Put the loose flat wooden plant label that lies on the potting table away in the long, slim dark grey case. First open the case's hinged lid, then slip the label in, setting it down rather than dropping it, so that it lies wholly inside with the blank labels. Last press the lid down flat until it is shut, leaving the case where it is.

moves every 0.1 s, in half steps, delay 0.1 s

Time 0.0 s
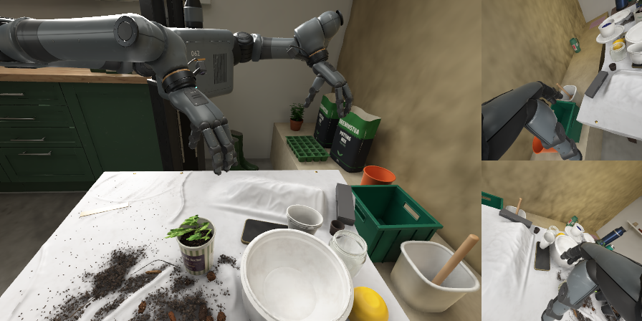C531 R486556355499600499575500434096t517487622i529606624m506607625r482607621e380509385 L569549421501600500425501566096t517513622i529394623m506393625r482393621e576515523

hold
Lm500502500
Lm500519499r501511502
Lm500544486r504542495
Li500501500m500554464r505562468
Lm500540458r503550450
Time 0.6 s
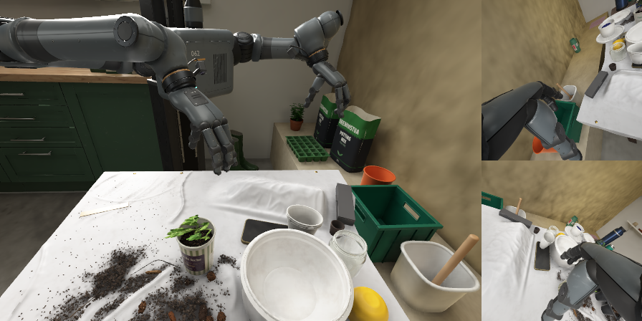C531 R486556355499600499575500434096t517487622i529606624m506607625r482607621e380509385 L569549421501600500425501566079t517513622i529395624m506439608r486439612e576515523

Lm500517471r501522458
hold
Lm500501494r500501493
Lm500500495r500499495
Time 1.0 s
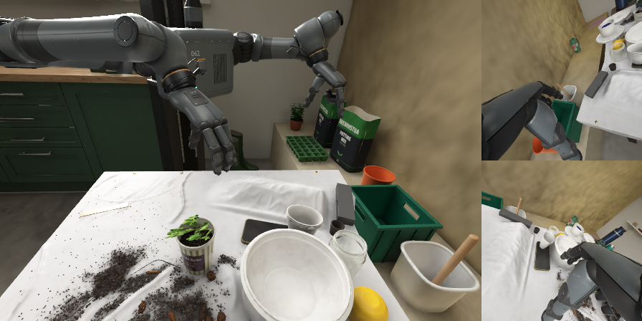C531 R486556355499600499575500434096t517487622i529606624m506607625r482607621e380509385 L569549421501600500425501566071t517513622i529395624m506456579r487461571e576515523

hold
R504500502505502496500
R509500506513508490500
R515500506521512485500
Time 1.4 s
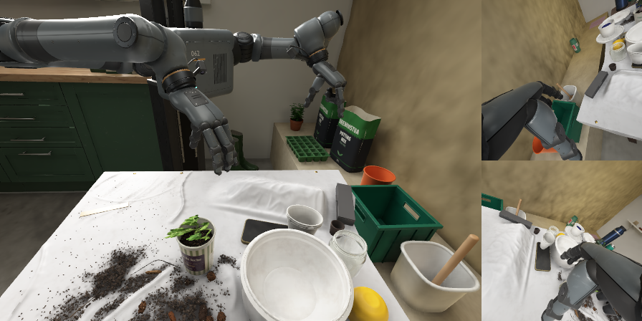C531 R487556355501600502574500433096t517487622i529606624m506607625r482607621e380509385 L569549421501600500425501566071t517513622i529395624m506456575r487460567e576515523

R520500507530518480500
R527496510538522474500
R534490509546528468500e499530496
R539486506555534464500
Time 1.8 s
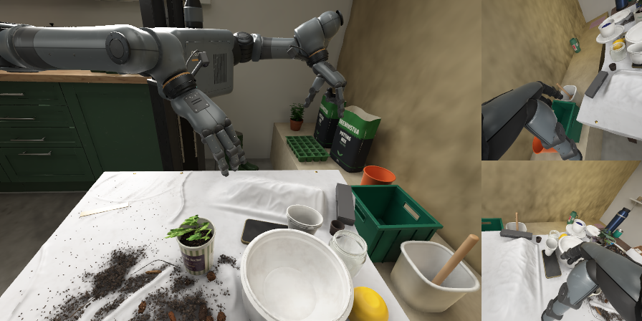C531 R492555358519595524564506424096t517487622i529606624m506607625r482607621e380511385 L570549421501600500425501566071t517513622i529395624m506456575r487460567e576515523

R544480499564538462500
R547474490572542459500e509536488
R552468476581548458500e514538489
R551464462589552456500e514536489
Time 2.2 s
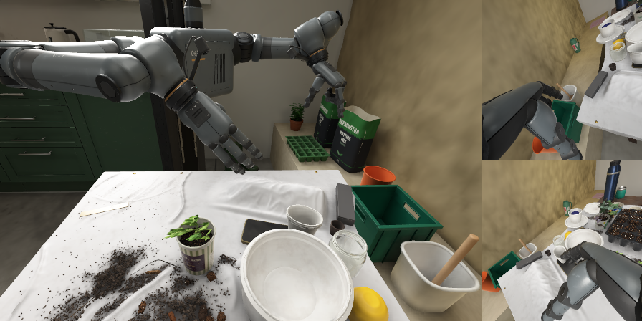C531 R503549358555564554545532416096t517487622i529606623m506607625r482607621e382519383 L570549421501600500425501566071t517513622i529395624m506456575r487460567e576515523

R554462445598556455500e522540486
R556462428607560453500e528546484
R565456420609562452500e536540481
R568456424606560451500e542536479
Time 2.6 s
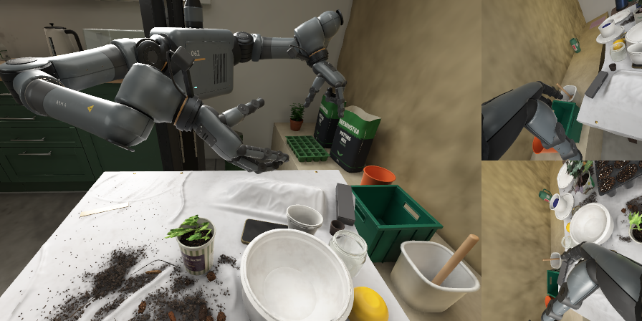C531 R517538344589497545531575442096t517487622i529606623m506607625r482607621e387527380 L569549421501600500425501566071t517513622i529395624m506456575r487460567e576515523

R571452438601556452500
R569454452600552453500
R564460462600548453500
R561472472601544452500
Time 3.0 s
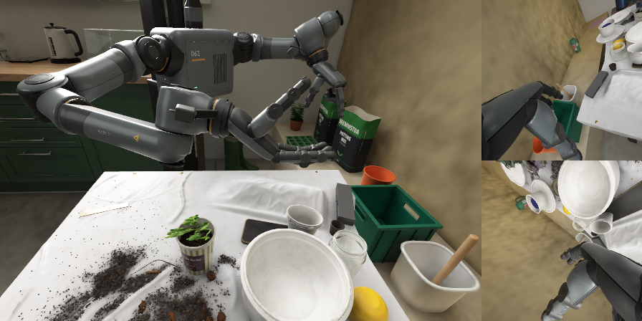C531 R532527329586451486548587492096t517487622i529606623m506607625r482607621e397535375 L570549421501600500425501566071t517513622i529395624m506456575r487460567e576515523

R558486484603540454500
R558500497602538457500e566498478
R554508510601534458500e569488479
R554510520607532456500e571490482
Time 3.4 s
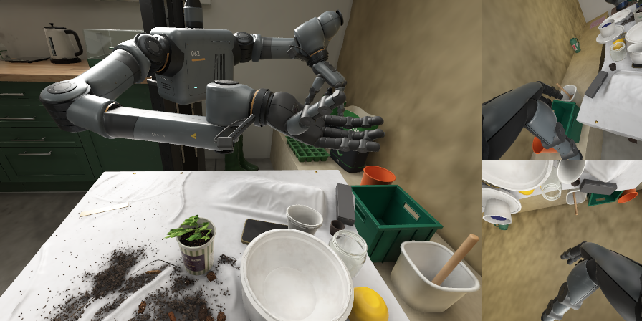C531 R543526324556461427578556530096t517487622i529606623m506607625r482607621e411537370 L570549421501600500425501566071t517513622i529395624m506456575r487460567e576515523

R555512527615526454500e573496488
R556516536619518456500e565502494
R555518544616512461500e562508499
R552520551609508469500e554510502
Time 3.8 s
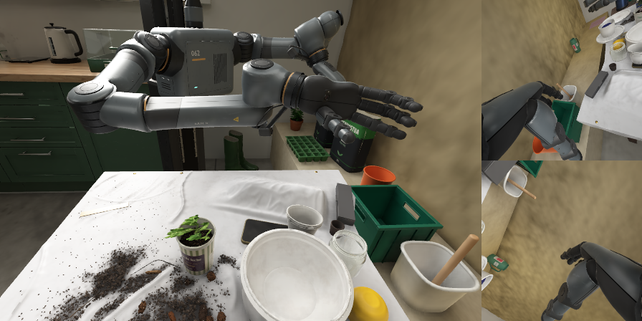C531 R554531329536520409593495536096t517487622i529606623m506607625r482607621e426537368 L570549421501600500425501566071t517513622i529395624m506456575r487460567e576515523

R550522555602506477500e551508505
R547530557594506485500e551504505
R542538553585508494500e546502505
R535546551578510504500e544496505
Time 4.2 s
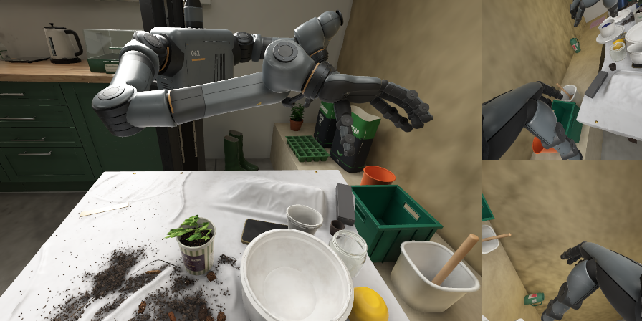C531 R565539342538572442591461512096t517487622i529606623m506607625r482607621e438538369 L569549421501600500425501566071t517513622i529395624m506456575r487460567e576515523

R529552549568512512500e544492505
R522552546559512516500e539490506
R515546541550510517500e536490505
R512540536541510519500e531486505
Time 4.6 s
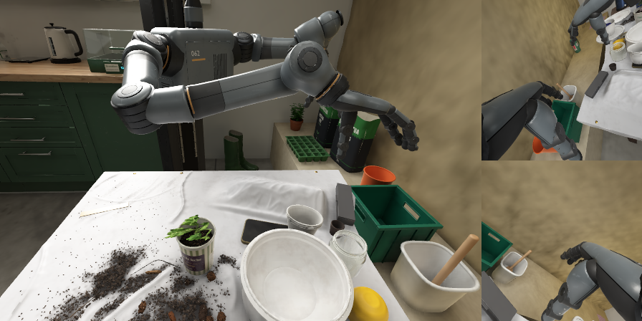C531 R571551353527594480594470486096t517487622i529606623m506607625r482607621e447537370 L570549421501600500425501566071t517513622i529395624m506456575r487460567e576515523

R508534534535508517500e526492505
R504524529528508514500e521492505
R502520523521506512500e515494504
R501512514513504508500e511494502
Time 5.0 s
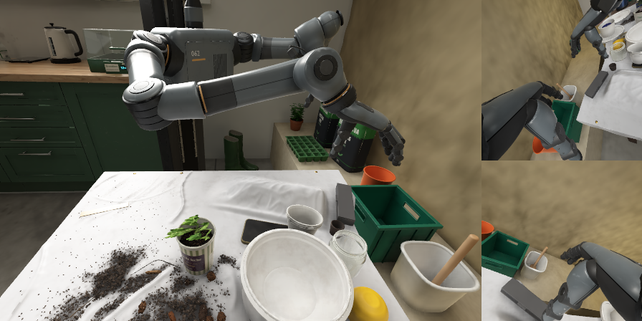C531 R572558361515599503596486474096t517487622i529606623m506607625r482607621e453535371 L570549421501600500425501566071t517513622i529395624m506456575r487460567e576515523

R502506509
R500500503501500502500
hold
R500498500
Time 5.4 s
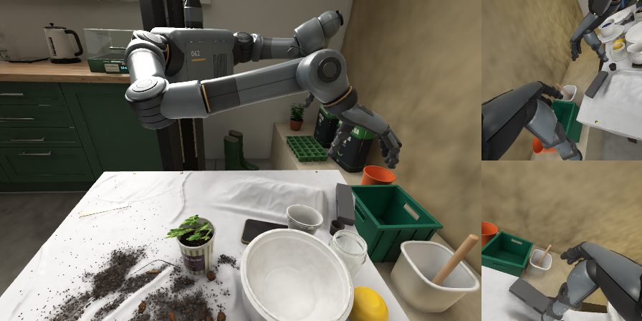C531 R572560363513599507596490473096t517487622i529606623m506607625r482607621e455534372 L570549421501600500425501566071t517513622i529395624m506456575r487460567e576515523

hold
R501502502t500503501i500497501m500497500r500497500 Lt500497501i499508501
R501514502t500508502i499492501m500491500r501491500 L502504496497498502500t500492502i499514502
R503530500t500511501i499489501m500488500r501488500 L507508490491494504500t500488502i499515501
R505554504t500511501i499488500m500488500r501489500 L514516482483490510500t500489501i499512500
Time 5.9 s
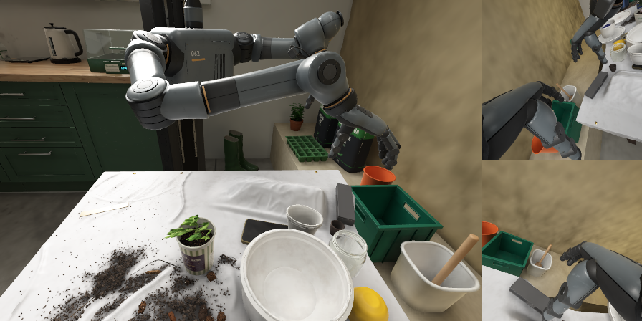C531 R572561363513599507596490473091t517493624i528599625m506601625r483600621e455535372 L570549420500600498424501565060t517507623i528406625m506456575r487460567e576515523

R508572504t500511500i499489500m500488500r501488500 L518522477477488512500t500489500i500504500
R509578506502500499500t500505500i500499500m500499500r501494500 L523524473474486515500t500491500i500503500
R508572504t500509500i500496500m500498500r500495500 L524526472472486516500t500499500i500505500
R505556504t500501500i500497500m500497500 L521528472472486516500t500490500i499516498m500500497r500500498
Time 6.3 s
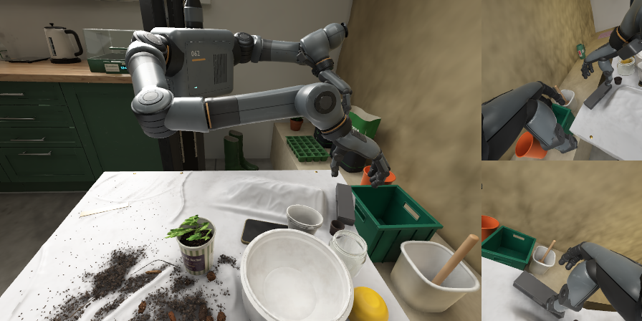C531 R574576364513599508596490473070t517504624i527590625m506591625r484588621e455541374 L574554415491598480418504558042t517494624i527414625m506456575r487460567e576520525

R504536502t500503500i500496500m500495500r500497500 L520528470472484516500t500498500i500501500m500499500r500499500
R501516502i500499500m500499500 L523528471471484514500i501495500m500500501r500500501
Rt500513500i500494500m500498500 L521528472471486514500r500500501
Rt500501500i500498500m500498500 L521528472472486516500t500501499
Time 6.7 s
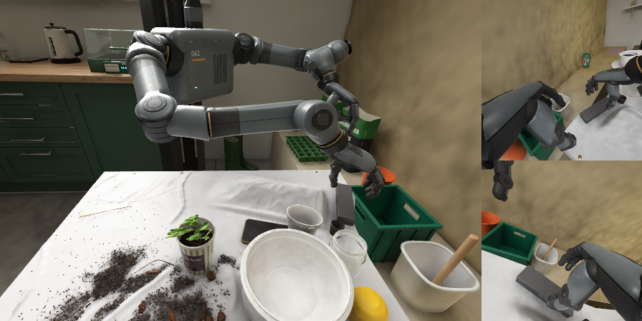C531 R574583364513599508596489473062t517508624i527586625m506587625r484585621e456545376 L579560407484590459412506547038t517492624i527417625m506456575r487460567e575527527

Rt500505500i500496500m500496500 L520528470472484516500
Rt500495500i500502500m500499500 L520530470472484516500
L520534470472486513500
L516542471478488511500
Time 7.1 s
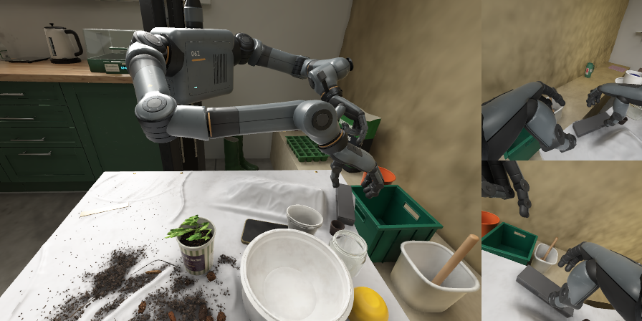C531 R574583364513599508596489473057t517510624i527584625m506585625r484585621e455545376 L584567399480575438406504535039t517492623i527416625m506456575r487460567e572537527

L509552471484492509500
L504560472491494504500
L501562477
L498548484
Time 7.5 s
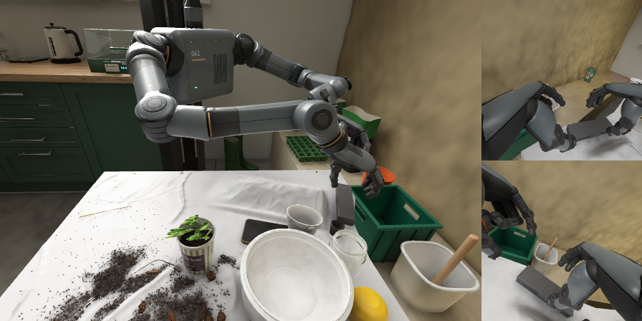C531 R574583364513599507596489473059t517509624i527584625m506585625r484585621e455545376 L585577394479570431405502531039t517492623i527416625m506456575r487460567e570544525

L497532490
L499514496
hold
hold
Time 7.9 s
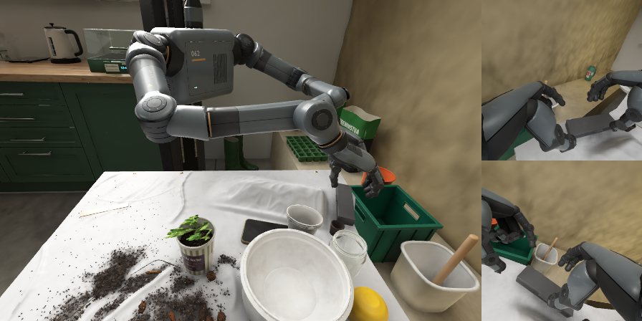C531 R574583364513599508596489473059t517509624i527584625m506585625r484585621e455545376 L585583392480570431405502531039t517492623i527416625m506456575r487460567e569547522

hold
R500500500 L499500498
R500504500 L496504495
R503510500 L496510491
R503520500 L494518482
R504528502 L493526473
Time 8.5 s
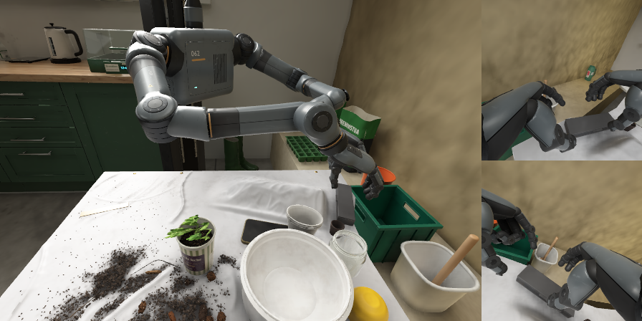C531 R575585364513599508596489473059t517509624i527584625m506585625r484585621e456545376 L584584390480570431405502531039t517492623i527416625m506456575r487460567e569548521

R504532502 L490530470
R506528501 L491530472
R504522502 L492526476
R502514503 L494522482
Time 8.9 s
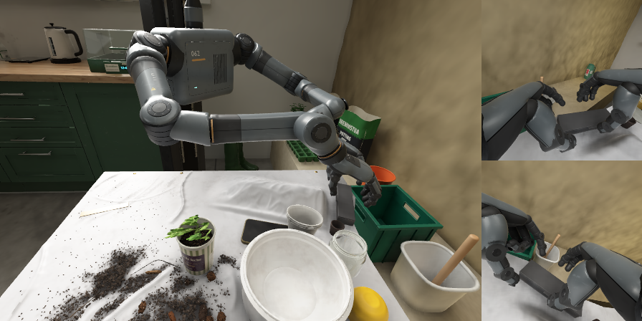C531 R576591365513599508596490473059t517509624i527584625m506585625r484585621e457547377 L583591384479570431405502531039t517492623i527416625m506456575r487460567e567551515

L495518486
L496516488
L497512490
L498508494
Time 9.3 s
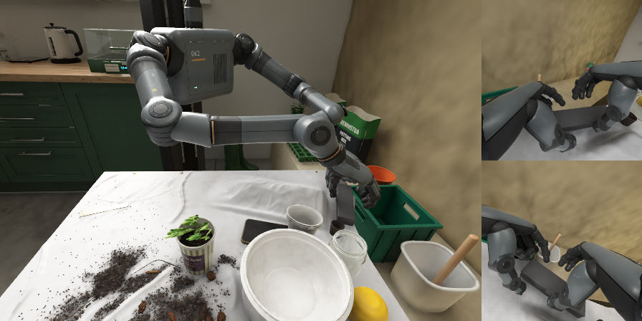C531 R576592365513599508596489473059t517509624i527584625m506585625r484585621e457548378 L582595381479570431405502531039t517492623i527416625m506456575r487460567e565553511

R500500500
hold
R500500500
hold
Lt500496500i500503500
R500502500 Lt500494500i500506500
R500506500
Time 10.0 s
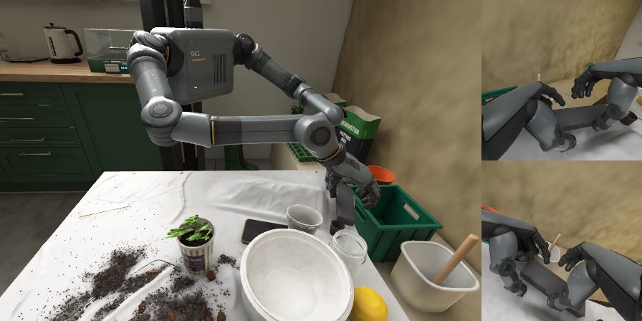C531 R576592365513599507596489473059t517509624i527584625m506585625r484585621e457548378 L582596381480570431405502531038t517491623i527417625m506456575r487460567e565554510

R500514500 Li500505500
R500518500 Lt500497500i500505500
R498520501 Li500505500
R500520500 Lt500497500i500504500
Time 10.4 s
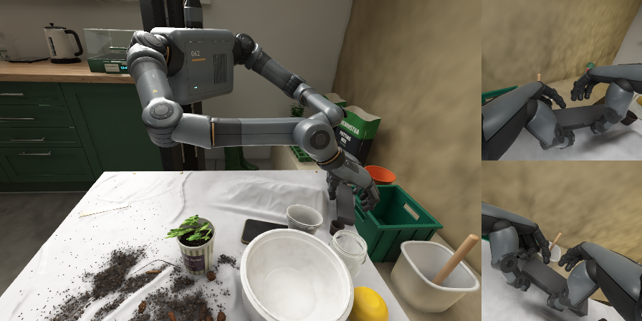C531 R576595365513599508596490473059t517509624i527584625m506585625r484585621e457549379 L582596381480570431405502531030t517486623i526424625m506456575r487460567e565554510

R501516502e500498500 Lt500496500i500504500
R501508502e502496499 Lt500496500i500504500
R498506501 Lt500496500i500504500
Lt500495500i500505499m500500499
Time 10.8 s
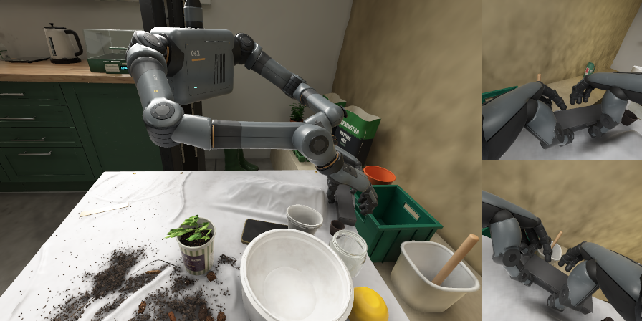C531 R576598365513599507596489473059t517509624i527584625m506585625r484585621e457549379 L582595381480570431405502531024t517483623i526428625m506456575r487460567e565554510

R500506500t500500499 Lt501484497i499515496m500500497r500500497
Lt502473493i498525491
Rt500502500i500498500m500497500r500497500 Lt503471492i498527490m500500497r500500497
Rt500501500i499492500m500492500r501492500 Lt504471492i497529490m500500497r500500497
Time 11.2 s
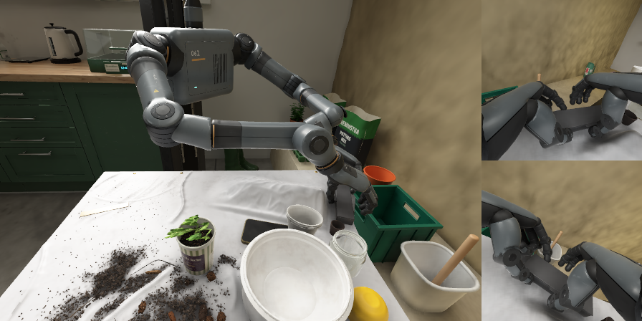C531 R576598365513599507596490473060t517509623i527584625m506585625r484585621e458549379 L581596381480570431405502531020t516480623i526430624m506456573r487460565e565554510

Ri499488500m500488500r501488500 Lt505471492m500500497r500500497
Ri499488500m500488500r501488500 Lt506471492m500500497r500500497
Rt500505501i500501500m500502500r500497500 Li498528489m500500497r500500497
Rt501515499i500500499m500503499
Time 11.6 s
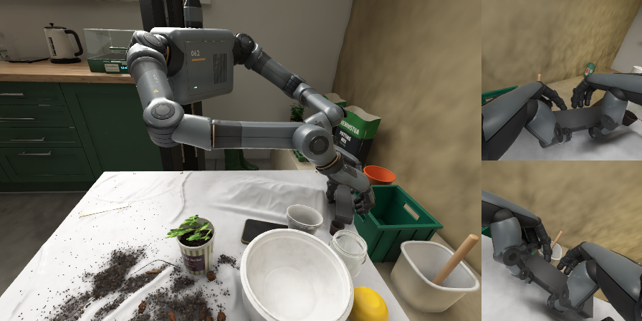C531 R576598365513599507596490473048t517509623i526573625m506573625r485573621e458549379 L582595381480570431405502530020t515479623i526430625m506456569r487460561e565554510

Rt502526497i500494498m500500498 Lm500500497r500499497
Rt502531494i499488497m500494498
Rm500495499
Rt503527493i499484496m500491499r500496500 Lm500499498r500499499
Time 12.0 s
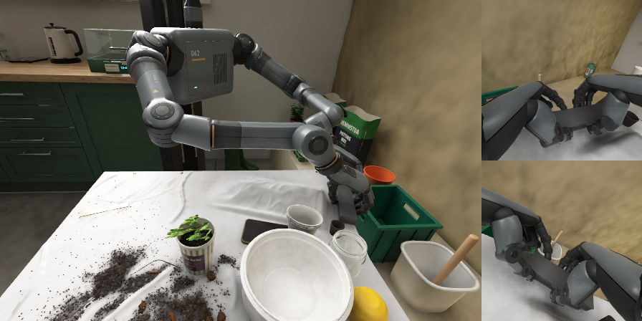C531 R575598365513599508596490472036t517520623i526572624m506573623r485574621e457550379 L582595381480570431405502530020t517479623i526429625m506456565r487459557e565554510

Ri499483496r501493500
Rt503527493
Rr500495499
Rr500494498
hold
Rt503521495i499488497m500495498r500496499 Lt503478495i498523493
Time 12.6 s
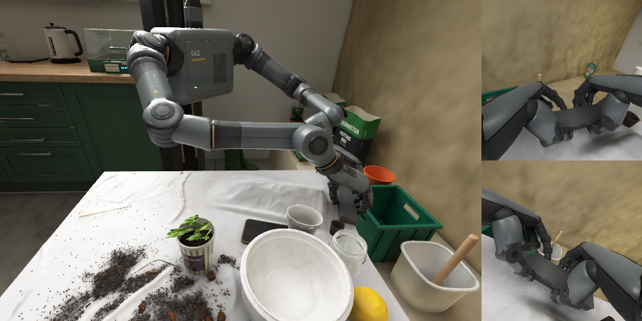C531 R576598365513599507596490473035t516519623i526571624m506571624r485570621e457550379 L582595381480570431405502530021t517479623i526429625m506455563r486458556e565554510

Rt501507499i500496499m500498499r500499500 Lt501493499i499508499
Rt500499500i500501500m500501500r500501500 Lt500501500i500499500
Rt500499500i500501500m500502500r500502500 Lt500501500i500499500
Rt500499500i500502500m500502500r500502500 Lt500502500i500499500
Rt500498500i500502500m500502500r500502500 Lt500503500
Rt500495500i501506500m500506500r499506500 Lt500506500i500496500m500500502r500501502
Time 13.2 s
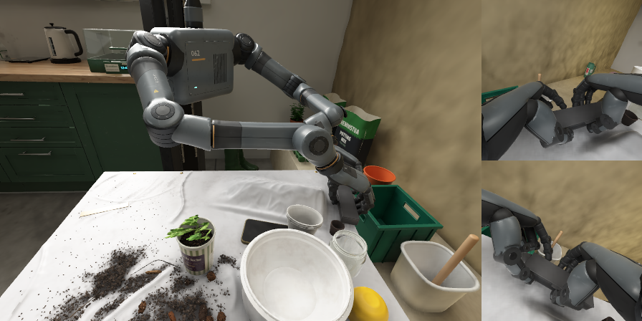C531 R576598365513599507596490473039t516518623i526573624m506573624r485573622e457550379 L582596381480570431405502530024t517481624i526425625m506455563r486458556e565554510

Rt501492501i501508501m500508501r499511499 Lt500507500i501493499m500501505r500501505
Rt501491501r499508499 Lt500505500m500502507r500502506
Rt501491500 Lt500502500i500498500m500501507r500501506
Rt500493500r500500501 Lm500500506r500501505
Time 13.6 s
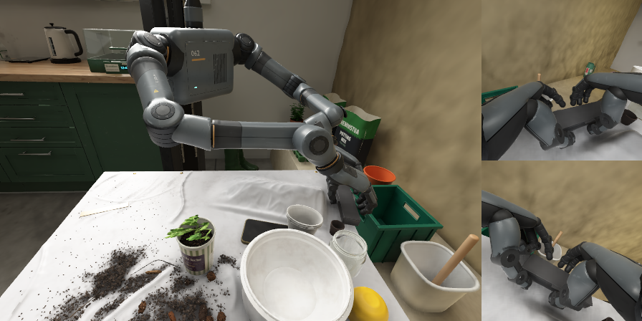C531 R576598365513599507596489473052t517513623i527581625m506581625r484583621e457549379 L581596381480570431405502531033t517488624i527419625m506457570r487460562e565554510

Rm500501500r500499500
Lr500500502
Lm500500501
hold
R498502501t500498501 L500502500
R496500501
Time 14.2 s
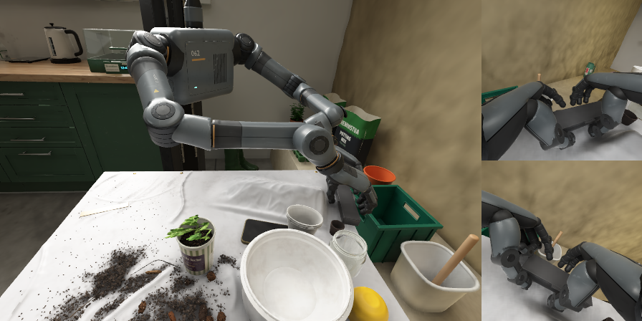C531 R576598365513599507596490473056t517509623i527581625m506582625r484582621e458549379 L582596381480570431405502531033t517488624i527420625m506457575r487460566e565554510

R494496502t500499501 L499504498
R494494502 L499506498
R496492501t500500499 L500506500
R497494500t500500499
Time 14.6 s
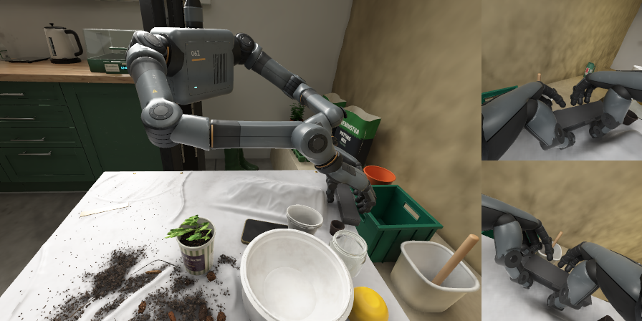C531 R575597365513599507596489473056t517509625i527581625m506582625r484582621e457549378 L582596381480570431405503531033t517488624i527420625m506457574r487460566e565554510

hold
Rt500502500
hold
hold
hold
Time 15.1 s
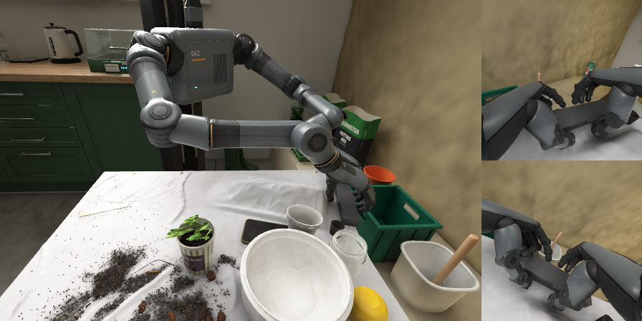C531 R575596365513599507596489473054t517511624i527581625m506582625r484582621e456549378 L582597381480570431405502531033t517488624i527420625m506457575r487460566e565554510

Rt500503500i500498500m500497500r500497500 Lt500497500i500503500
Rt500508500i499492500m500491500r501492500 Lt500495500i499505500
Rt500512500i499488500m500488500r501488500 Li500505500
Rt500501500i500499500m500499500r501494500 Lt500496500i499505500
Rt500508499i500496499m500500499r500499500 Lt500496500i499506500
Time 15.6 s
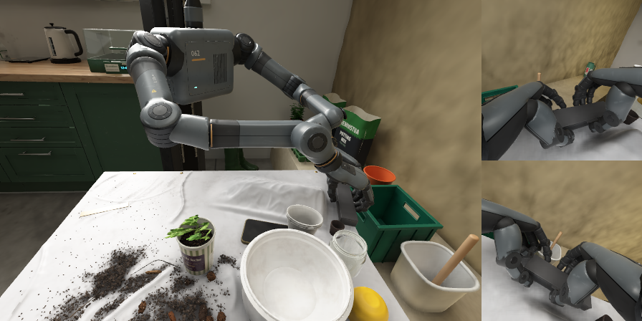C531 R575596365513599507596489473040t517517624i526573625m506573625r485573621e456549378 L582597381480570431405502531026t517484624i526425625m506457575r487460566e565554510

Rt501520495i499490497m500497498r500498500 Lt500496500i499506500
Rt502530492i499484496m500492498r500496499 Lt500500499i500502500
Rt502526492r500494499 Lt500489498i499512497m500500499r500500499
Rt503528492i499482495m500491498 Lt501478495i498523493m500500497r500500497
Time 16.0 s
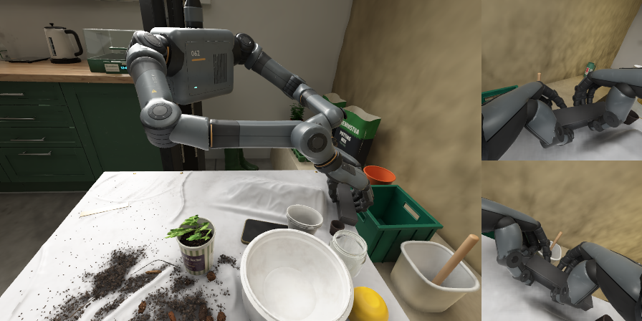C531 R575597365513599507596489473036t517521623i526573625m506574624r485574621e456549378 L582597381480570431405502531024t517482623i526427626m506457575r487460566e565554510

Rt503527492 Lt502470492i497530489
Lm500500497r500500497
Rt502528492i499483496 Lt503471492i498530489m500500497r500500497
Lm500500497r500500497
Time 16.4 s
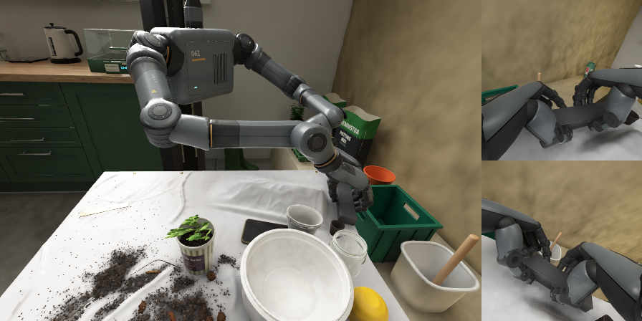C531 R575596365513599507596489473035t517521623i526572624m506572624r485572621e456549378 L582597381480570431405502530020t516479623i526429625m506456570r487460562e565554510

Lm500500497r500500497
hold
Rt501521495i499488498m500495499r500496499 Lm500500497r500499497
Rt500507499i500496500m500498500r500499500
Rt500499500i500501500m500501500r500501500 Lm500500497
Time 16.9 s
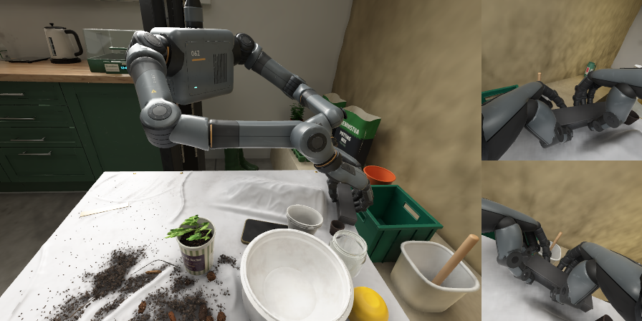C531 R575596365514599507596489473036t517520623i526573625m506573624r485572621e456549378 L582597381479570431405502530020t516479623i526429625m506456566r487459558e565554510

Rt500499500m500501500r500502500 L498500501m500499498r500499499
Rt500499500i500502500m500502500r500502500
Rt500499500i500503500m500503500r500503500
Rt499496500i501506500m500506500r499506500
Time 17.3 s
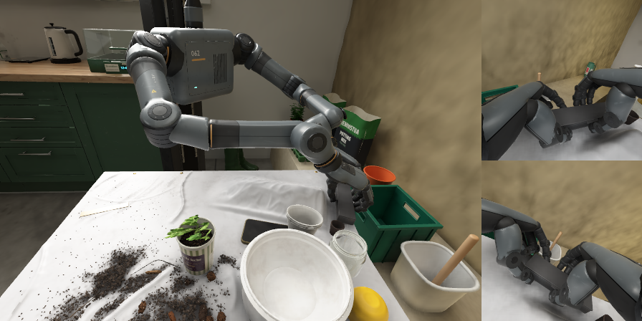C531 R575597365513599507596489472042t518516624i526574625m506574624r485574621e456549378 L582597381480570431405502530020t515479623i526429625m506455564r487458557e565554510

Rt499493499i501507500m500508500r499509500
Rt499494499i501506500
Rt499496500 L500500500t507471492m500500499r500499499
Rt500499500r500501500
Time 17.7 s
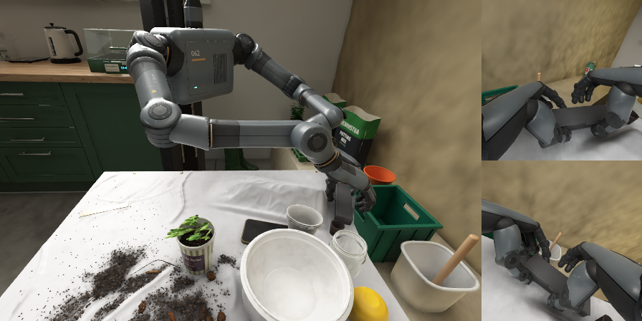C531 R575596365513599507596489473057t517509623i527582625m506582624r484583621e456549378 L581597381480570431405502531020t513479623i526430625m506455564r487458557e565554510

Rt500501500
Rt500502500
hold
L500500500499500498500t508471492
R500500500501500502500 L500500500498500497500
R498498501 L498500501498500494500
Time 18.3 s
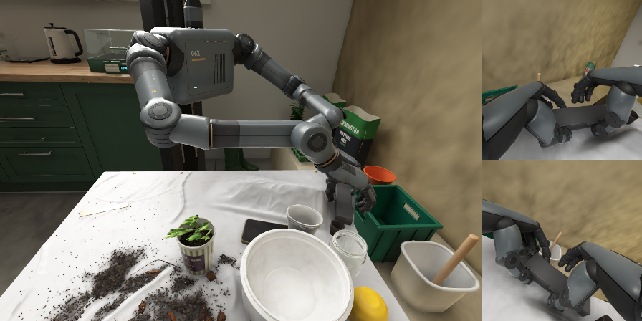C531 R575596365513599508596490472056t517510623i527583625m506583624r484583621e456549378 L582597381480569431405504531020t514479623i526430625m506455563r486457556e565554510

R498498501501500504500 L497502500496500491500
R497498500502500506500 L496504501494500489500
R498498501 L496504501497500490500
R498500501500500503500 L497504500498500494500
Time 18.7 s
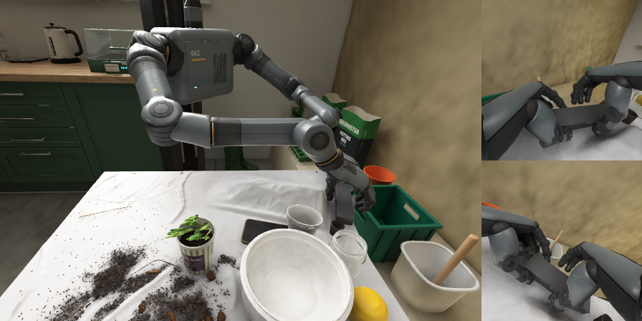C531 R574596365510599509596493473056t517510623i527583625m506583624r484583621e457548378 L581597381484569429405510531020t516479623i526429625m506455563r486457556e564556511

R499500498 L499506498499500496500
L500506500
hold
hold
R500500500t500506500i499494500m500495500r501494500
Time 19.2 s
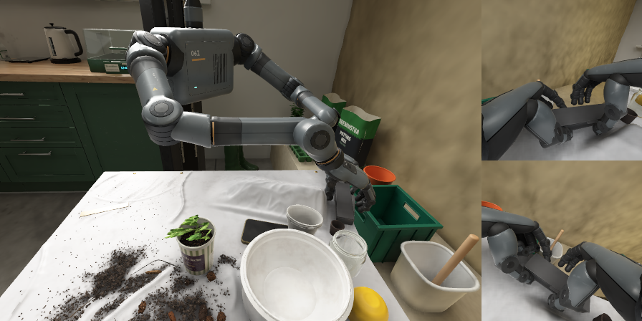C531 R574596365509599508596494473056t517510623i527583625m506583624r484583621e457548378 L581597381486569429406513531021t516480623i526429625m506455563r486457556e563557511

Rt500512500i499489500m500489500r501489500
Rt500512500i499488500m500488500r501488500
Rt500501500i500501500m500502500r500496500
Rt501510499i500498499m500503500r500499500
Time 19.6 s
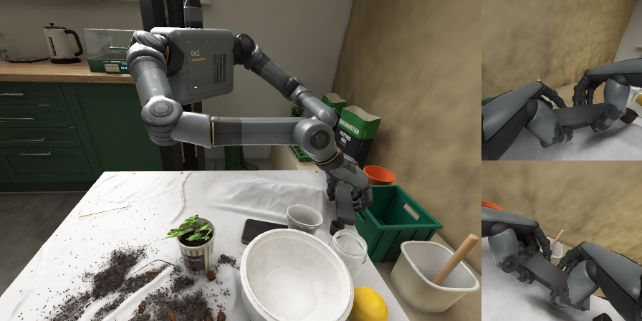C531 R574596365509599508596494472042t516516624i526574625m506573625r485573621e457548378 L581597381486569429406513531021t516480623i526429625m506455563r486457556e563557511

Rt502522496i499491498m500499499r500501500
Rt503529493i499486497m500494498r500498499 L497506500500500500500
Rt502526493r500494499
Rt503529492i499482496m500491498 L497504500
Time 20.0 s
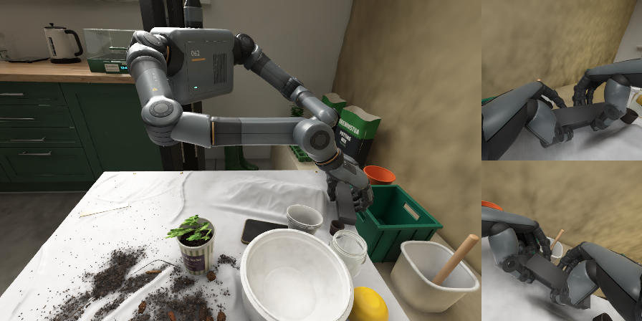C531 R574596365509599508596494473039t516519623i526575624m506575624r485575621e457548378 L581597381486568428406513530021t517480623i526429625m506455563r486457556e563557511

hold
Rm500492499
Rr500495499
hold
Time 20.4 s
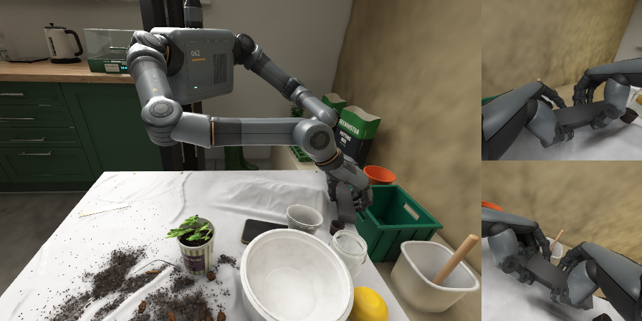C531 R574596365509599508596493473037t516520623i526573624m506573624r485573621e457548378 L581597381486569429406512531021t518480623i526429625m506455563r486457556e563557511

R502498499506500511500
R506496495511500529500
R511492494514500542500
R512490496515500546500
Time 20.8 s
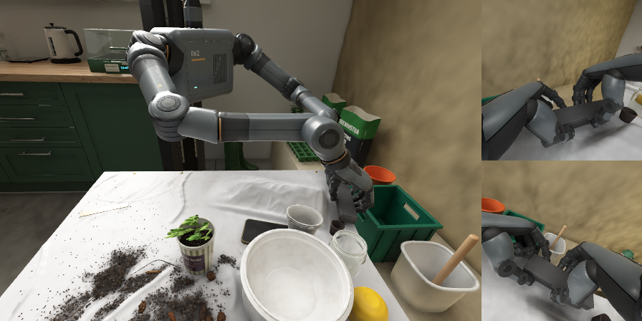C531 R574596365497599513596506473037t516519623i526572624m506573624r485573621e462545379 L581597381486569429406512531021t521480623i526428625m506455563r486457556e563557511

R510490497515502544500
R504492499509500528500i499486497m500494499 Lt497472492i497532488
Ri499484496m500491498r500497500 Lt501471492
Rt500504500i499491499m500494500
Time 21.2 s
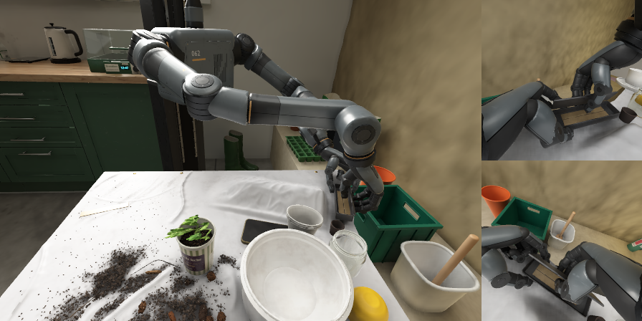C531 R576594365474594521592531474007t519542618i525564623m506567623r485569620e480535388 L581597381485568428406512531020t517480623i526430625m506455563r486457556e563557511

Rt498492505i500495500m500497501
Rt498489505i500497500m500501501 Lt506471492
Rt499494502i500499500
Rt501503499m500500499
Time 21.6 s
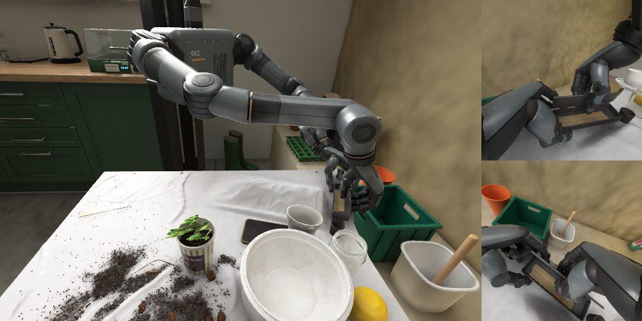C531 R575594365474594521592531474011t517536622i525563624m506564623r486568620e481534388 L581597381485568428406513531020t515480623i526430625m506455563r486457556e563557511

Rt501507497i500500499r500501500
Rt501505497i500500499m500501499r500502500
Rt501501498i500501499m500502500r500503500
Rt500498500i500501500m500503501r500503500
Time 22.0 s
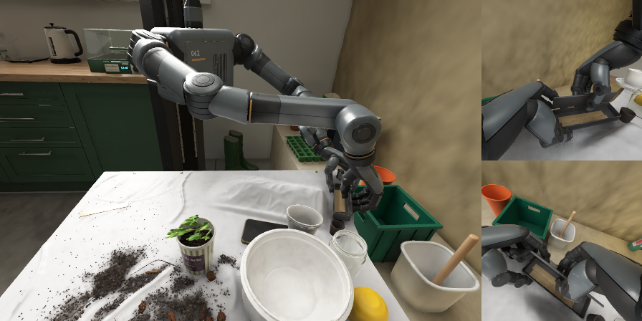C531 R575594365474594521591531474008t518541619i525566624m506565622r485569620e481534388 L581597381486568428406513531020t516480623i526430625m506455563r486457556e563557511

Rt500492502i500505501m500506501r499506500
Rt499482504i501513501m500513501r499511500
Rt499479504i501516501m500512501
Rt499483502i501509500r500505500
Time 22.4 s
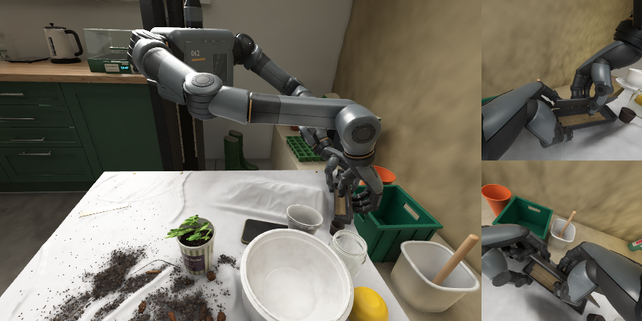C531 R575594365474594521592531474031t518528622i526575625m506575624r485578620e480535388 L581597381486568428406513531020t516480623i526430625m506455563r486457556e563557511

Rt499490501i500501500r500500501
hold
hold
Rt500499500
hold
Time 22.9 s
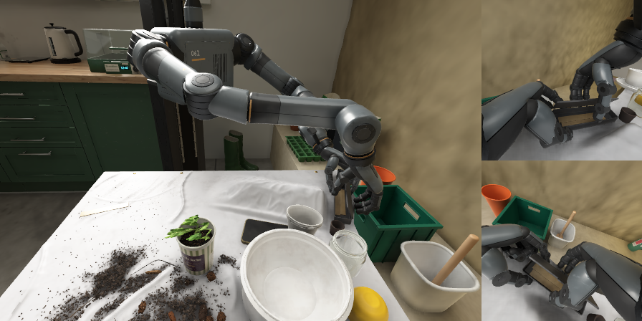C531 R575594365474594521592531474049t517514623i527580625m506580624r484580621e480535388 L581597381486568428406513531020t516480623i526430625m506455563r486457556e563557511

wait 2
R502498499499502496500
R503494500497502490500
R503490500493500480500
R503488500490500473500
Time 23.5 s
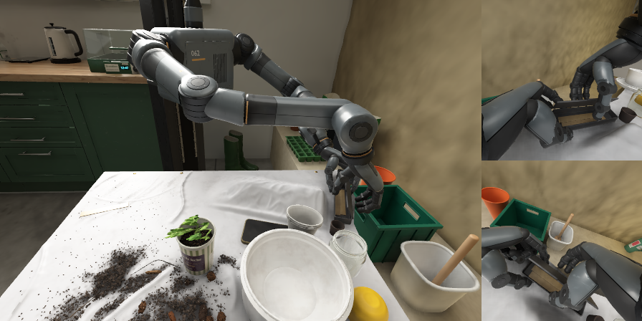C531 R576593365479596519593526473049t517514623i527580625m506580624r484580621e478536386 L581597381486568428406513531021t516480623i526430625m506455563r486457556e563557511

R503486500491500467500
R506484501489498466500
R510484500490498470500
R514484499494500475500
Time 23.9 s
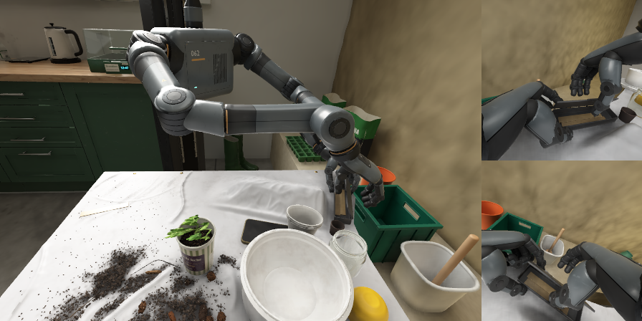C531 R578589365502599511596501473049t517514623i527580625m506580624r484580621e465542379 L581597381486568429406513531020t516480623i526430625m506455563r486457556e563557511

R521486495495500484500
R526490491497500492500
R532492489
R530498490
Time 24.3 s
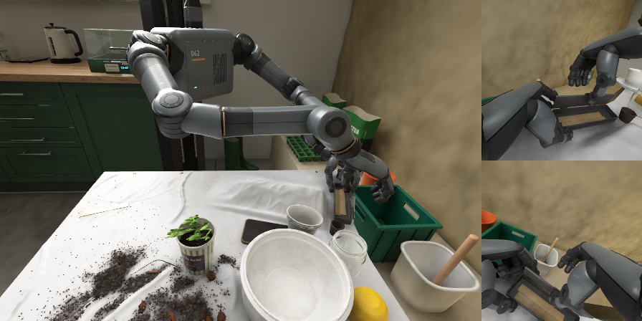C531 R582586363513599507596490473050t517513623i527580625m506580624r484580621e464543379 L581597381486568429406513531021t516480623i526430625m506455563r486457556e563557511

R524498492
R515500494
hold
R503500498t500504500
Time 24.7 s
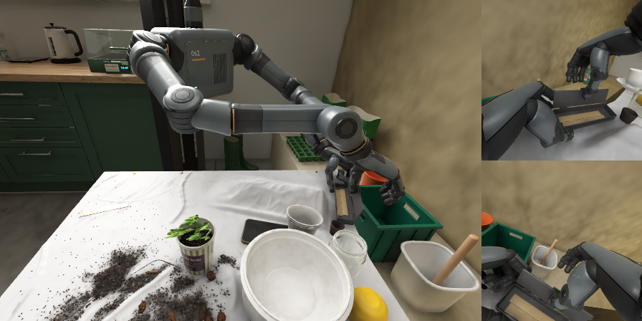C531 R587586362512599508596490473054t517510624i527580625m506580624r484580621e470541382 L581597381486568428406512530021t518480624i526430625m506455563r486457556e563557511

Rt500505500
Rt500506500
Rt500504500
Rt500501501i500504501m500496499r500499499
Rt500493501i501512501m500483489r501486495
Rt500486500i502520500m500470472r503467477
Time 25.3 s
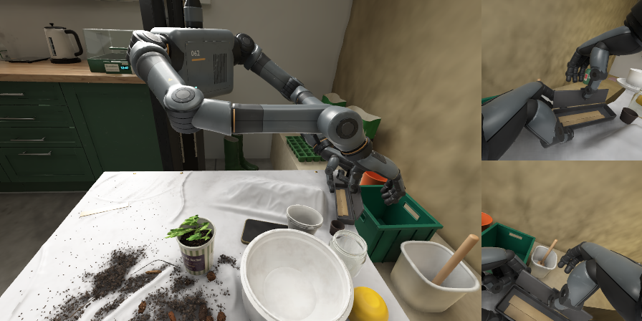C531 R587586362512599508596490473055t517508624i527582625m506577623r485578621e470541382 L581597381486568428405512530021t518480624i526430625m506455563r486457556e563557511

Rt501485499i502519498m500471460r502465459
Rt500486498i501513498m500485467r501478458
Rm500495481r500493474
Rt500496499m500499492
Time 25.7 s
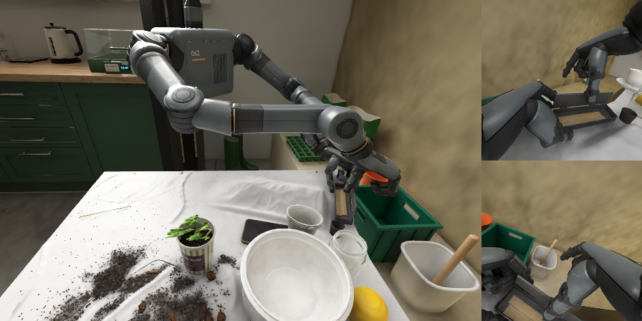C531 R587586362513599507596490473069t517490623i529604624m506545580r487540576e470541382 L581597381486568428406513531021t517480623i526430625m506455563r486457556e563557511

Rr500500494
Rr500501496
hold
hold
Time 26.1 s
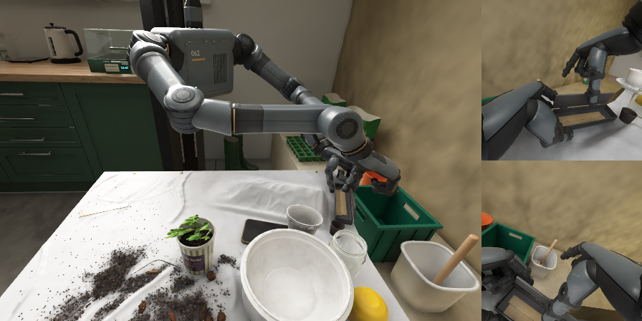C531 R587586362512599507596490473071t517487622i529605624m506544575r487540567e470541382 L581597381486568428406513531021t517480623i526430625m506455563r486457556e563557511

hold
R491494502t500503501i499493501 Lt503477495i498522493
R481488504t500509502i499487502e475498483 Lt501492499i499508498
R469478508t500512502i499485499e459496475 Lt500501500i500499500
R456466511500496500500t500510500i499488494 L500502500t500501500i500499500
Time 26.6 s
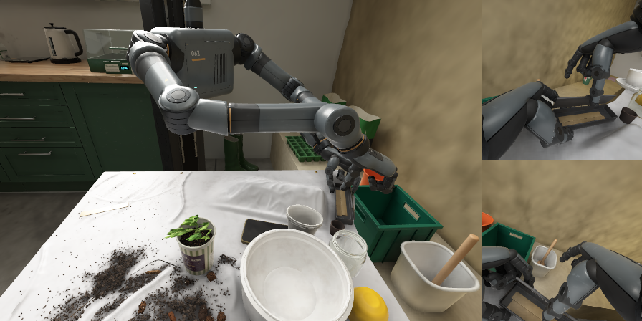C531 R584584362513599507596490473060t517493624i528595625m506544575r487540567e467541380 L581597381486568428406513531022t517480624i526429625m506455563r486457556e563557511

R444454512498488501500t500509497i499489488 L500500500t499502500i500499500
R436448510498482504500t500510490i499489486 L500498500t499503500
R429446508496476505500t500513485i499489491 L501498504t499506500i500496500m500500502r500501502
R422452506496470505500t500511487i499491496 L503496510t499512500i501489500m500500506r500501505
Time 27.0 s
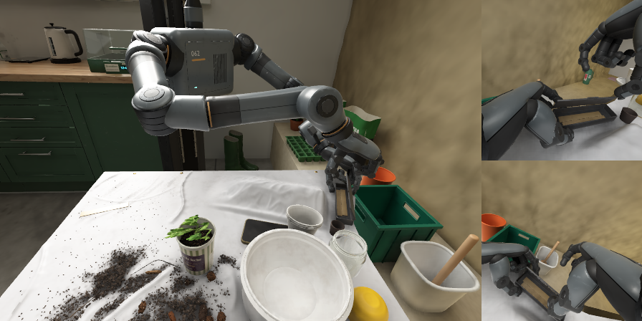C531 R572574364511599506598490482036t517508618i527577611m506544575r487540567e456539373 L581597381486569429406513531025t517482623i526426625m506455563r486457556e563557511

R414468501498466504500t500510493i500497499 L507494522t499515500i501488500m500502507r500501506
R409486498498462504500t500504499i500499499 L512492533t500510500i501493500m500501507r500501505
R405498496498462504500t500503499i499494498m500500498r500500499 L517484542501500502500t500504500m500500506r500501505
R404504494498462501500t500501499i500498500m500500499 L520470550501500504500t500499500r500501504
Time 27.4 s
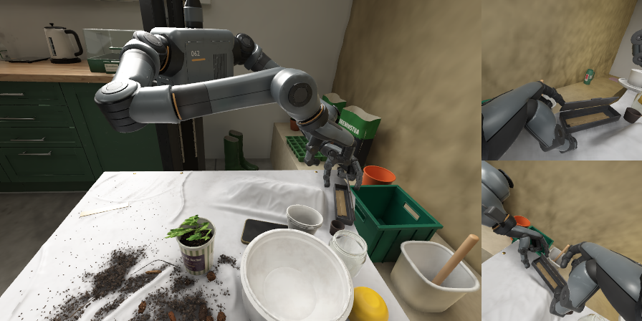C531 R553569365507600506599492507023t517519608i526572609m506544575r487540567e441536368 L583595386486569429406513531043t517496624i527415625m506457572r487459563e564556516

R402506493498462501500t500501499i500499500 L523454558502500506500t500497500
R402506493498462501500t501507498i500495498m500500498r500500498 L522440561503500508500e518456559
R402506493498462501500t500501500i500500501m500500501r500500501 L521432559504500509500r500500501
R402506493500462503500t500504500i500497500m500500499r500500499 L520434555503500510500t500499500
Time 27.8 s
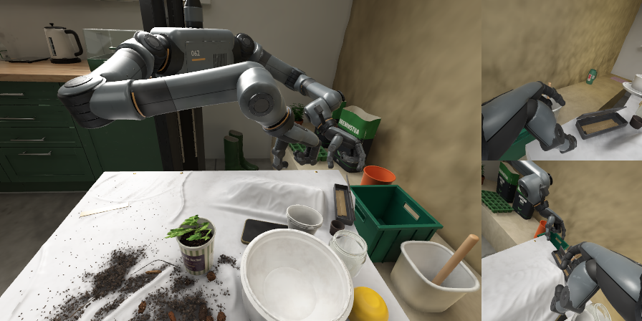C531 R533570363505600505594493534016t518523607i526566607m506544573r487541565e424533367 L587585399483569430405508530041t517494624i527415625m506456574r487460566e568549527

R404506491500462503500t499499501i500504501m500500502r500500501 L517450540503502508500
R404506491500462500500m500500501 L511466524502502506500
R404508491500460500500i500503501 L506484511
R401508491498460501500
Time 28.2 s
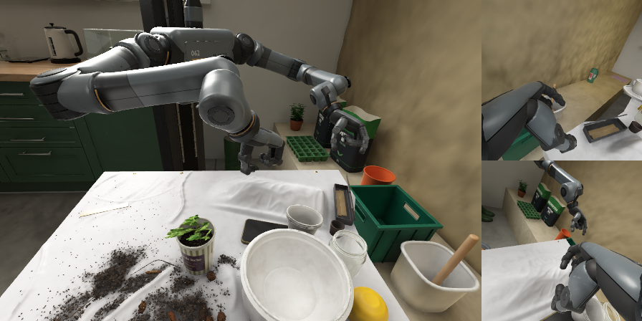C531 R512571362504600505581494559017t517523607i526570609m506544575r487540566e410530369 L590575407479569431405502531041t517493624i527415625m506456574r487460567e570539536

R401506491498462501500e451472514 L501500502
R402506493498462501500e452468516
R402506493498462501500e458470517
R402506493498462501500e459464518
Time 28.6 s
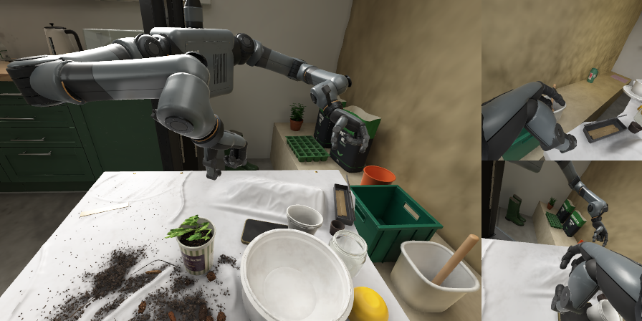C531 R491572360502600504561495579018t517523607i526570609m506544575r487540566e399525372 L590575407479569431405502531041t517493624i527415625m506456574r487460567e570539536

R404506491498462501500
R402506493498462501500
R401506491498462501500
R401506491498462501500
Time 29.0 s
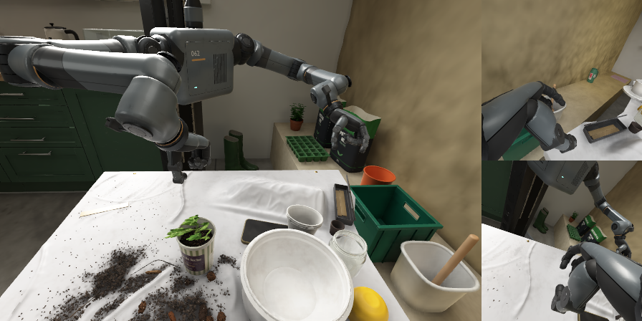C531 R470573359501600502537497593018t517523607i526570609m506544575r487540566e390516377 L590575407479569431405502531041t517493624i527415625m506456574r487460567e570539536

R402506493498462501500
R401506494500462500500
R401506494500464500500
R404506494498464501500 L500500500
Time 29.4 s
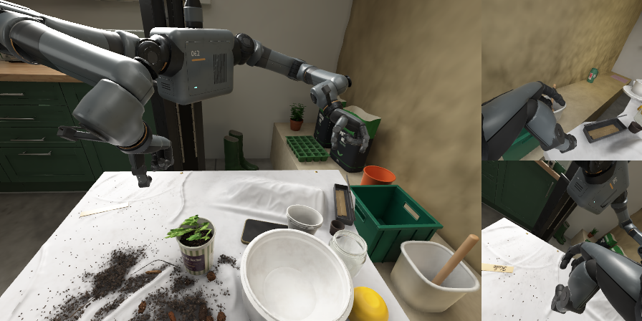C531 R449575357501600502510498600018t517523607i526570609m506544575r487540566e386502382 L590575407479569431405502531041t517493624i527415625m506456574r487460567e570539536

R411510494498466501500
R416516495498470501500
R424526494500474500500
R431530494500476500500
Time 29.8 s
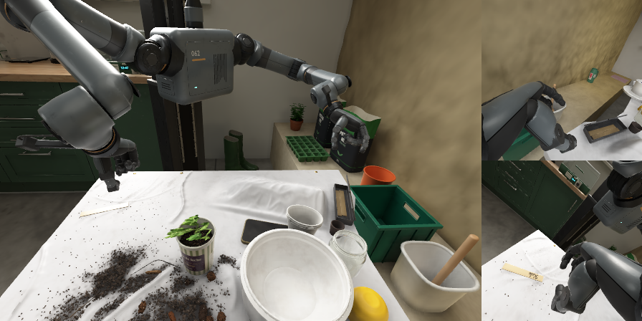C531 R430577356500600500486500599018t517523607i526570609m506544575r487540566e391483388 L590575407479569431405502531041t517493624i527415625m506456574r487460567e570539536

R436534495498478501500
R438534496498480501500
R440534497500482500500
R446530498500482500500
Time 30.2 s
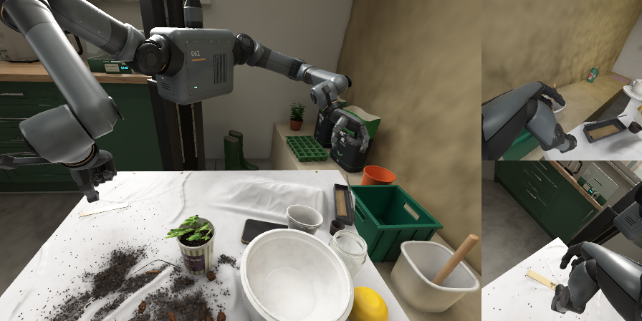C531 R416585355500600500470500595018t517523607i526570609m506544575r487540566e392481389 L590575407479569431405502531041t517493624i527415625m506456574r487460567e570539536

R459522498500486500500
R474514499498492501500
R487506500498496501500
hold
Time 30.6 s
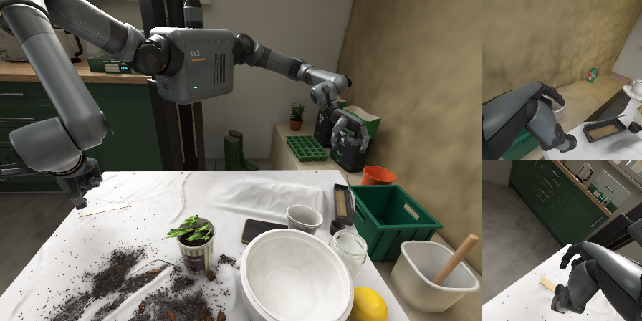C531 R408589354500600500462500592018t517523607i526570609m506544575r487540566e392481389 L590575407479569431405502531041t517493624i527415625m506456574r487460567e570539536

hold
hold
R500506500 L497504492
R502512499 L493510480500498500500
R503522498 L488518464
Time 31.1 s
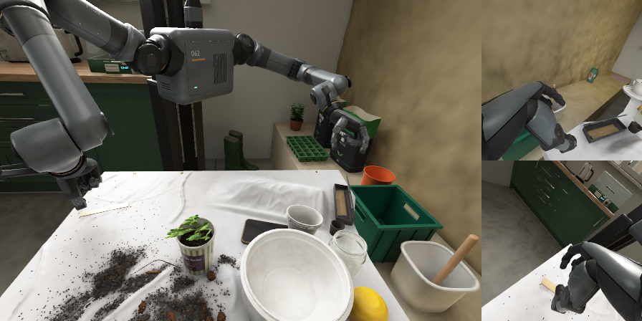C531 R408590355500600500461500592018t517523607i526570609m506544575r487540566e391482389 L590576406479569431405502531041t517493624i527415625m506456574r487460567e570539536

R503530498 L484522452500498500500
R502532499500502500500 L481526444
R502530499 L480530440500498500500
R502526499 L484528442
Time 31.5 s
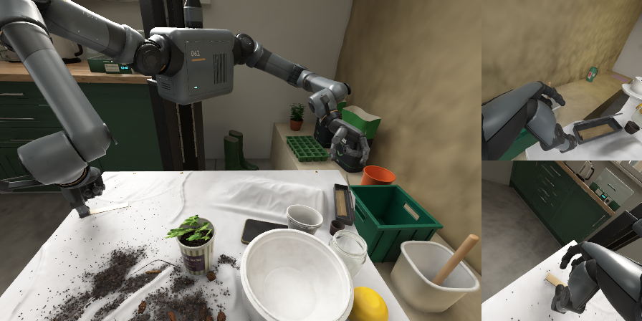C531 R409596354500600500462500593018t517523607i526570609m506544575r487540566e389487387 L587581395480569431405502530041t517493624i527415625m506456574r487460567e570544526

R502522499 L489524448499498498500
R500516500 L493520458
R500514500 L495516466500498500500
R501512502 L498512477
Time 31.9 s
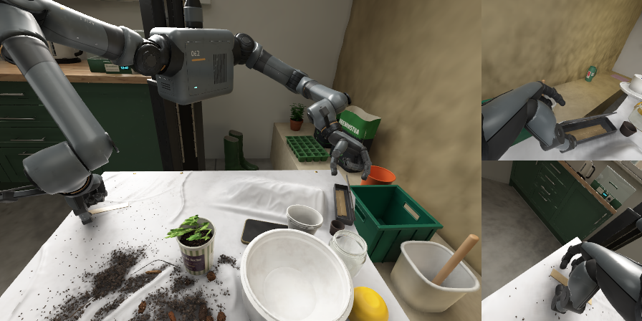C531 R409600354500600500462500593018t517523607i526570609m506544575r487540566e387493385 L585586384481569430404502529041t517493624i527415625m506456574r487460567e568549515

R501512502 L498508484
R500508500
R500510500
hold
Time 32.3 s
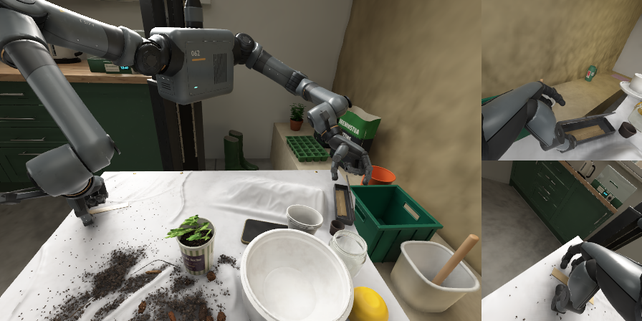C531 R409602354500600500462500593018t517523607i526570608m506544575r487540566e386494385 L584587382481569430404502528041t517493624i527415625m506456574r487460567e567550511

Rt500499501
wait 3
Rt500504501i499496501 L504500495
L510500493
Ri500496501 L517502492
Ri500496501 L524502492
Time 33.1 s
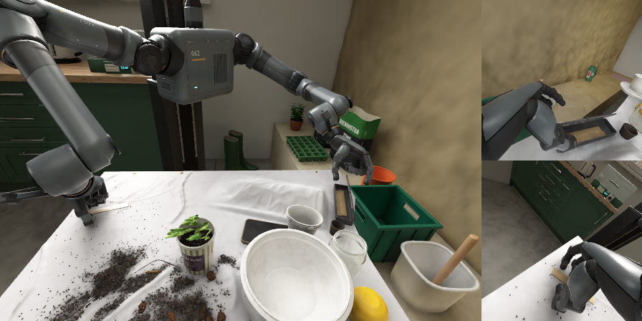C531 R409602354500600500462500593015t517525607i526567608m506544575r487540566e386495385 L586587381481569430404502528041t517493624i527415625m506456574r487460567e567550510

Rt500502501i500496501 L526498491
Rt500503500i500496500 L524494489
Rt500503500i500496500 L523494491
Rt500503501i500496501 L521494492
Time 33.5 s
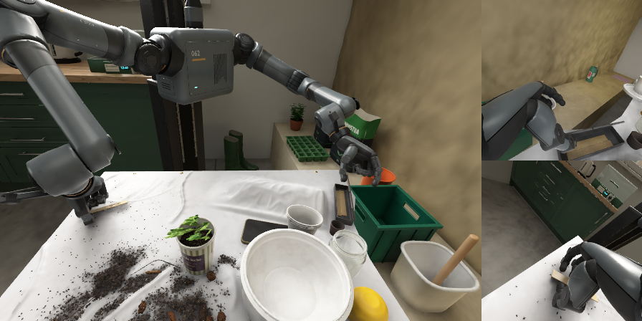C531 R409602354500600500462500593010t517527607i525563608m506544575r487540566e386494385 L591587380481569430404502528041t517493624i527415625m506456574r487460567e568548508

R498506501t500503501i500496501 L517496492
R498502501t500503501i500496501 L509498496
R500498500t500503501i500496501 L496498505
R500492500t500499500i500499500 L485496514
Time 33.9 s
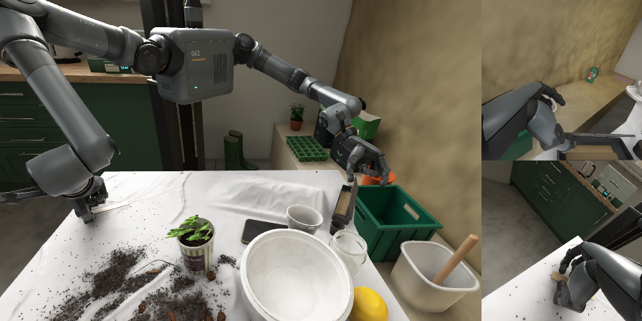C531 R409601354500600500462500593004t517530607i525558609m506544575r487540566e386494385 L594586378481569430404502528041t517493624i527415625m506456574r487460567e568547507

R498486501t501502498i500497497m500500498r500500498 L476494525
R498482501m500500497r500500497 L473492537
R501476502t501505498i500496498m500500497r500500497 L476490552
R500472500m500500497r500500497 L483488565
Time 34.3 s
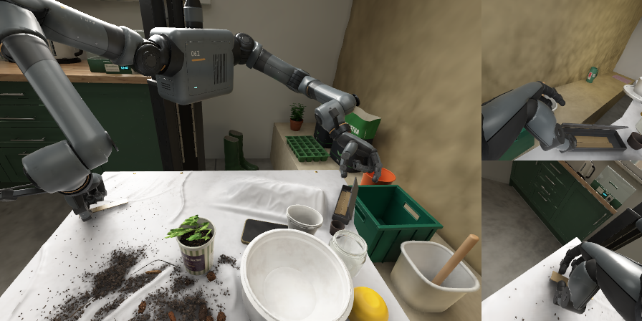C531 R409599354500600500462500593004t517530607i525557608m506544573r487541565e387491386 L590585383481569430404502528041t517493624i527415625m506456574r487460567e569547513

R500468500m500500497r500500497 L491486569
R498464501m500500497r500500497 L496484568
R498470501m500500497r500500497 L499488553
R500480500 L501492534
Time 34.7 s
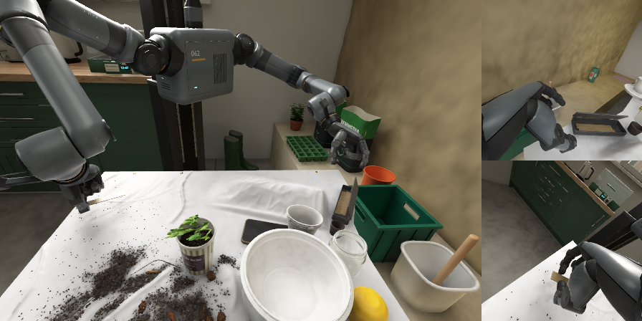C531 R409592354500600500462500593004t517530607i525557609m506544569r487541561e390485387 L587582398482569430404503528041t517493624i527415625m506456574r487460567e570545527

Rm500500497r500501498 L499498516
hold
R500500500 L500500500
hold
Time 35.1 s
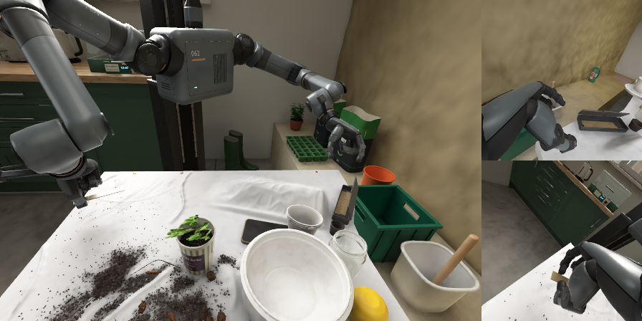C531 R409590354500600500462500593004t517530607i525557609m506544566r487541558e391483388 L587581402481569430404503528041t517493624i527415625m506456574r487460567e570543532

hold
hold
L503506490501504502500t500501500i500499500
L505514479502510503500t500497500i500503500m500500499r500500499
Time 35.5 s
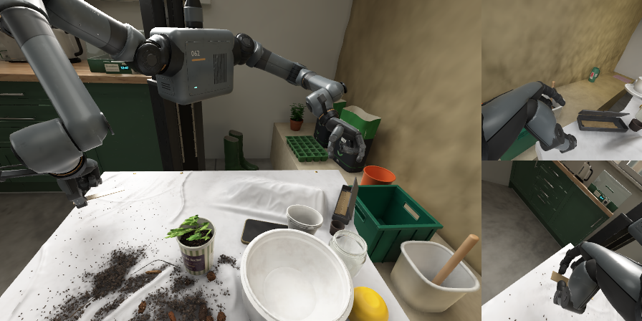C531 R409589354500600500462500593004t517530607i525557609m506544565r487542558e391483388 L587581402481569430404502528041t517493624i527415625m506456574r487460567e570543532

L508524464502518506500t500499500i500501500m500500501r500501500
L511532452503524508500m500500501r500501500
L512532446503526508500t500495500i500505500m500500499r500500499
L509532448503522508500t500501500i500500499m500499500r500499500
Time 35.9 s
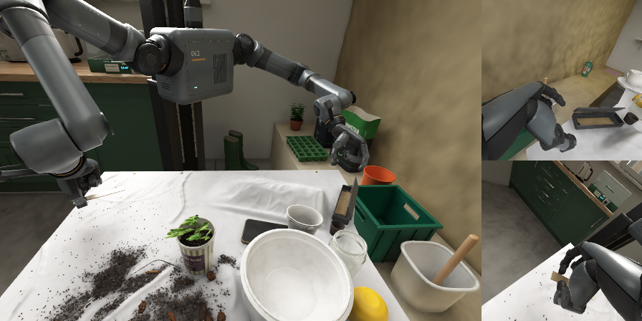C531 R409589354500600500462500593004t517530607i525557609m506544565r487542558e391483388 L589586395470570435408498540039t517492624i527416625m506456575r487460567e571542524

L502528459501514504500t500497500i500504500m500500499r500499499
L495526469501508502500t500501500i500499500m500500501r500500501
L491522477500502500500i500499500
L489520478
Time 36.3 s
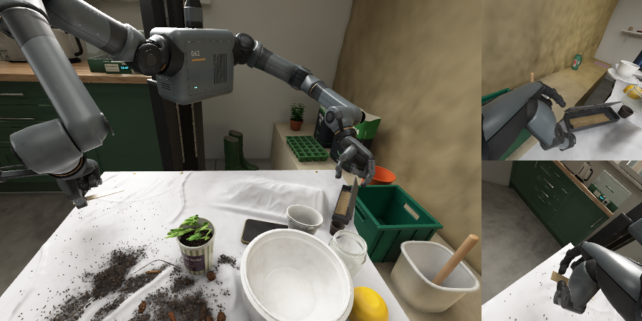C531 R409590354500600500462500593004t517530607i525557609m506544565r487542558e391483388 L589592386460570441414494551035t517490624i527419625m506456574r487460566e570545513

L487520480
L489518481
L492514486
L496508491
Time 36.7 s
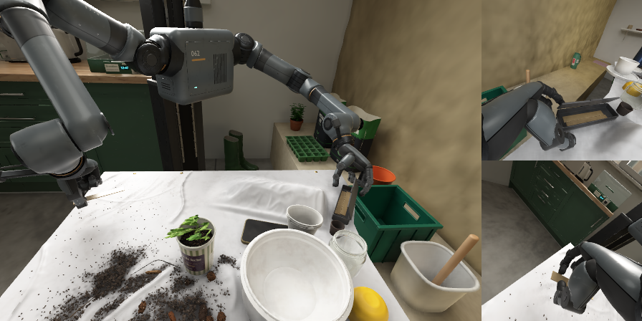C531 R409590354500600500462500593004t517530607i525557609m506544565r487542558e391483388 L587597382460570440414494550037t517490624i527417625m506456575r487460567e568547509

hold
hold
hold
R511492502500504500500 Lt500496500i500505500
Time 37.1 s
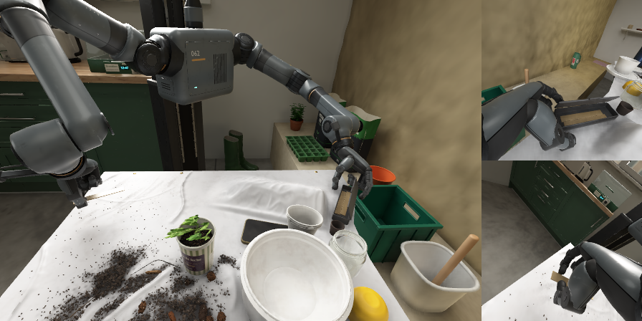C531 R409589354500600500462500593004t517530607i525557609m506544565r487542558e391483388 L586598381460570440414494550037t517490624i527417625m506456575r487460567e568547507

R527484503500508500500
R550470503500516500500 L500500500t500496500i500505500
R568460507501522502500 Lt500497500i500505500
R580454508500526500500 Lt500497500i500505500
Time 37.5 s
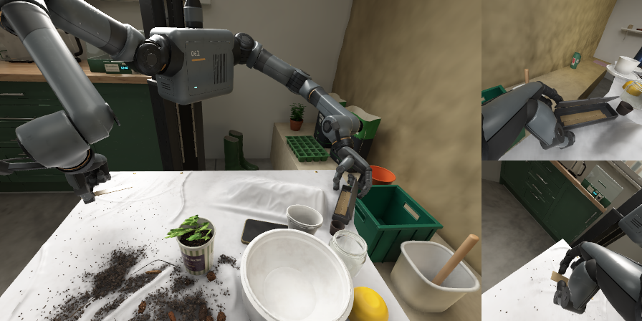C531 R417585354500600500471500596004t517530607i525557609m506544565r487542558e391482389 L586598380460570440414494550030t517486624i526423625m506456575r487460567e568547507

R583454508502528499500 Lt500497500i500505500
R586462509504530499500 Lt500496500i500505500
R587472510506532498500 Lt500496500i500505500
R590484511508534497500 Lt500499500i500502500
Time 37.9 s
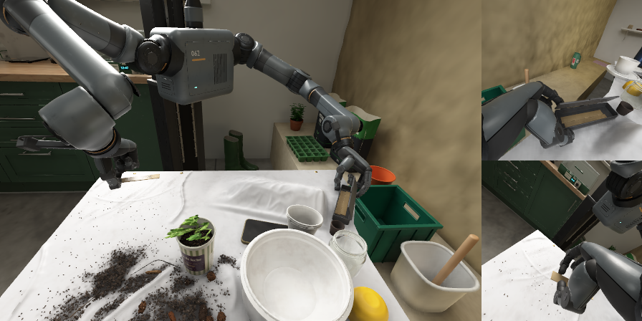C531 R435576357500600502492498600004t517530607i525557609m506544565r487542558e389486387 L586598381460570440414494550024t517483624i526429625m506456575r487460567e568547507

R591492512508534497500 Lt500497499i500503499m500500499r500500499
R592496514508536497500e487592475 Lt500493499i499506498m500500497r500500497
R592496514509536496500
R592496514509536496500 Li500506499m500500497r500500497
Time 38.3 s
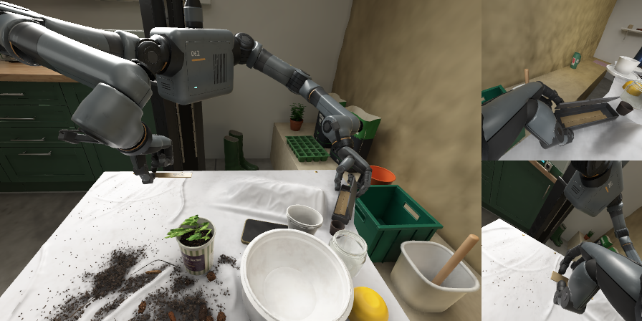C531 R455574360503600507518493598004t517530607i525557609m506544565r487542558e386502382 L586598380460570440414494550023t517482623i526430624m506456573r487460565e568547507

R592496514508536497500 Lm500500497r500500497
R592496517508538497500 Lm500500497r500500497
R592496517508538494500 Lt501494499m500500497r500500497
R591496515508536494500
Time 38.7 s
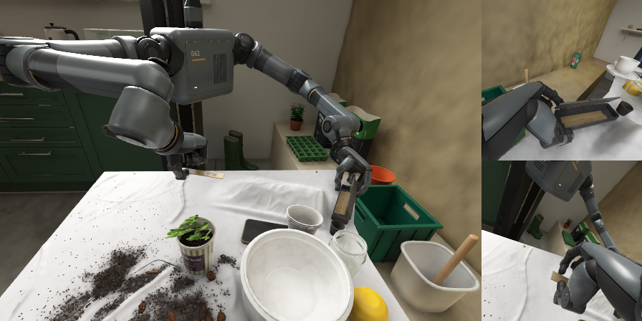C531 R477573364509599513546485587004t517530607i525557609m506544565r487542558e390519377 L586598380460570440414494550022t516482623i526430625m506456569r487460561e568547507

R590496513509536496500 Lm500500497r500499498
R591496515509538496500 L498500501
R591498515508538494500e526520488 L498500501500498500500
R589498516506536495500e526516488 L495500504500496500500i499507499m500500499r500499499
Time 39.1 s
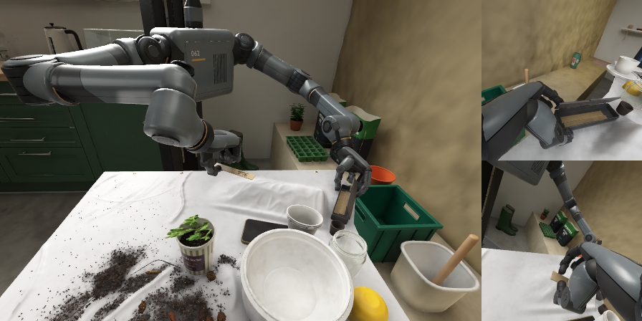C531 R495573366514598516565478573004t517530607i525557609m506544565r487542558e394525375 L586598381460570440414494550022t516482623i526430625m506456566r487459559e568547507

R589496516508536497500e530516487 L492500503500492500500
R591496515509538496500 L489502506500488500500
R591498515508538494500 L488500507500486500500
R589498516506538495500 L488500507500484500500
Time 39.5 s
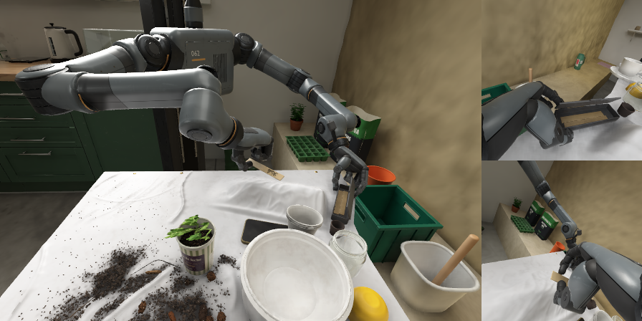C531 R515572370521596518581473552004t517530607i525557609m506544565r487542558e402529372 L584598381465569437410494544022t517482623i526430625m506456565r487458558e568547508

R589498516506538495500 L488500507500484500500
R591498515506536495500 L488500507500486500500
R590498513508536494500 L489500506500486500500
R590498513509538496500 L492500503500490500500
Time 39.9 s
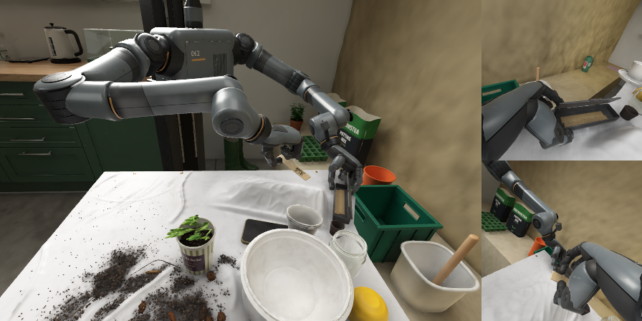C531 R535571373528595517591469527004t517530607i525557609m506544565r487542558e411533369 L582598383472569434406494534022t516482623i526430625m506456565r487458558e568549510

R588498515508538497500 L494500502500494500500
R585504514505536494500
R580512513504536492500
R568526507504534492500
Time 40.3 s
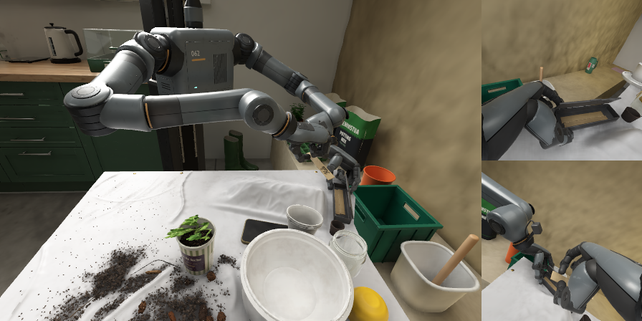C531 R554571376535593514594465500004t517530607i525557609m506544565r487542558e424538369 L581598383475569432405494529022t516482623i526430625m506456565r487458558e567551511

R558540502503532490500
R549548499502530489500 Lt502494500
R540548497500526490500
R529540496500520493500
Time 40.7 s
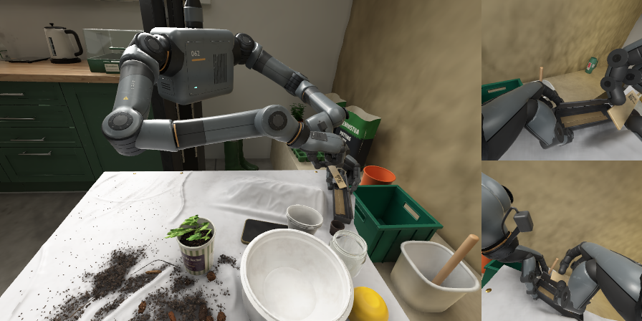C531 R567579377543590509589460478004t517530607i525557609m506544565r487542558e434554375 L581598383475569432405494530023t517482623i526430625m506456565r487458558e567551511

R518528497499514496500
R509514498
hold
R499502498500502500500
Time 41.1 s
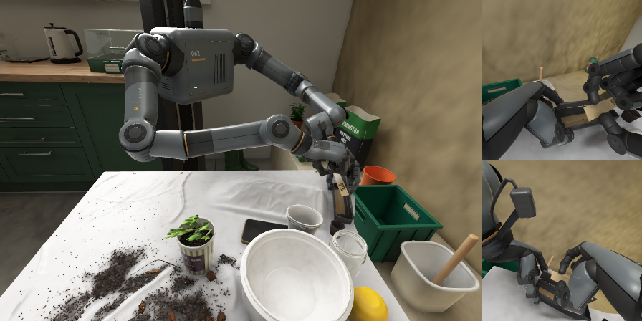C531 R570583376546589505586457471004t517530607i525557609m506544565r487542558e439563382 L581598383474569432405494530023t517482624i526430625m506456565r487458558e567551511

hold
hold
R501504502
R501512502
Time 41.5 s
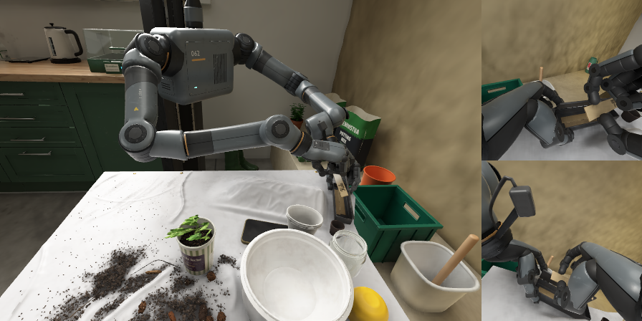C531 R570584376546589505585457470004t517530607i525557609m506544565r487542558e439564382 L581598383474569432405494530023t517482624i526430625m506456565r487458558e567551511

R502522503
R504530505
R504534505
R505534504502502499500
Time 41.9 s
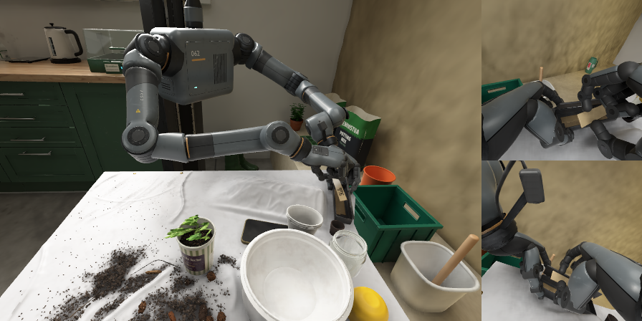C531 R571589377546589505585457470004t517530607i525557609m506544565r487542558e439565384 L581598383474569432405494530023t517482624i526430625m506456565r487458558e567551511

R508526501503506498500
R510518497504508499500
R511508494504508499500
R513506490507510500500
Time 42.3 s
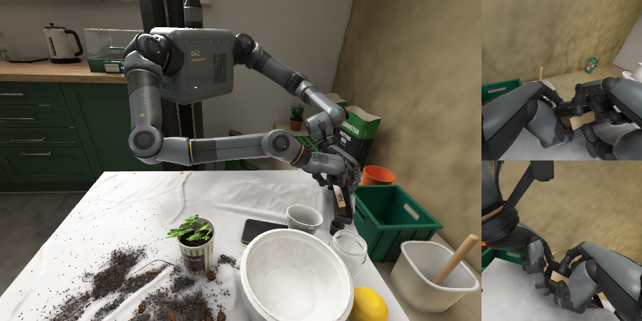C531 R573593377547588505584457466004t517530607i525557609m506544565r487542558e441569388 L581598383475569432405494530023t517482624i526430625m506456565r487458558e567551511

R514506489507512500500
R514500489507510500500
R510502493506510498500
R505506494504508499500
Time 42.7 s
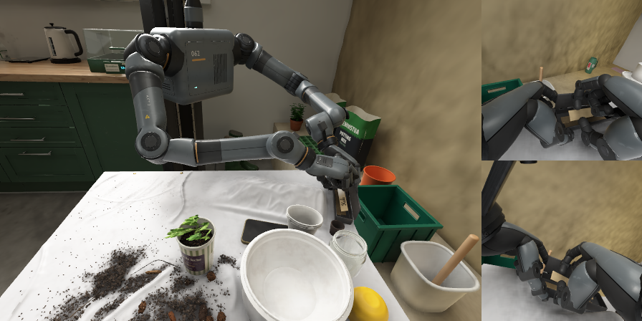C531 R575594375548588506580459457004t517530607i525557609m506544565r487542558e444571391 L581598383474569432405494530023t517482624i526430625m506456565r487458558e567551511

R502510496503506500500
R500508497502506499500
R499508498
R499506498500502500500 L500498500
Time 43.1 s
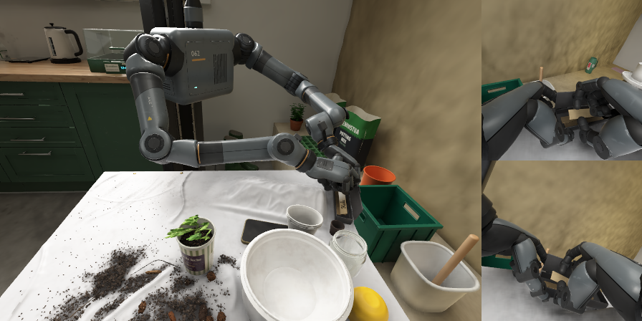C531 R576596374549587506578459452004t517530607i525557609m506544565r487542558e445573394 L581598383474569432405494530023t517482624i526430625m506456565r487458558e567551511

hold
hold
hold
Rt501502499i500498499
Rt500499500i500499500
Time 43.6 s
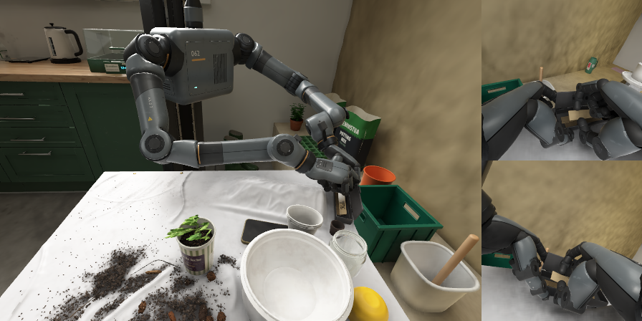C531 R576597374549587505578460452004t517530607i525557609m506544565r487542558e445574394 L581598383474569432405494530023t517482624i526430625m506456565r487458558e567551511

Ri500501500
Rt500498500i500502500
Rt500497500i500503500
Rt500496500i500503500
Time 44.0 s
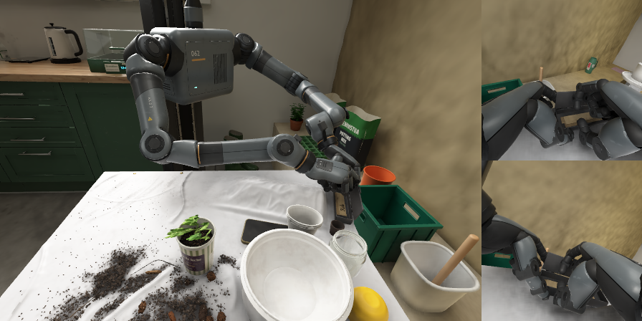C531 R576597374549587505578460452006t517529607i525558609m506544565r487542558e445574394 L581598383474569432405494530023t517482624i526430625m506456565r487458558e567551511

hold
Rt500497501i500502500
R498500501i500501500
hold
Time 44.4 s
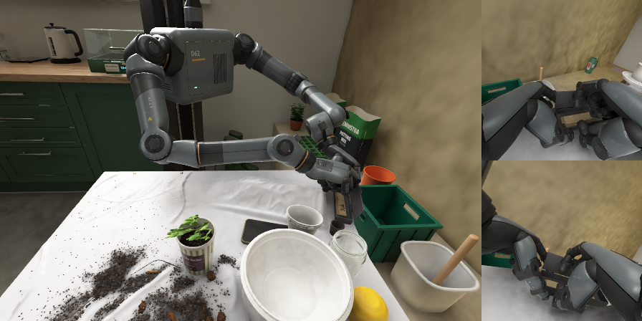C531 R576597374549587505578460452010t517526607i525561609m506544565r487542558e445574394 L581598383474569432405494530023t517482624i526430625m506456565r487458558e567551511

R498500501t500501501i500502500m500500510r500499509
R498498501t500501500i500501500
R496498501t500502499i500499499m500500505r500500505
R496496501m500500498r500500498
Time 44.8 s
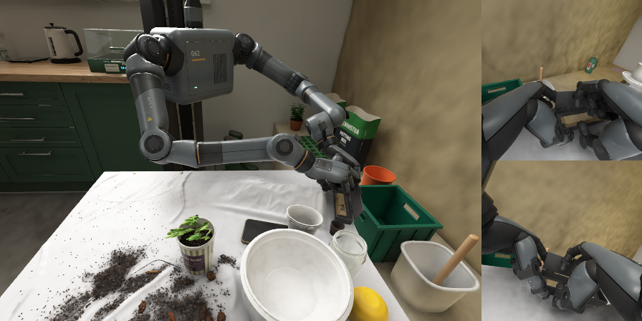C531 R575597374549587505578460452010t517527607i525562609m506544574r487540566e445574394 L581598383474569432405494530023t517482624i526430625m506456565r487458558e567551511

R494490502t500502500i500501500m500500501r500500501
R492480503i500502501
R488474501500500503500t500501501
R486470498499498506500e490480473
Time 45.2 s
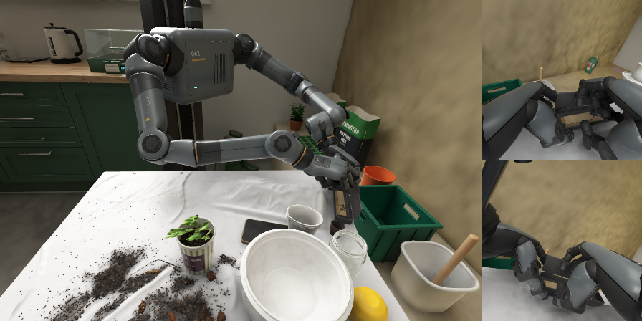C531 R574594375548587505578460452008t517529607i525563609m506544575r487540566e444574394 L581597383474569432405494530023t517482624i526430625m506456565r487458558e567551511

R489464496497494512500
R490464490493490520500
R491462484490488527500
R493462480489488533500
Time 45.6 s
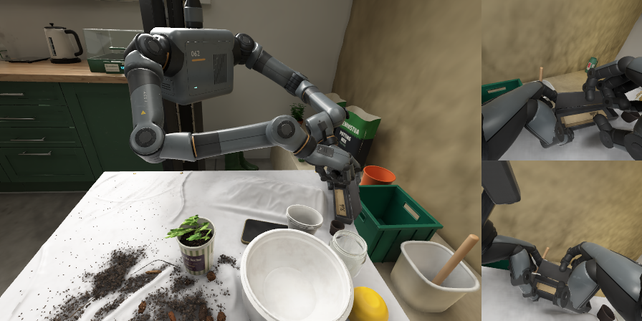C531 R571587373538592504584467457008t517529608i525563609m506544575r487541567e443567386 L581597383474569432405494530023t517482624i526430625m506456565r487458558e567551511

R493460480488488534500 Lt500493499
R493462480489488533500
R494470485493488528500
R497478490494492519500
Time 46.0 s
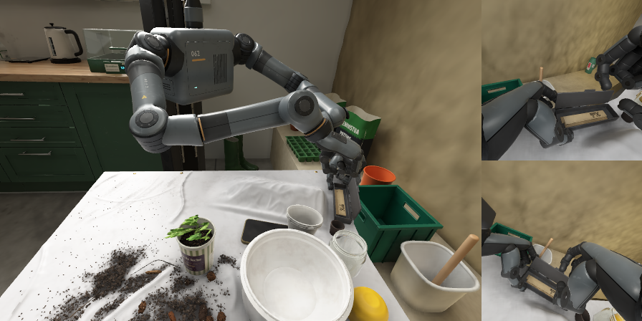C531 R569579368515599499593485467008t517529608i525563609m506544575r487541567e450553378 L581597383475569432405494530022t516482624i526430625m506456565r487458558e567551511

R498486494496496511500
hold
hold
hold
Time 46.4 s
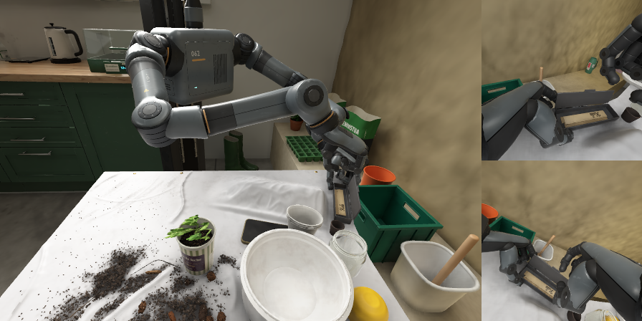C531 R568576367508600497595491470008t517529608i525563609m506544575r487541567e453548376 L581597383474569432405494530022t516482624i526430625m506456565r487458558e567551511

Rt503502501i500504502m500500501
Rt523513503i502519509m500500515r500499506
Rt541530496i505552505m500529544r500507531
Rt543546482i507568488m500581542r497547551
Rt523554469m500599510r492597526
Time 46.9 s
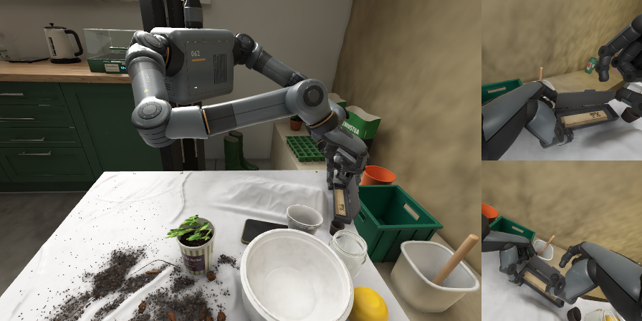C531 R568576367509600497595491470010t542541611i527588619m506547597r487539579e453548376 L581597383474569432405494530022t516482624i526430625m506456565r487458558e567551511

Rt497546470m500572484r492588500
Rt490526482i501509491
Rt492509495i500501499m500507495 Lt502494499
Rt497493506i498479517m500479513r501493504
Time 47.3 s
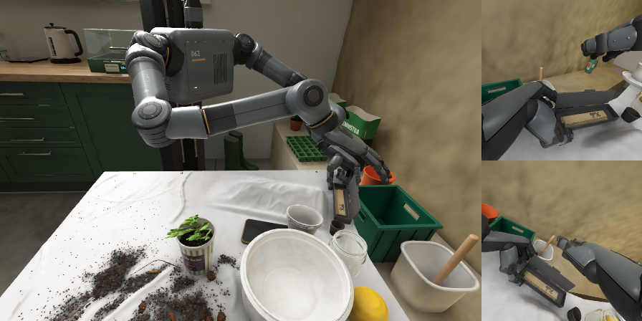C531 R568576367509600497595491470027t563599576i533639601m506646608r479636605e453548376 L581597383474569432405494530022t516482624i526430625m506456565r487458558e567551511

Rt493479512i494446529m500432515r505452516
Rt483466511i492420521m500406482r508413494
Rt471457501i493432505m500427455r506421461
Rt472464494i497463497m500468457r503457449
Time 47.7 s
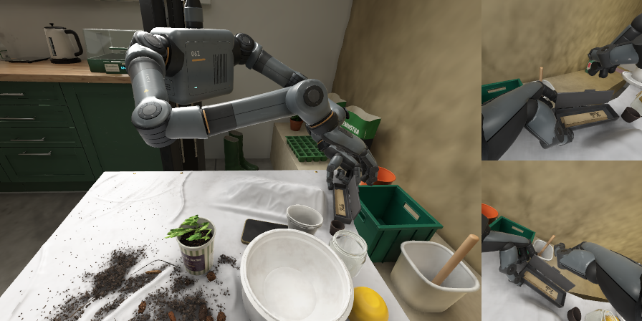C531 R568576367509600497595491470000t553581587i527588628m506575619r484583618e453548376 L581598383474569432405494530023t517482623i526430625m506456565r487458558e567551511

Rt483479495
Ri500502500m500499493
Rt490494495
R505500496t491495494i501511504
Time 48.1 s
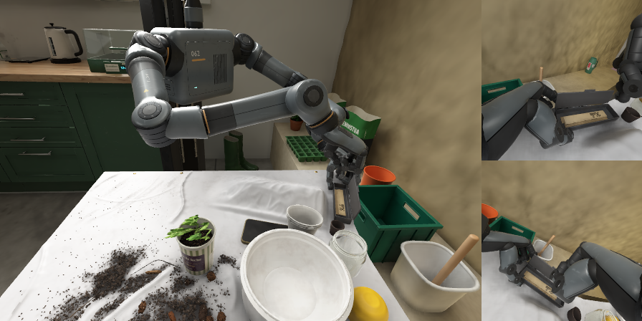C531 R568576367509600497595491470000t535550586i523537619m506543576r487540568e453548376 L581598383474569432405494530023t517482623i526430625m506456565r487458558e567551511

R516500491t491493494i501511505
R532504483t492494495i501517508
R548506474t492493494i501513507
R556512471500502500500t493494495i502519509
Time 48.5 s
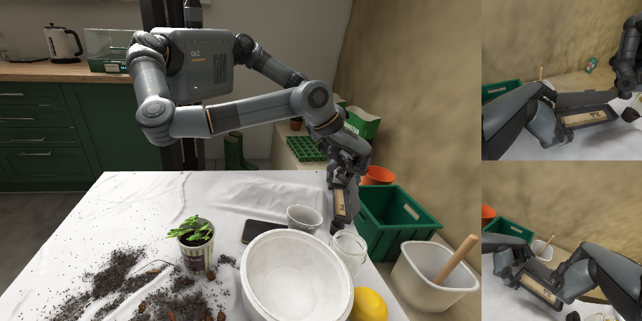C531 R572577365509600497595491470000t535549587i522530615m506544575r487540567e456547377 L581597383475569432405494530023t517482623i526430625m506456565r487458558e567551511

R554520472t493492494i501514507
R542530479t494493495i502520510
R524536489t494493493i501515508
R505534496t494492495i502520510
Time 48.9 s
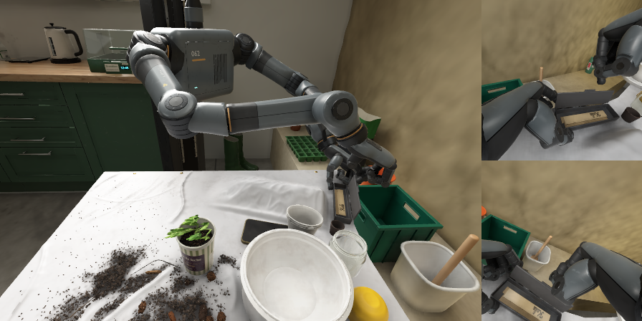C531 R583581360508600498595492469000t535548586i522530615m506544575r487540567e467544382 L581598383475569432405494530023t517482623i526430625m506456565r487458558e567551511

R487524502t495492494i502520509
R474516509t495492495
R466514511i502523511
R463516510i502528513
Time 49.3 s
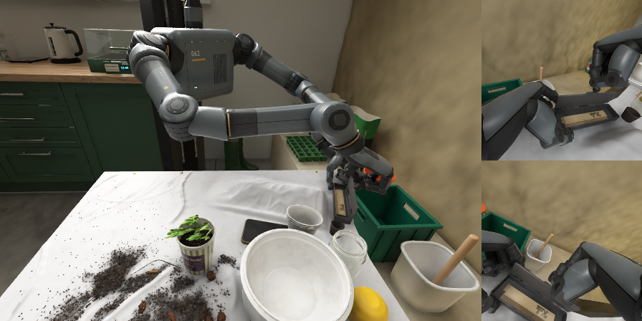C531 R581586360509600497595491470000t536546585i522527613m506544575r487540567e466547382 L581598383474569433405494530023t517482623i526430625m506456565r487458558e567551511

R466512511i502523511e460512487
R468512511t494493495i501518507
R472518509t495494496i501516506
R479522508t496494496i501518508
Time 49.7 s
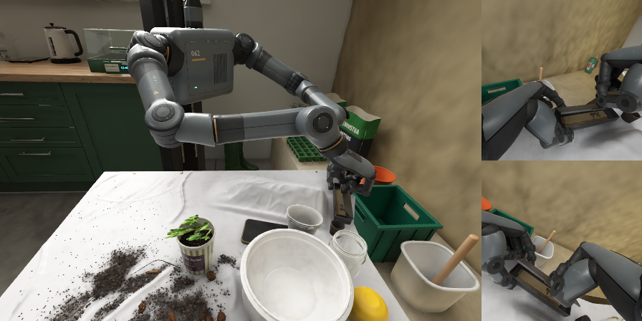C531 R574589362509600497595491469000t536545585i522532617m506544575r487540567e458550379 L581597383474569432405494530023t517482623i526430625m506456565r487458558e567550511

R486522505i502521510
R494520505t496498497
R498518504i500502501
R500520503t497501499i500501500
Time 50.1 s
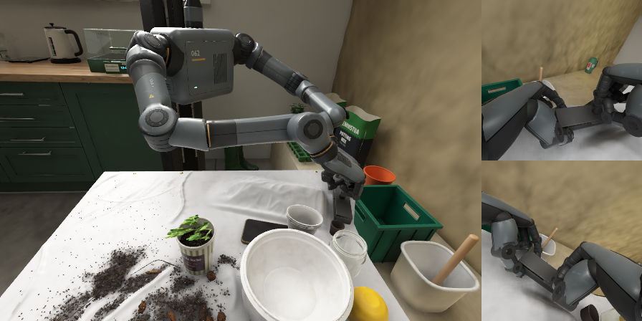C531 R571593364509600497595491469000t532541581i524549624m506544575r487540567e454553379 L581598383474569432405494530023t517482623i526430625m506456565r487458558e567550511

R500522503i500500501
R498524504t498501499i500502501
R497526502t498501499i500500501
Rt498502499i500502501
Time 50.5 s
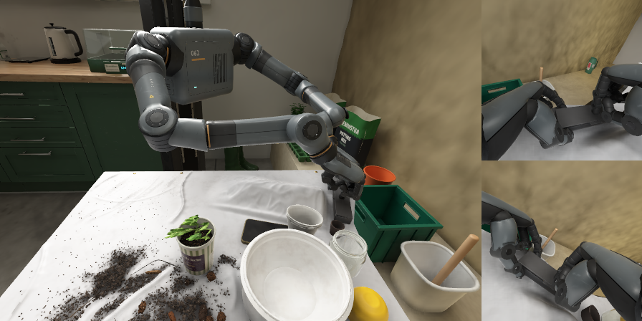C531 R571593364510599497595490469000t529541581i523547624m506544575r487540567e454554380 L581597383475569432405494530023t517482623i526430625m506456565r487458558e567550511

Rt497502499i500501500
Ri500499500
Rt498501499
Rt498501500i500498499
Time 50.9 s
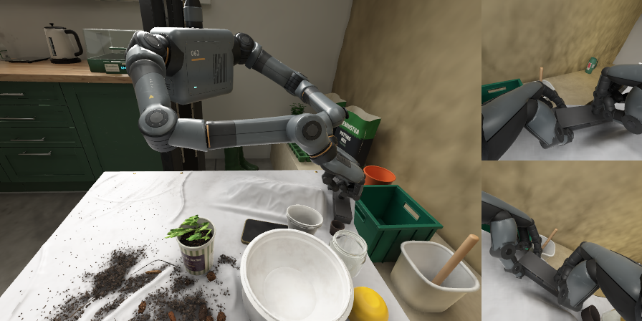C531 R571593364510599497595489469000t525543581i523546623m506544575r487540567e454554380 L581597383475569432405494530023t517482623i526430625m506456565r487458558e567551511

Rt499501499i500499500
Rt499501500
Ri500499499 L502502499
Ri500501500
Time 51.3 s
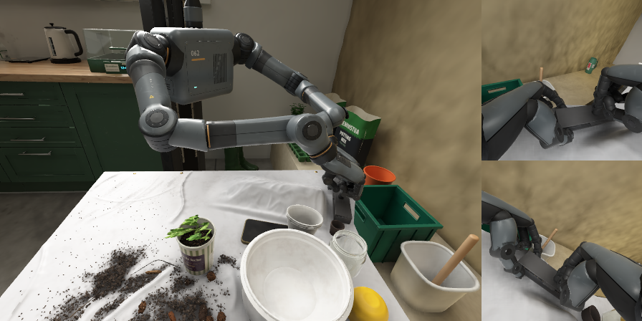C531 R571593364510599497595489469000t523544580i523545623m506544575r487540567e454554380 L581597383475569432405494530023t516482623i526430625m506456565r487458558e567551511

Ri500501500
Ri500503501
R497524502i500504501
Ri500504501
R497526502i500504501
R495528504i500498500
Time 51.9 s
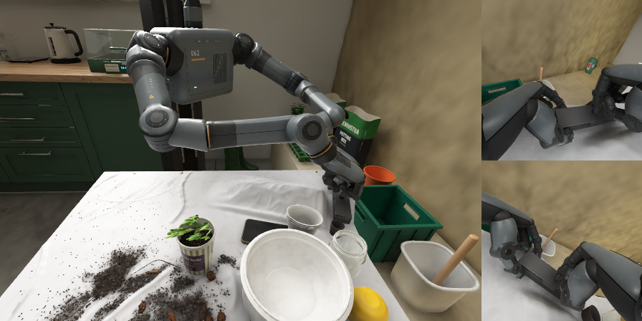C531 R571593364510599497595489469000t523544581i523547623m506544575r487540567e454554380 L581597383475569432405494530023t516482623i526430625m506456565r487458558e567551511

Ri500496499
R495532504i500495498
Ri500497499
R494534502i500497499
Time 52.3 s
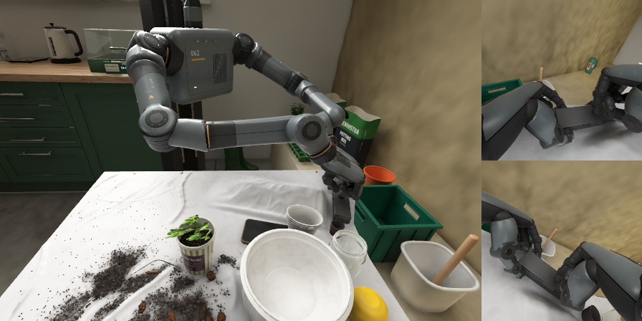C531 R571593364511599497595489469000t523544581i523545622m506544575r487540567e454554380 L581597383475569432405494530023t516482623i526430625m506456565r487458558e567551511

Ri500497499 L502502496
Ri500496498
Lt503494500
Ri500497498
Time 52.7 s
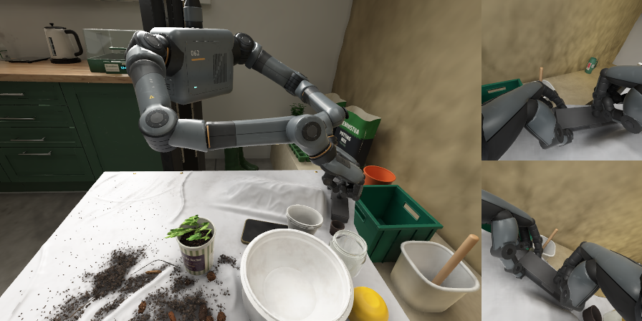C531 R571594364510599497595489470000t523544581i523542621m506544575r487540567e454554380 L581597383475569432405494530023t516483623i526431625m506456565r487458558e567551511

R494526499 Lt503495500i500504499
R494520499 Lt501498500i500501500
R494512499 L502502499t499500500i500499500
R496498498 Lt499501500i500498500
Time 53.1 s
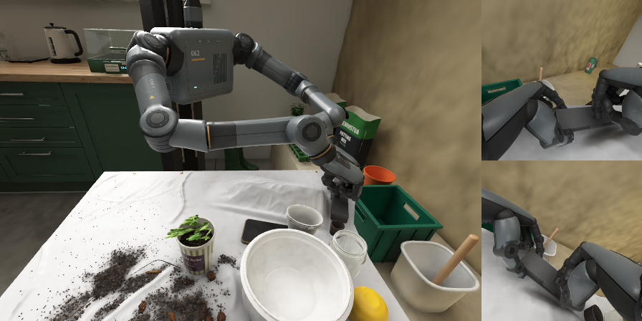C531 R571594364510600497595490470000t523544581i523538619m506544575r487540567e454554380 L581597383474569432405494530023t516484624i526431625m506456565r487458558e567551511

R496480498 Lt500501500i500498500
R497462500i500501501 Lt500502500i500497500
R492452503i500505503 Lt501505500i501493500m500500502r500500501
R482444506i500506503 L502498506t501510500i501487500m500500505r500501505
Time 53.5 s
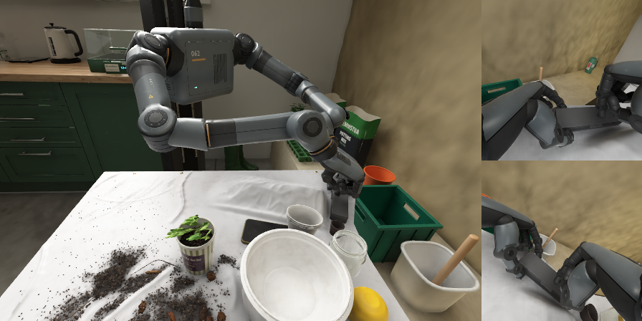C531 R570591364508600497595491469000t523544581i523540620m506544575r487540567e454553379 L581598383474569433405494530026t515485624i526428625m506456565r487458558e567551511

R473438507 L504500512t501508500i501489500m500500506r500501505
R466434511i500502501 L507498522t501503500m500500506r500501505
R458432514i500502501e469476478 L509494533m500500504r500501504
R458432514 L515484546i500499500m500500503
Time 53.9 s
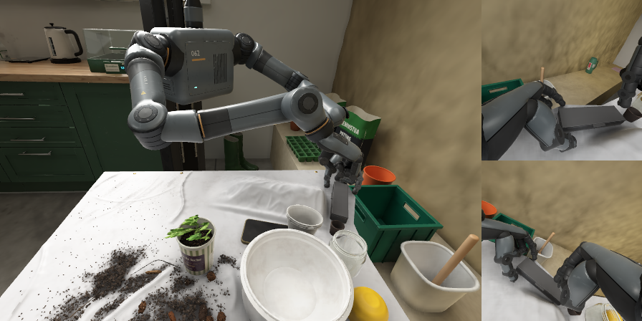C531 R565578366509600497595491469000t523544581i523546623m506544575r487540567e449550376 L582597385475569432405494530041t517493624i527416625m506456572r487459563e567550513

R462436513i500499500 L516472552r500500502
R471452511 L520452557
R480470507i500499500 L520436560
R491486502i500499500 L518430559501500502500
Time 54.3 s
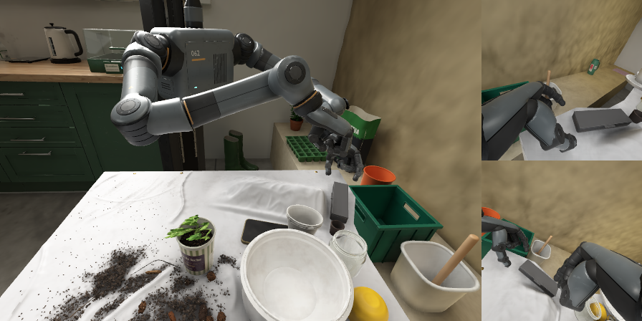C531 R557564368509600497595491469000t523544581i524547624m506544575r487540567e444545372 L586591396475569432405494529040t517493624i527415625m506456575r487460566e570545524

R497496500 L516434552
L514448539
L509466526
L504484512
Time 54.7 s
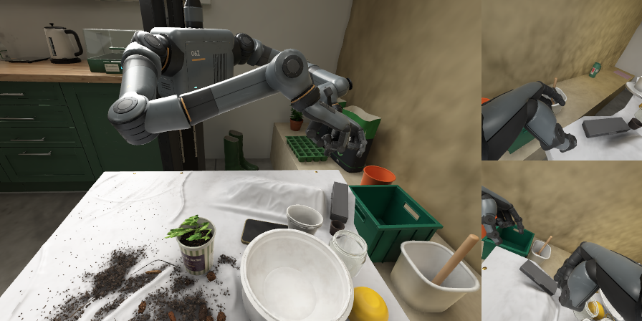C531 R556563369509600497595491469000t523544581i524547624m506544575r487540567e443545372 L589577408475569432405494529040t517493624i527415625m506456575r487460567e572536536

hold
hold
hold
hold
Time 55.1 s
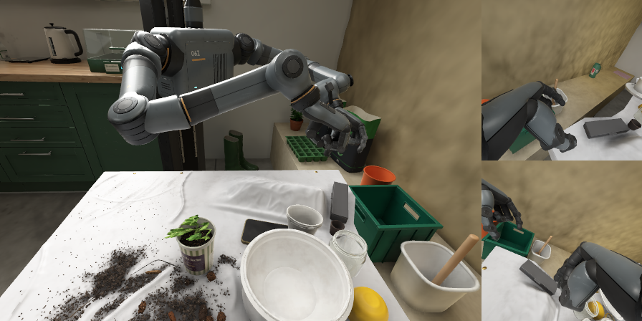C531 R556563369509600497595491469000t523544581i524547624m506544575r487540567e443545372 L590575409474569433405493529040t517493624i527415625m506456575r487460567e572534537

hold
hold
hold
hold
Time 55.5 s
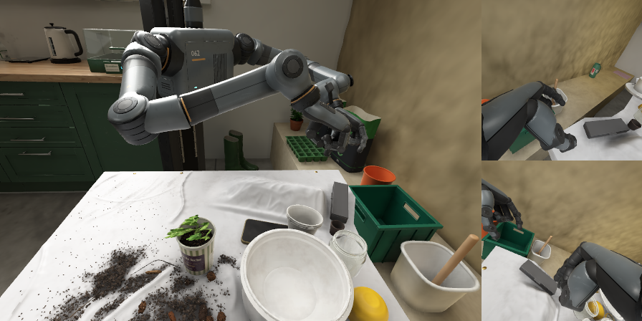C531 R556563369509600497595491469000t523544581i524547624m506544575r487540567e443545372 L590575409474569433405493529040t517493624i527415625m506456575r487460567e572534537

hold
hold
hold
hold
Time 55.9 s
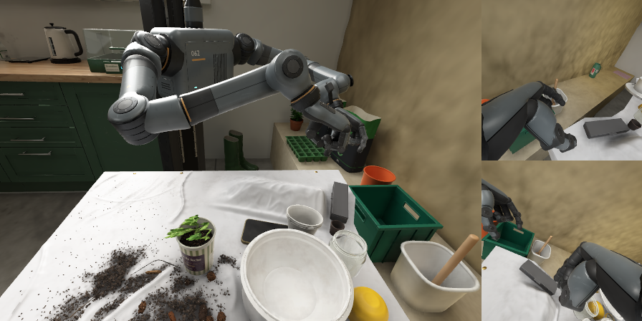C531 R556563369509600497595491469000t523544581i524547624m506544575r487540567e443545372 L590575409474569433405493529040t517493624i527415625m506456575r487460567e572534537

done
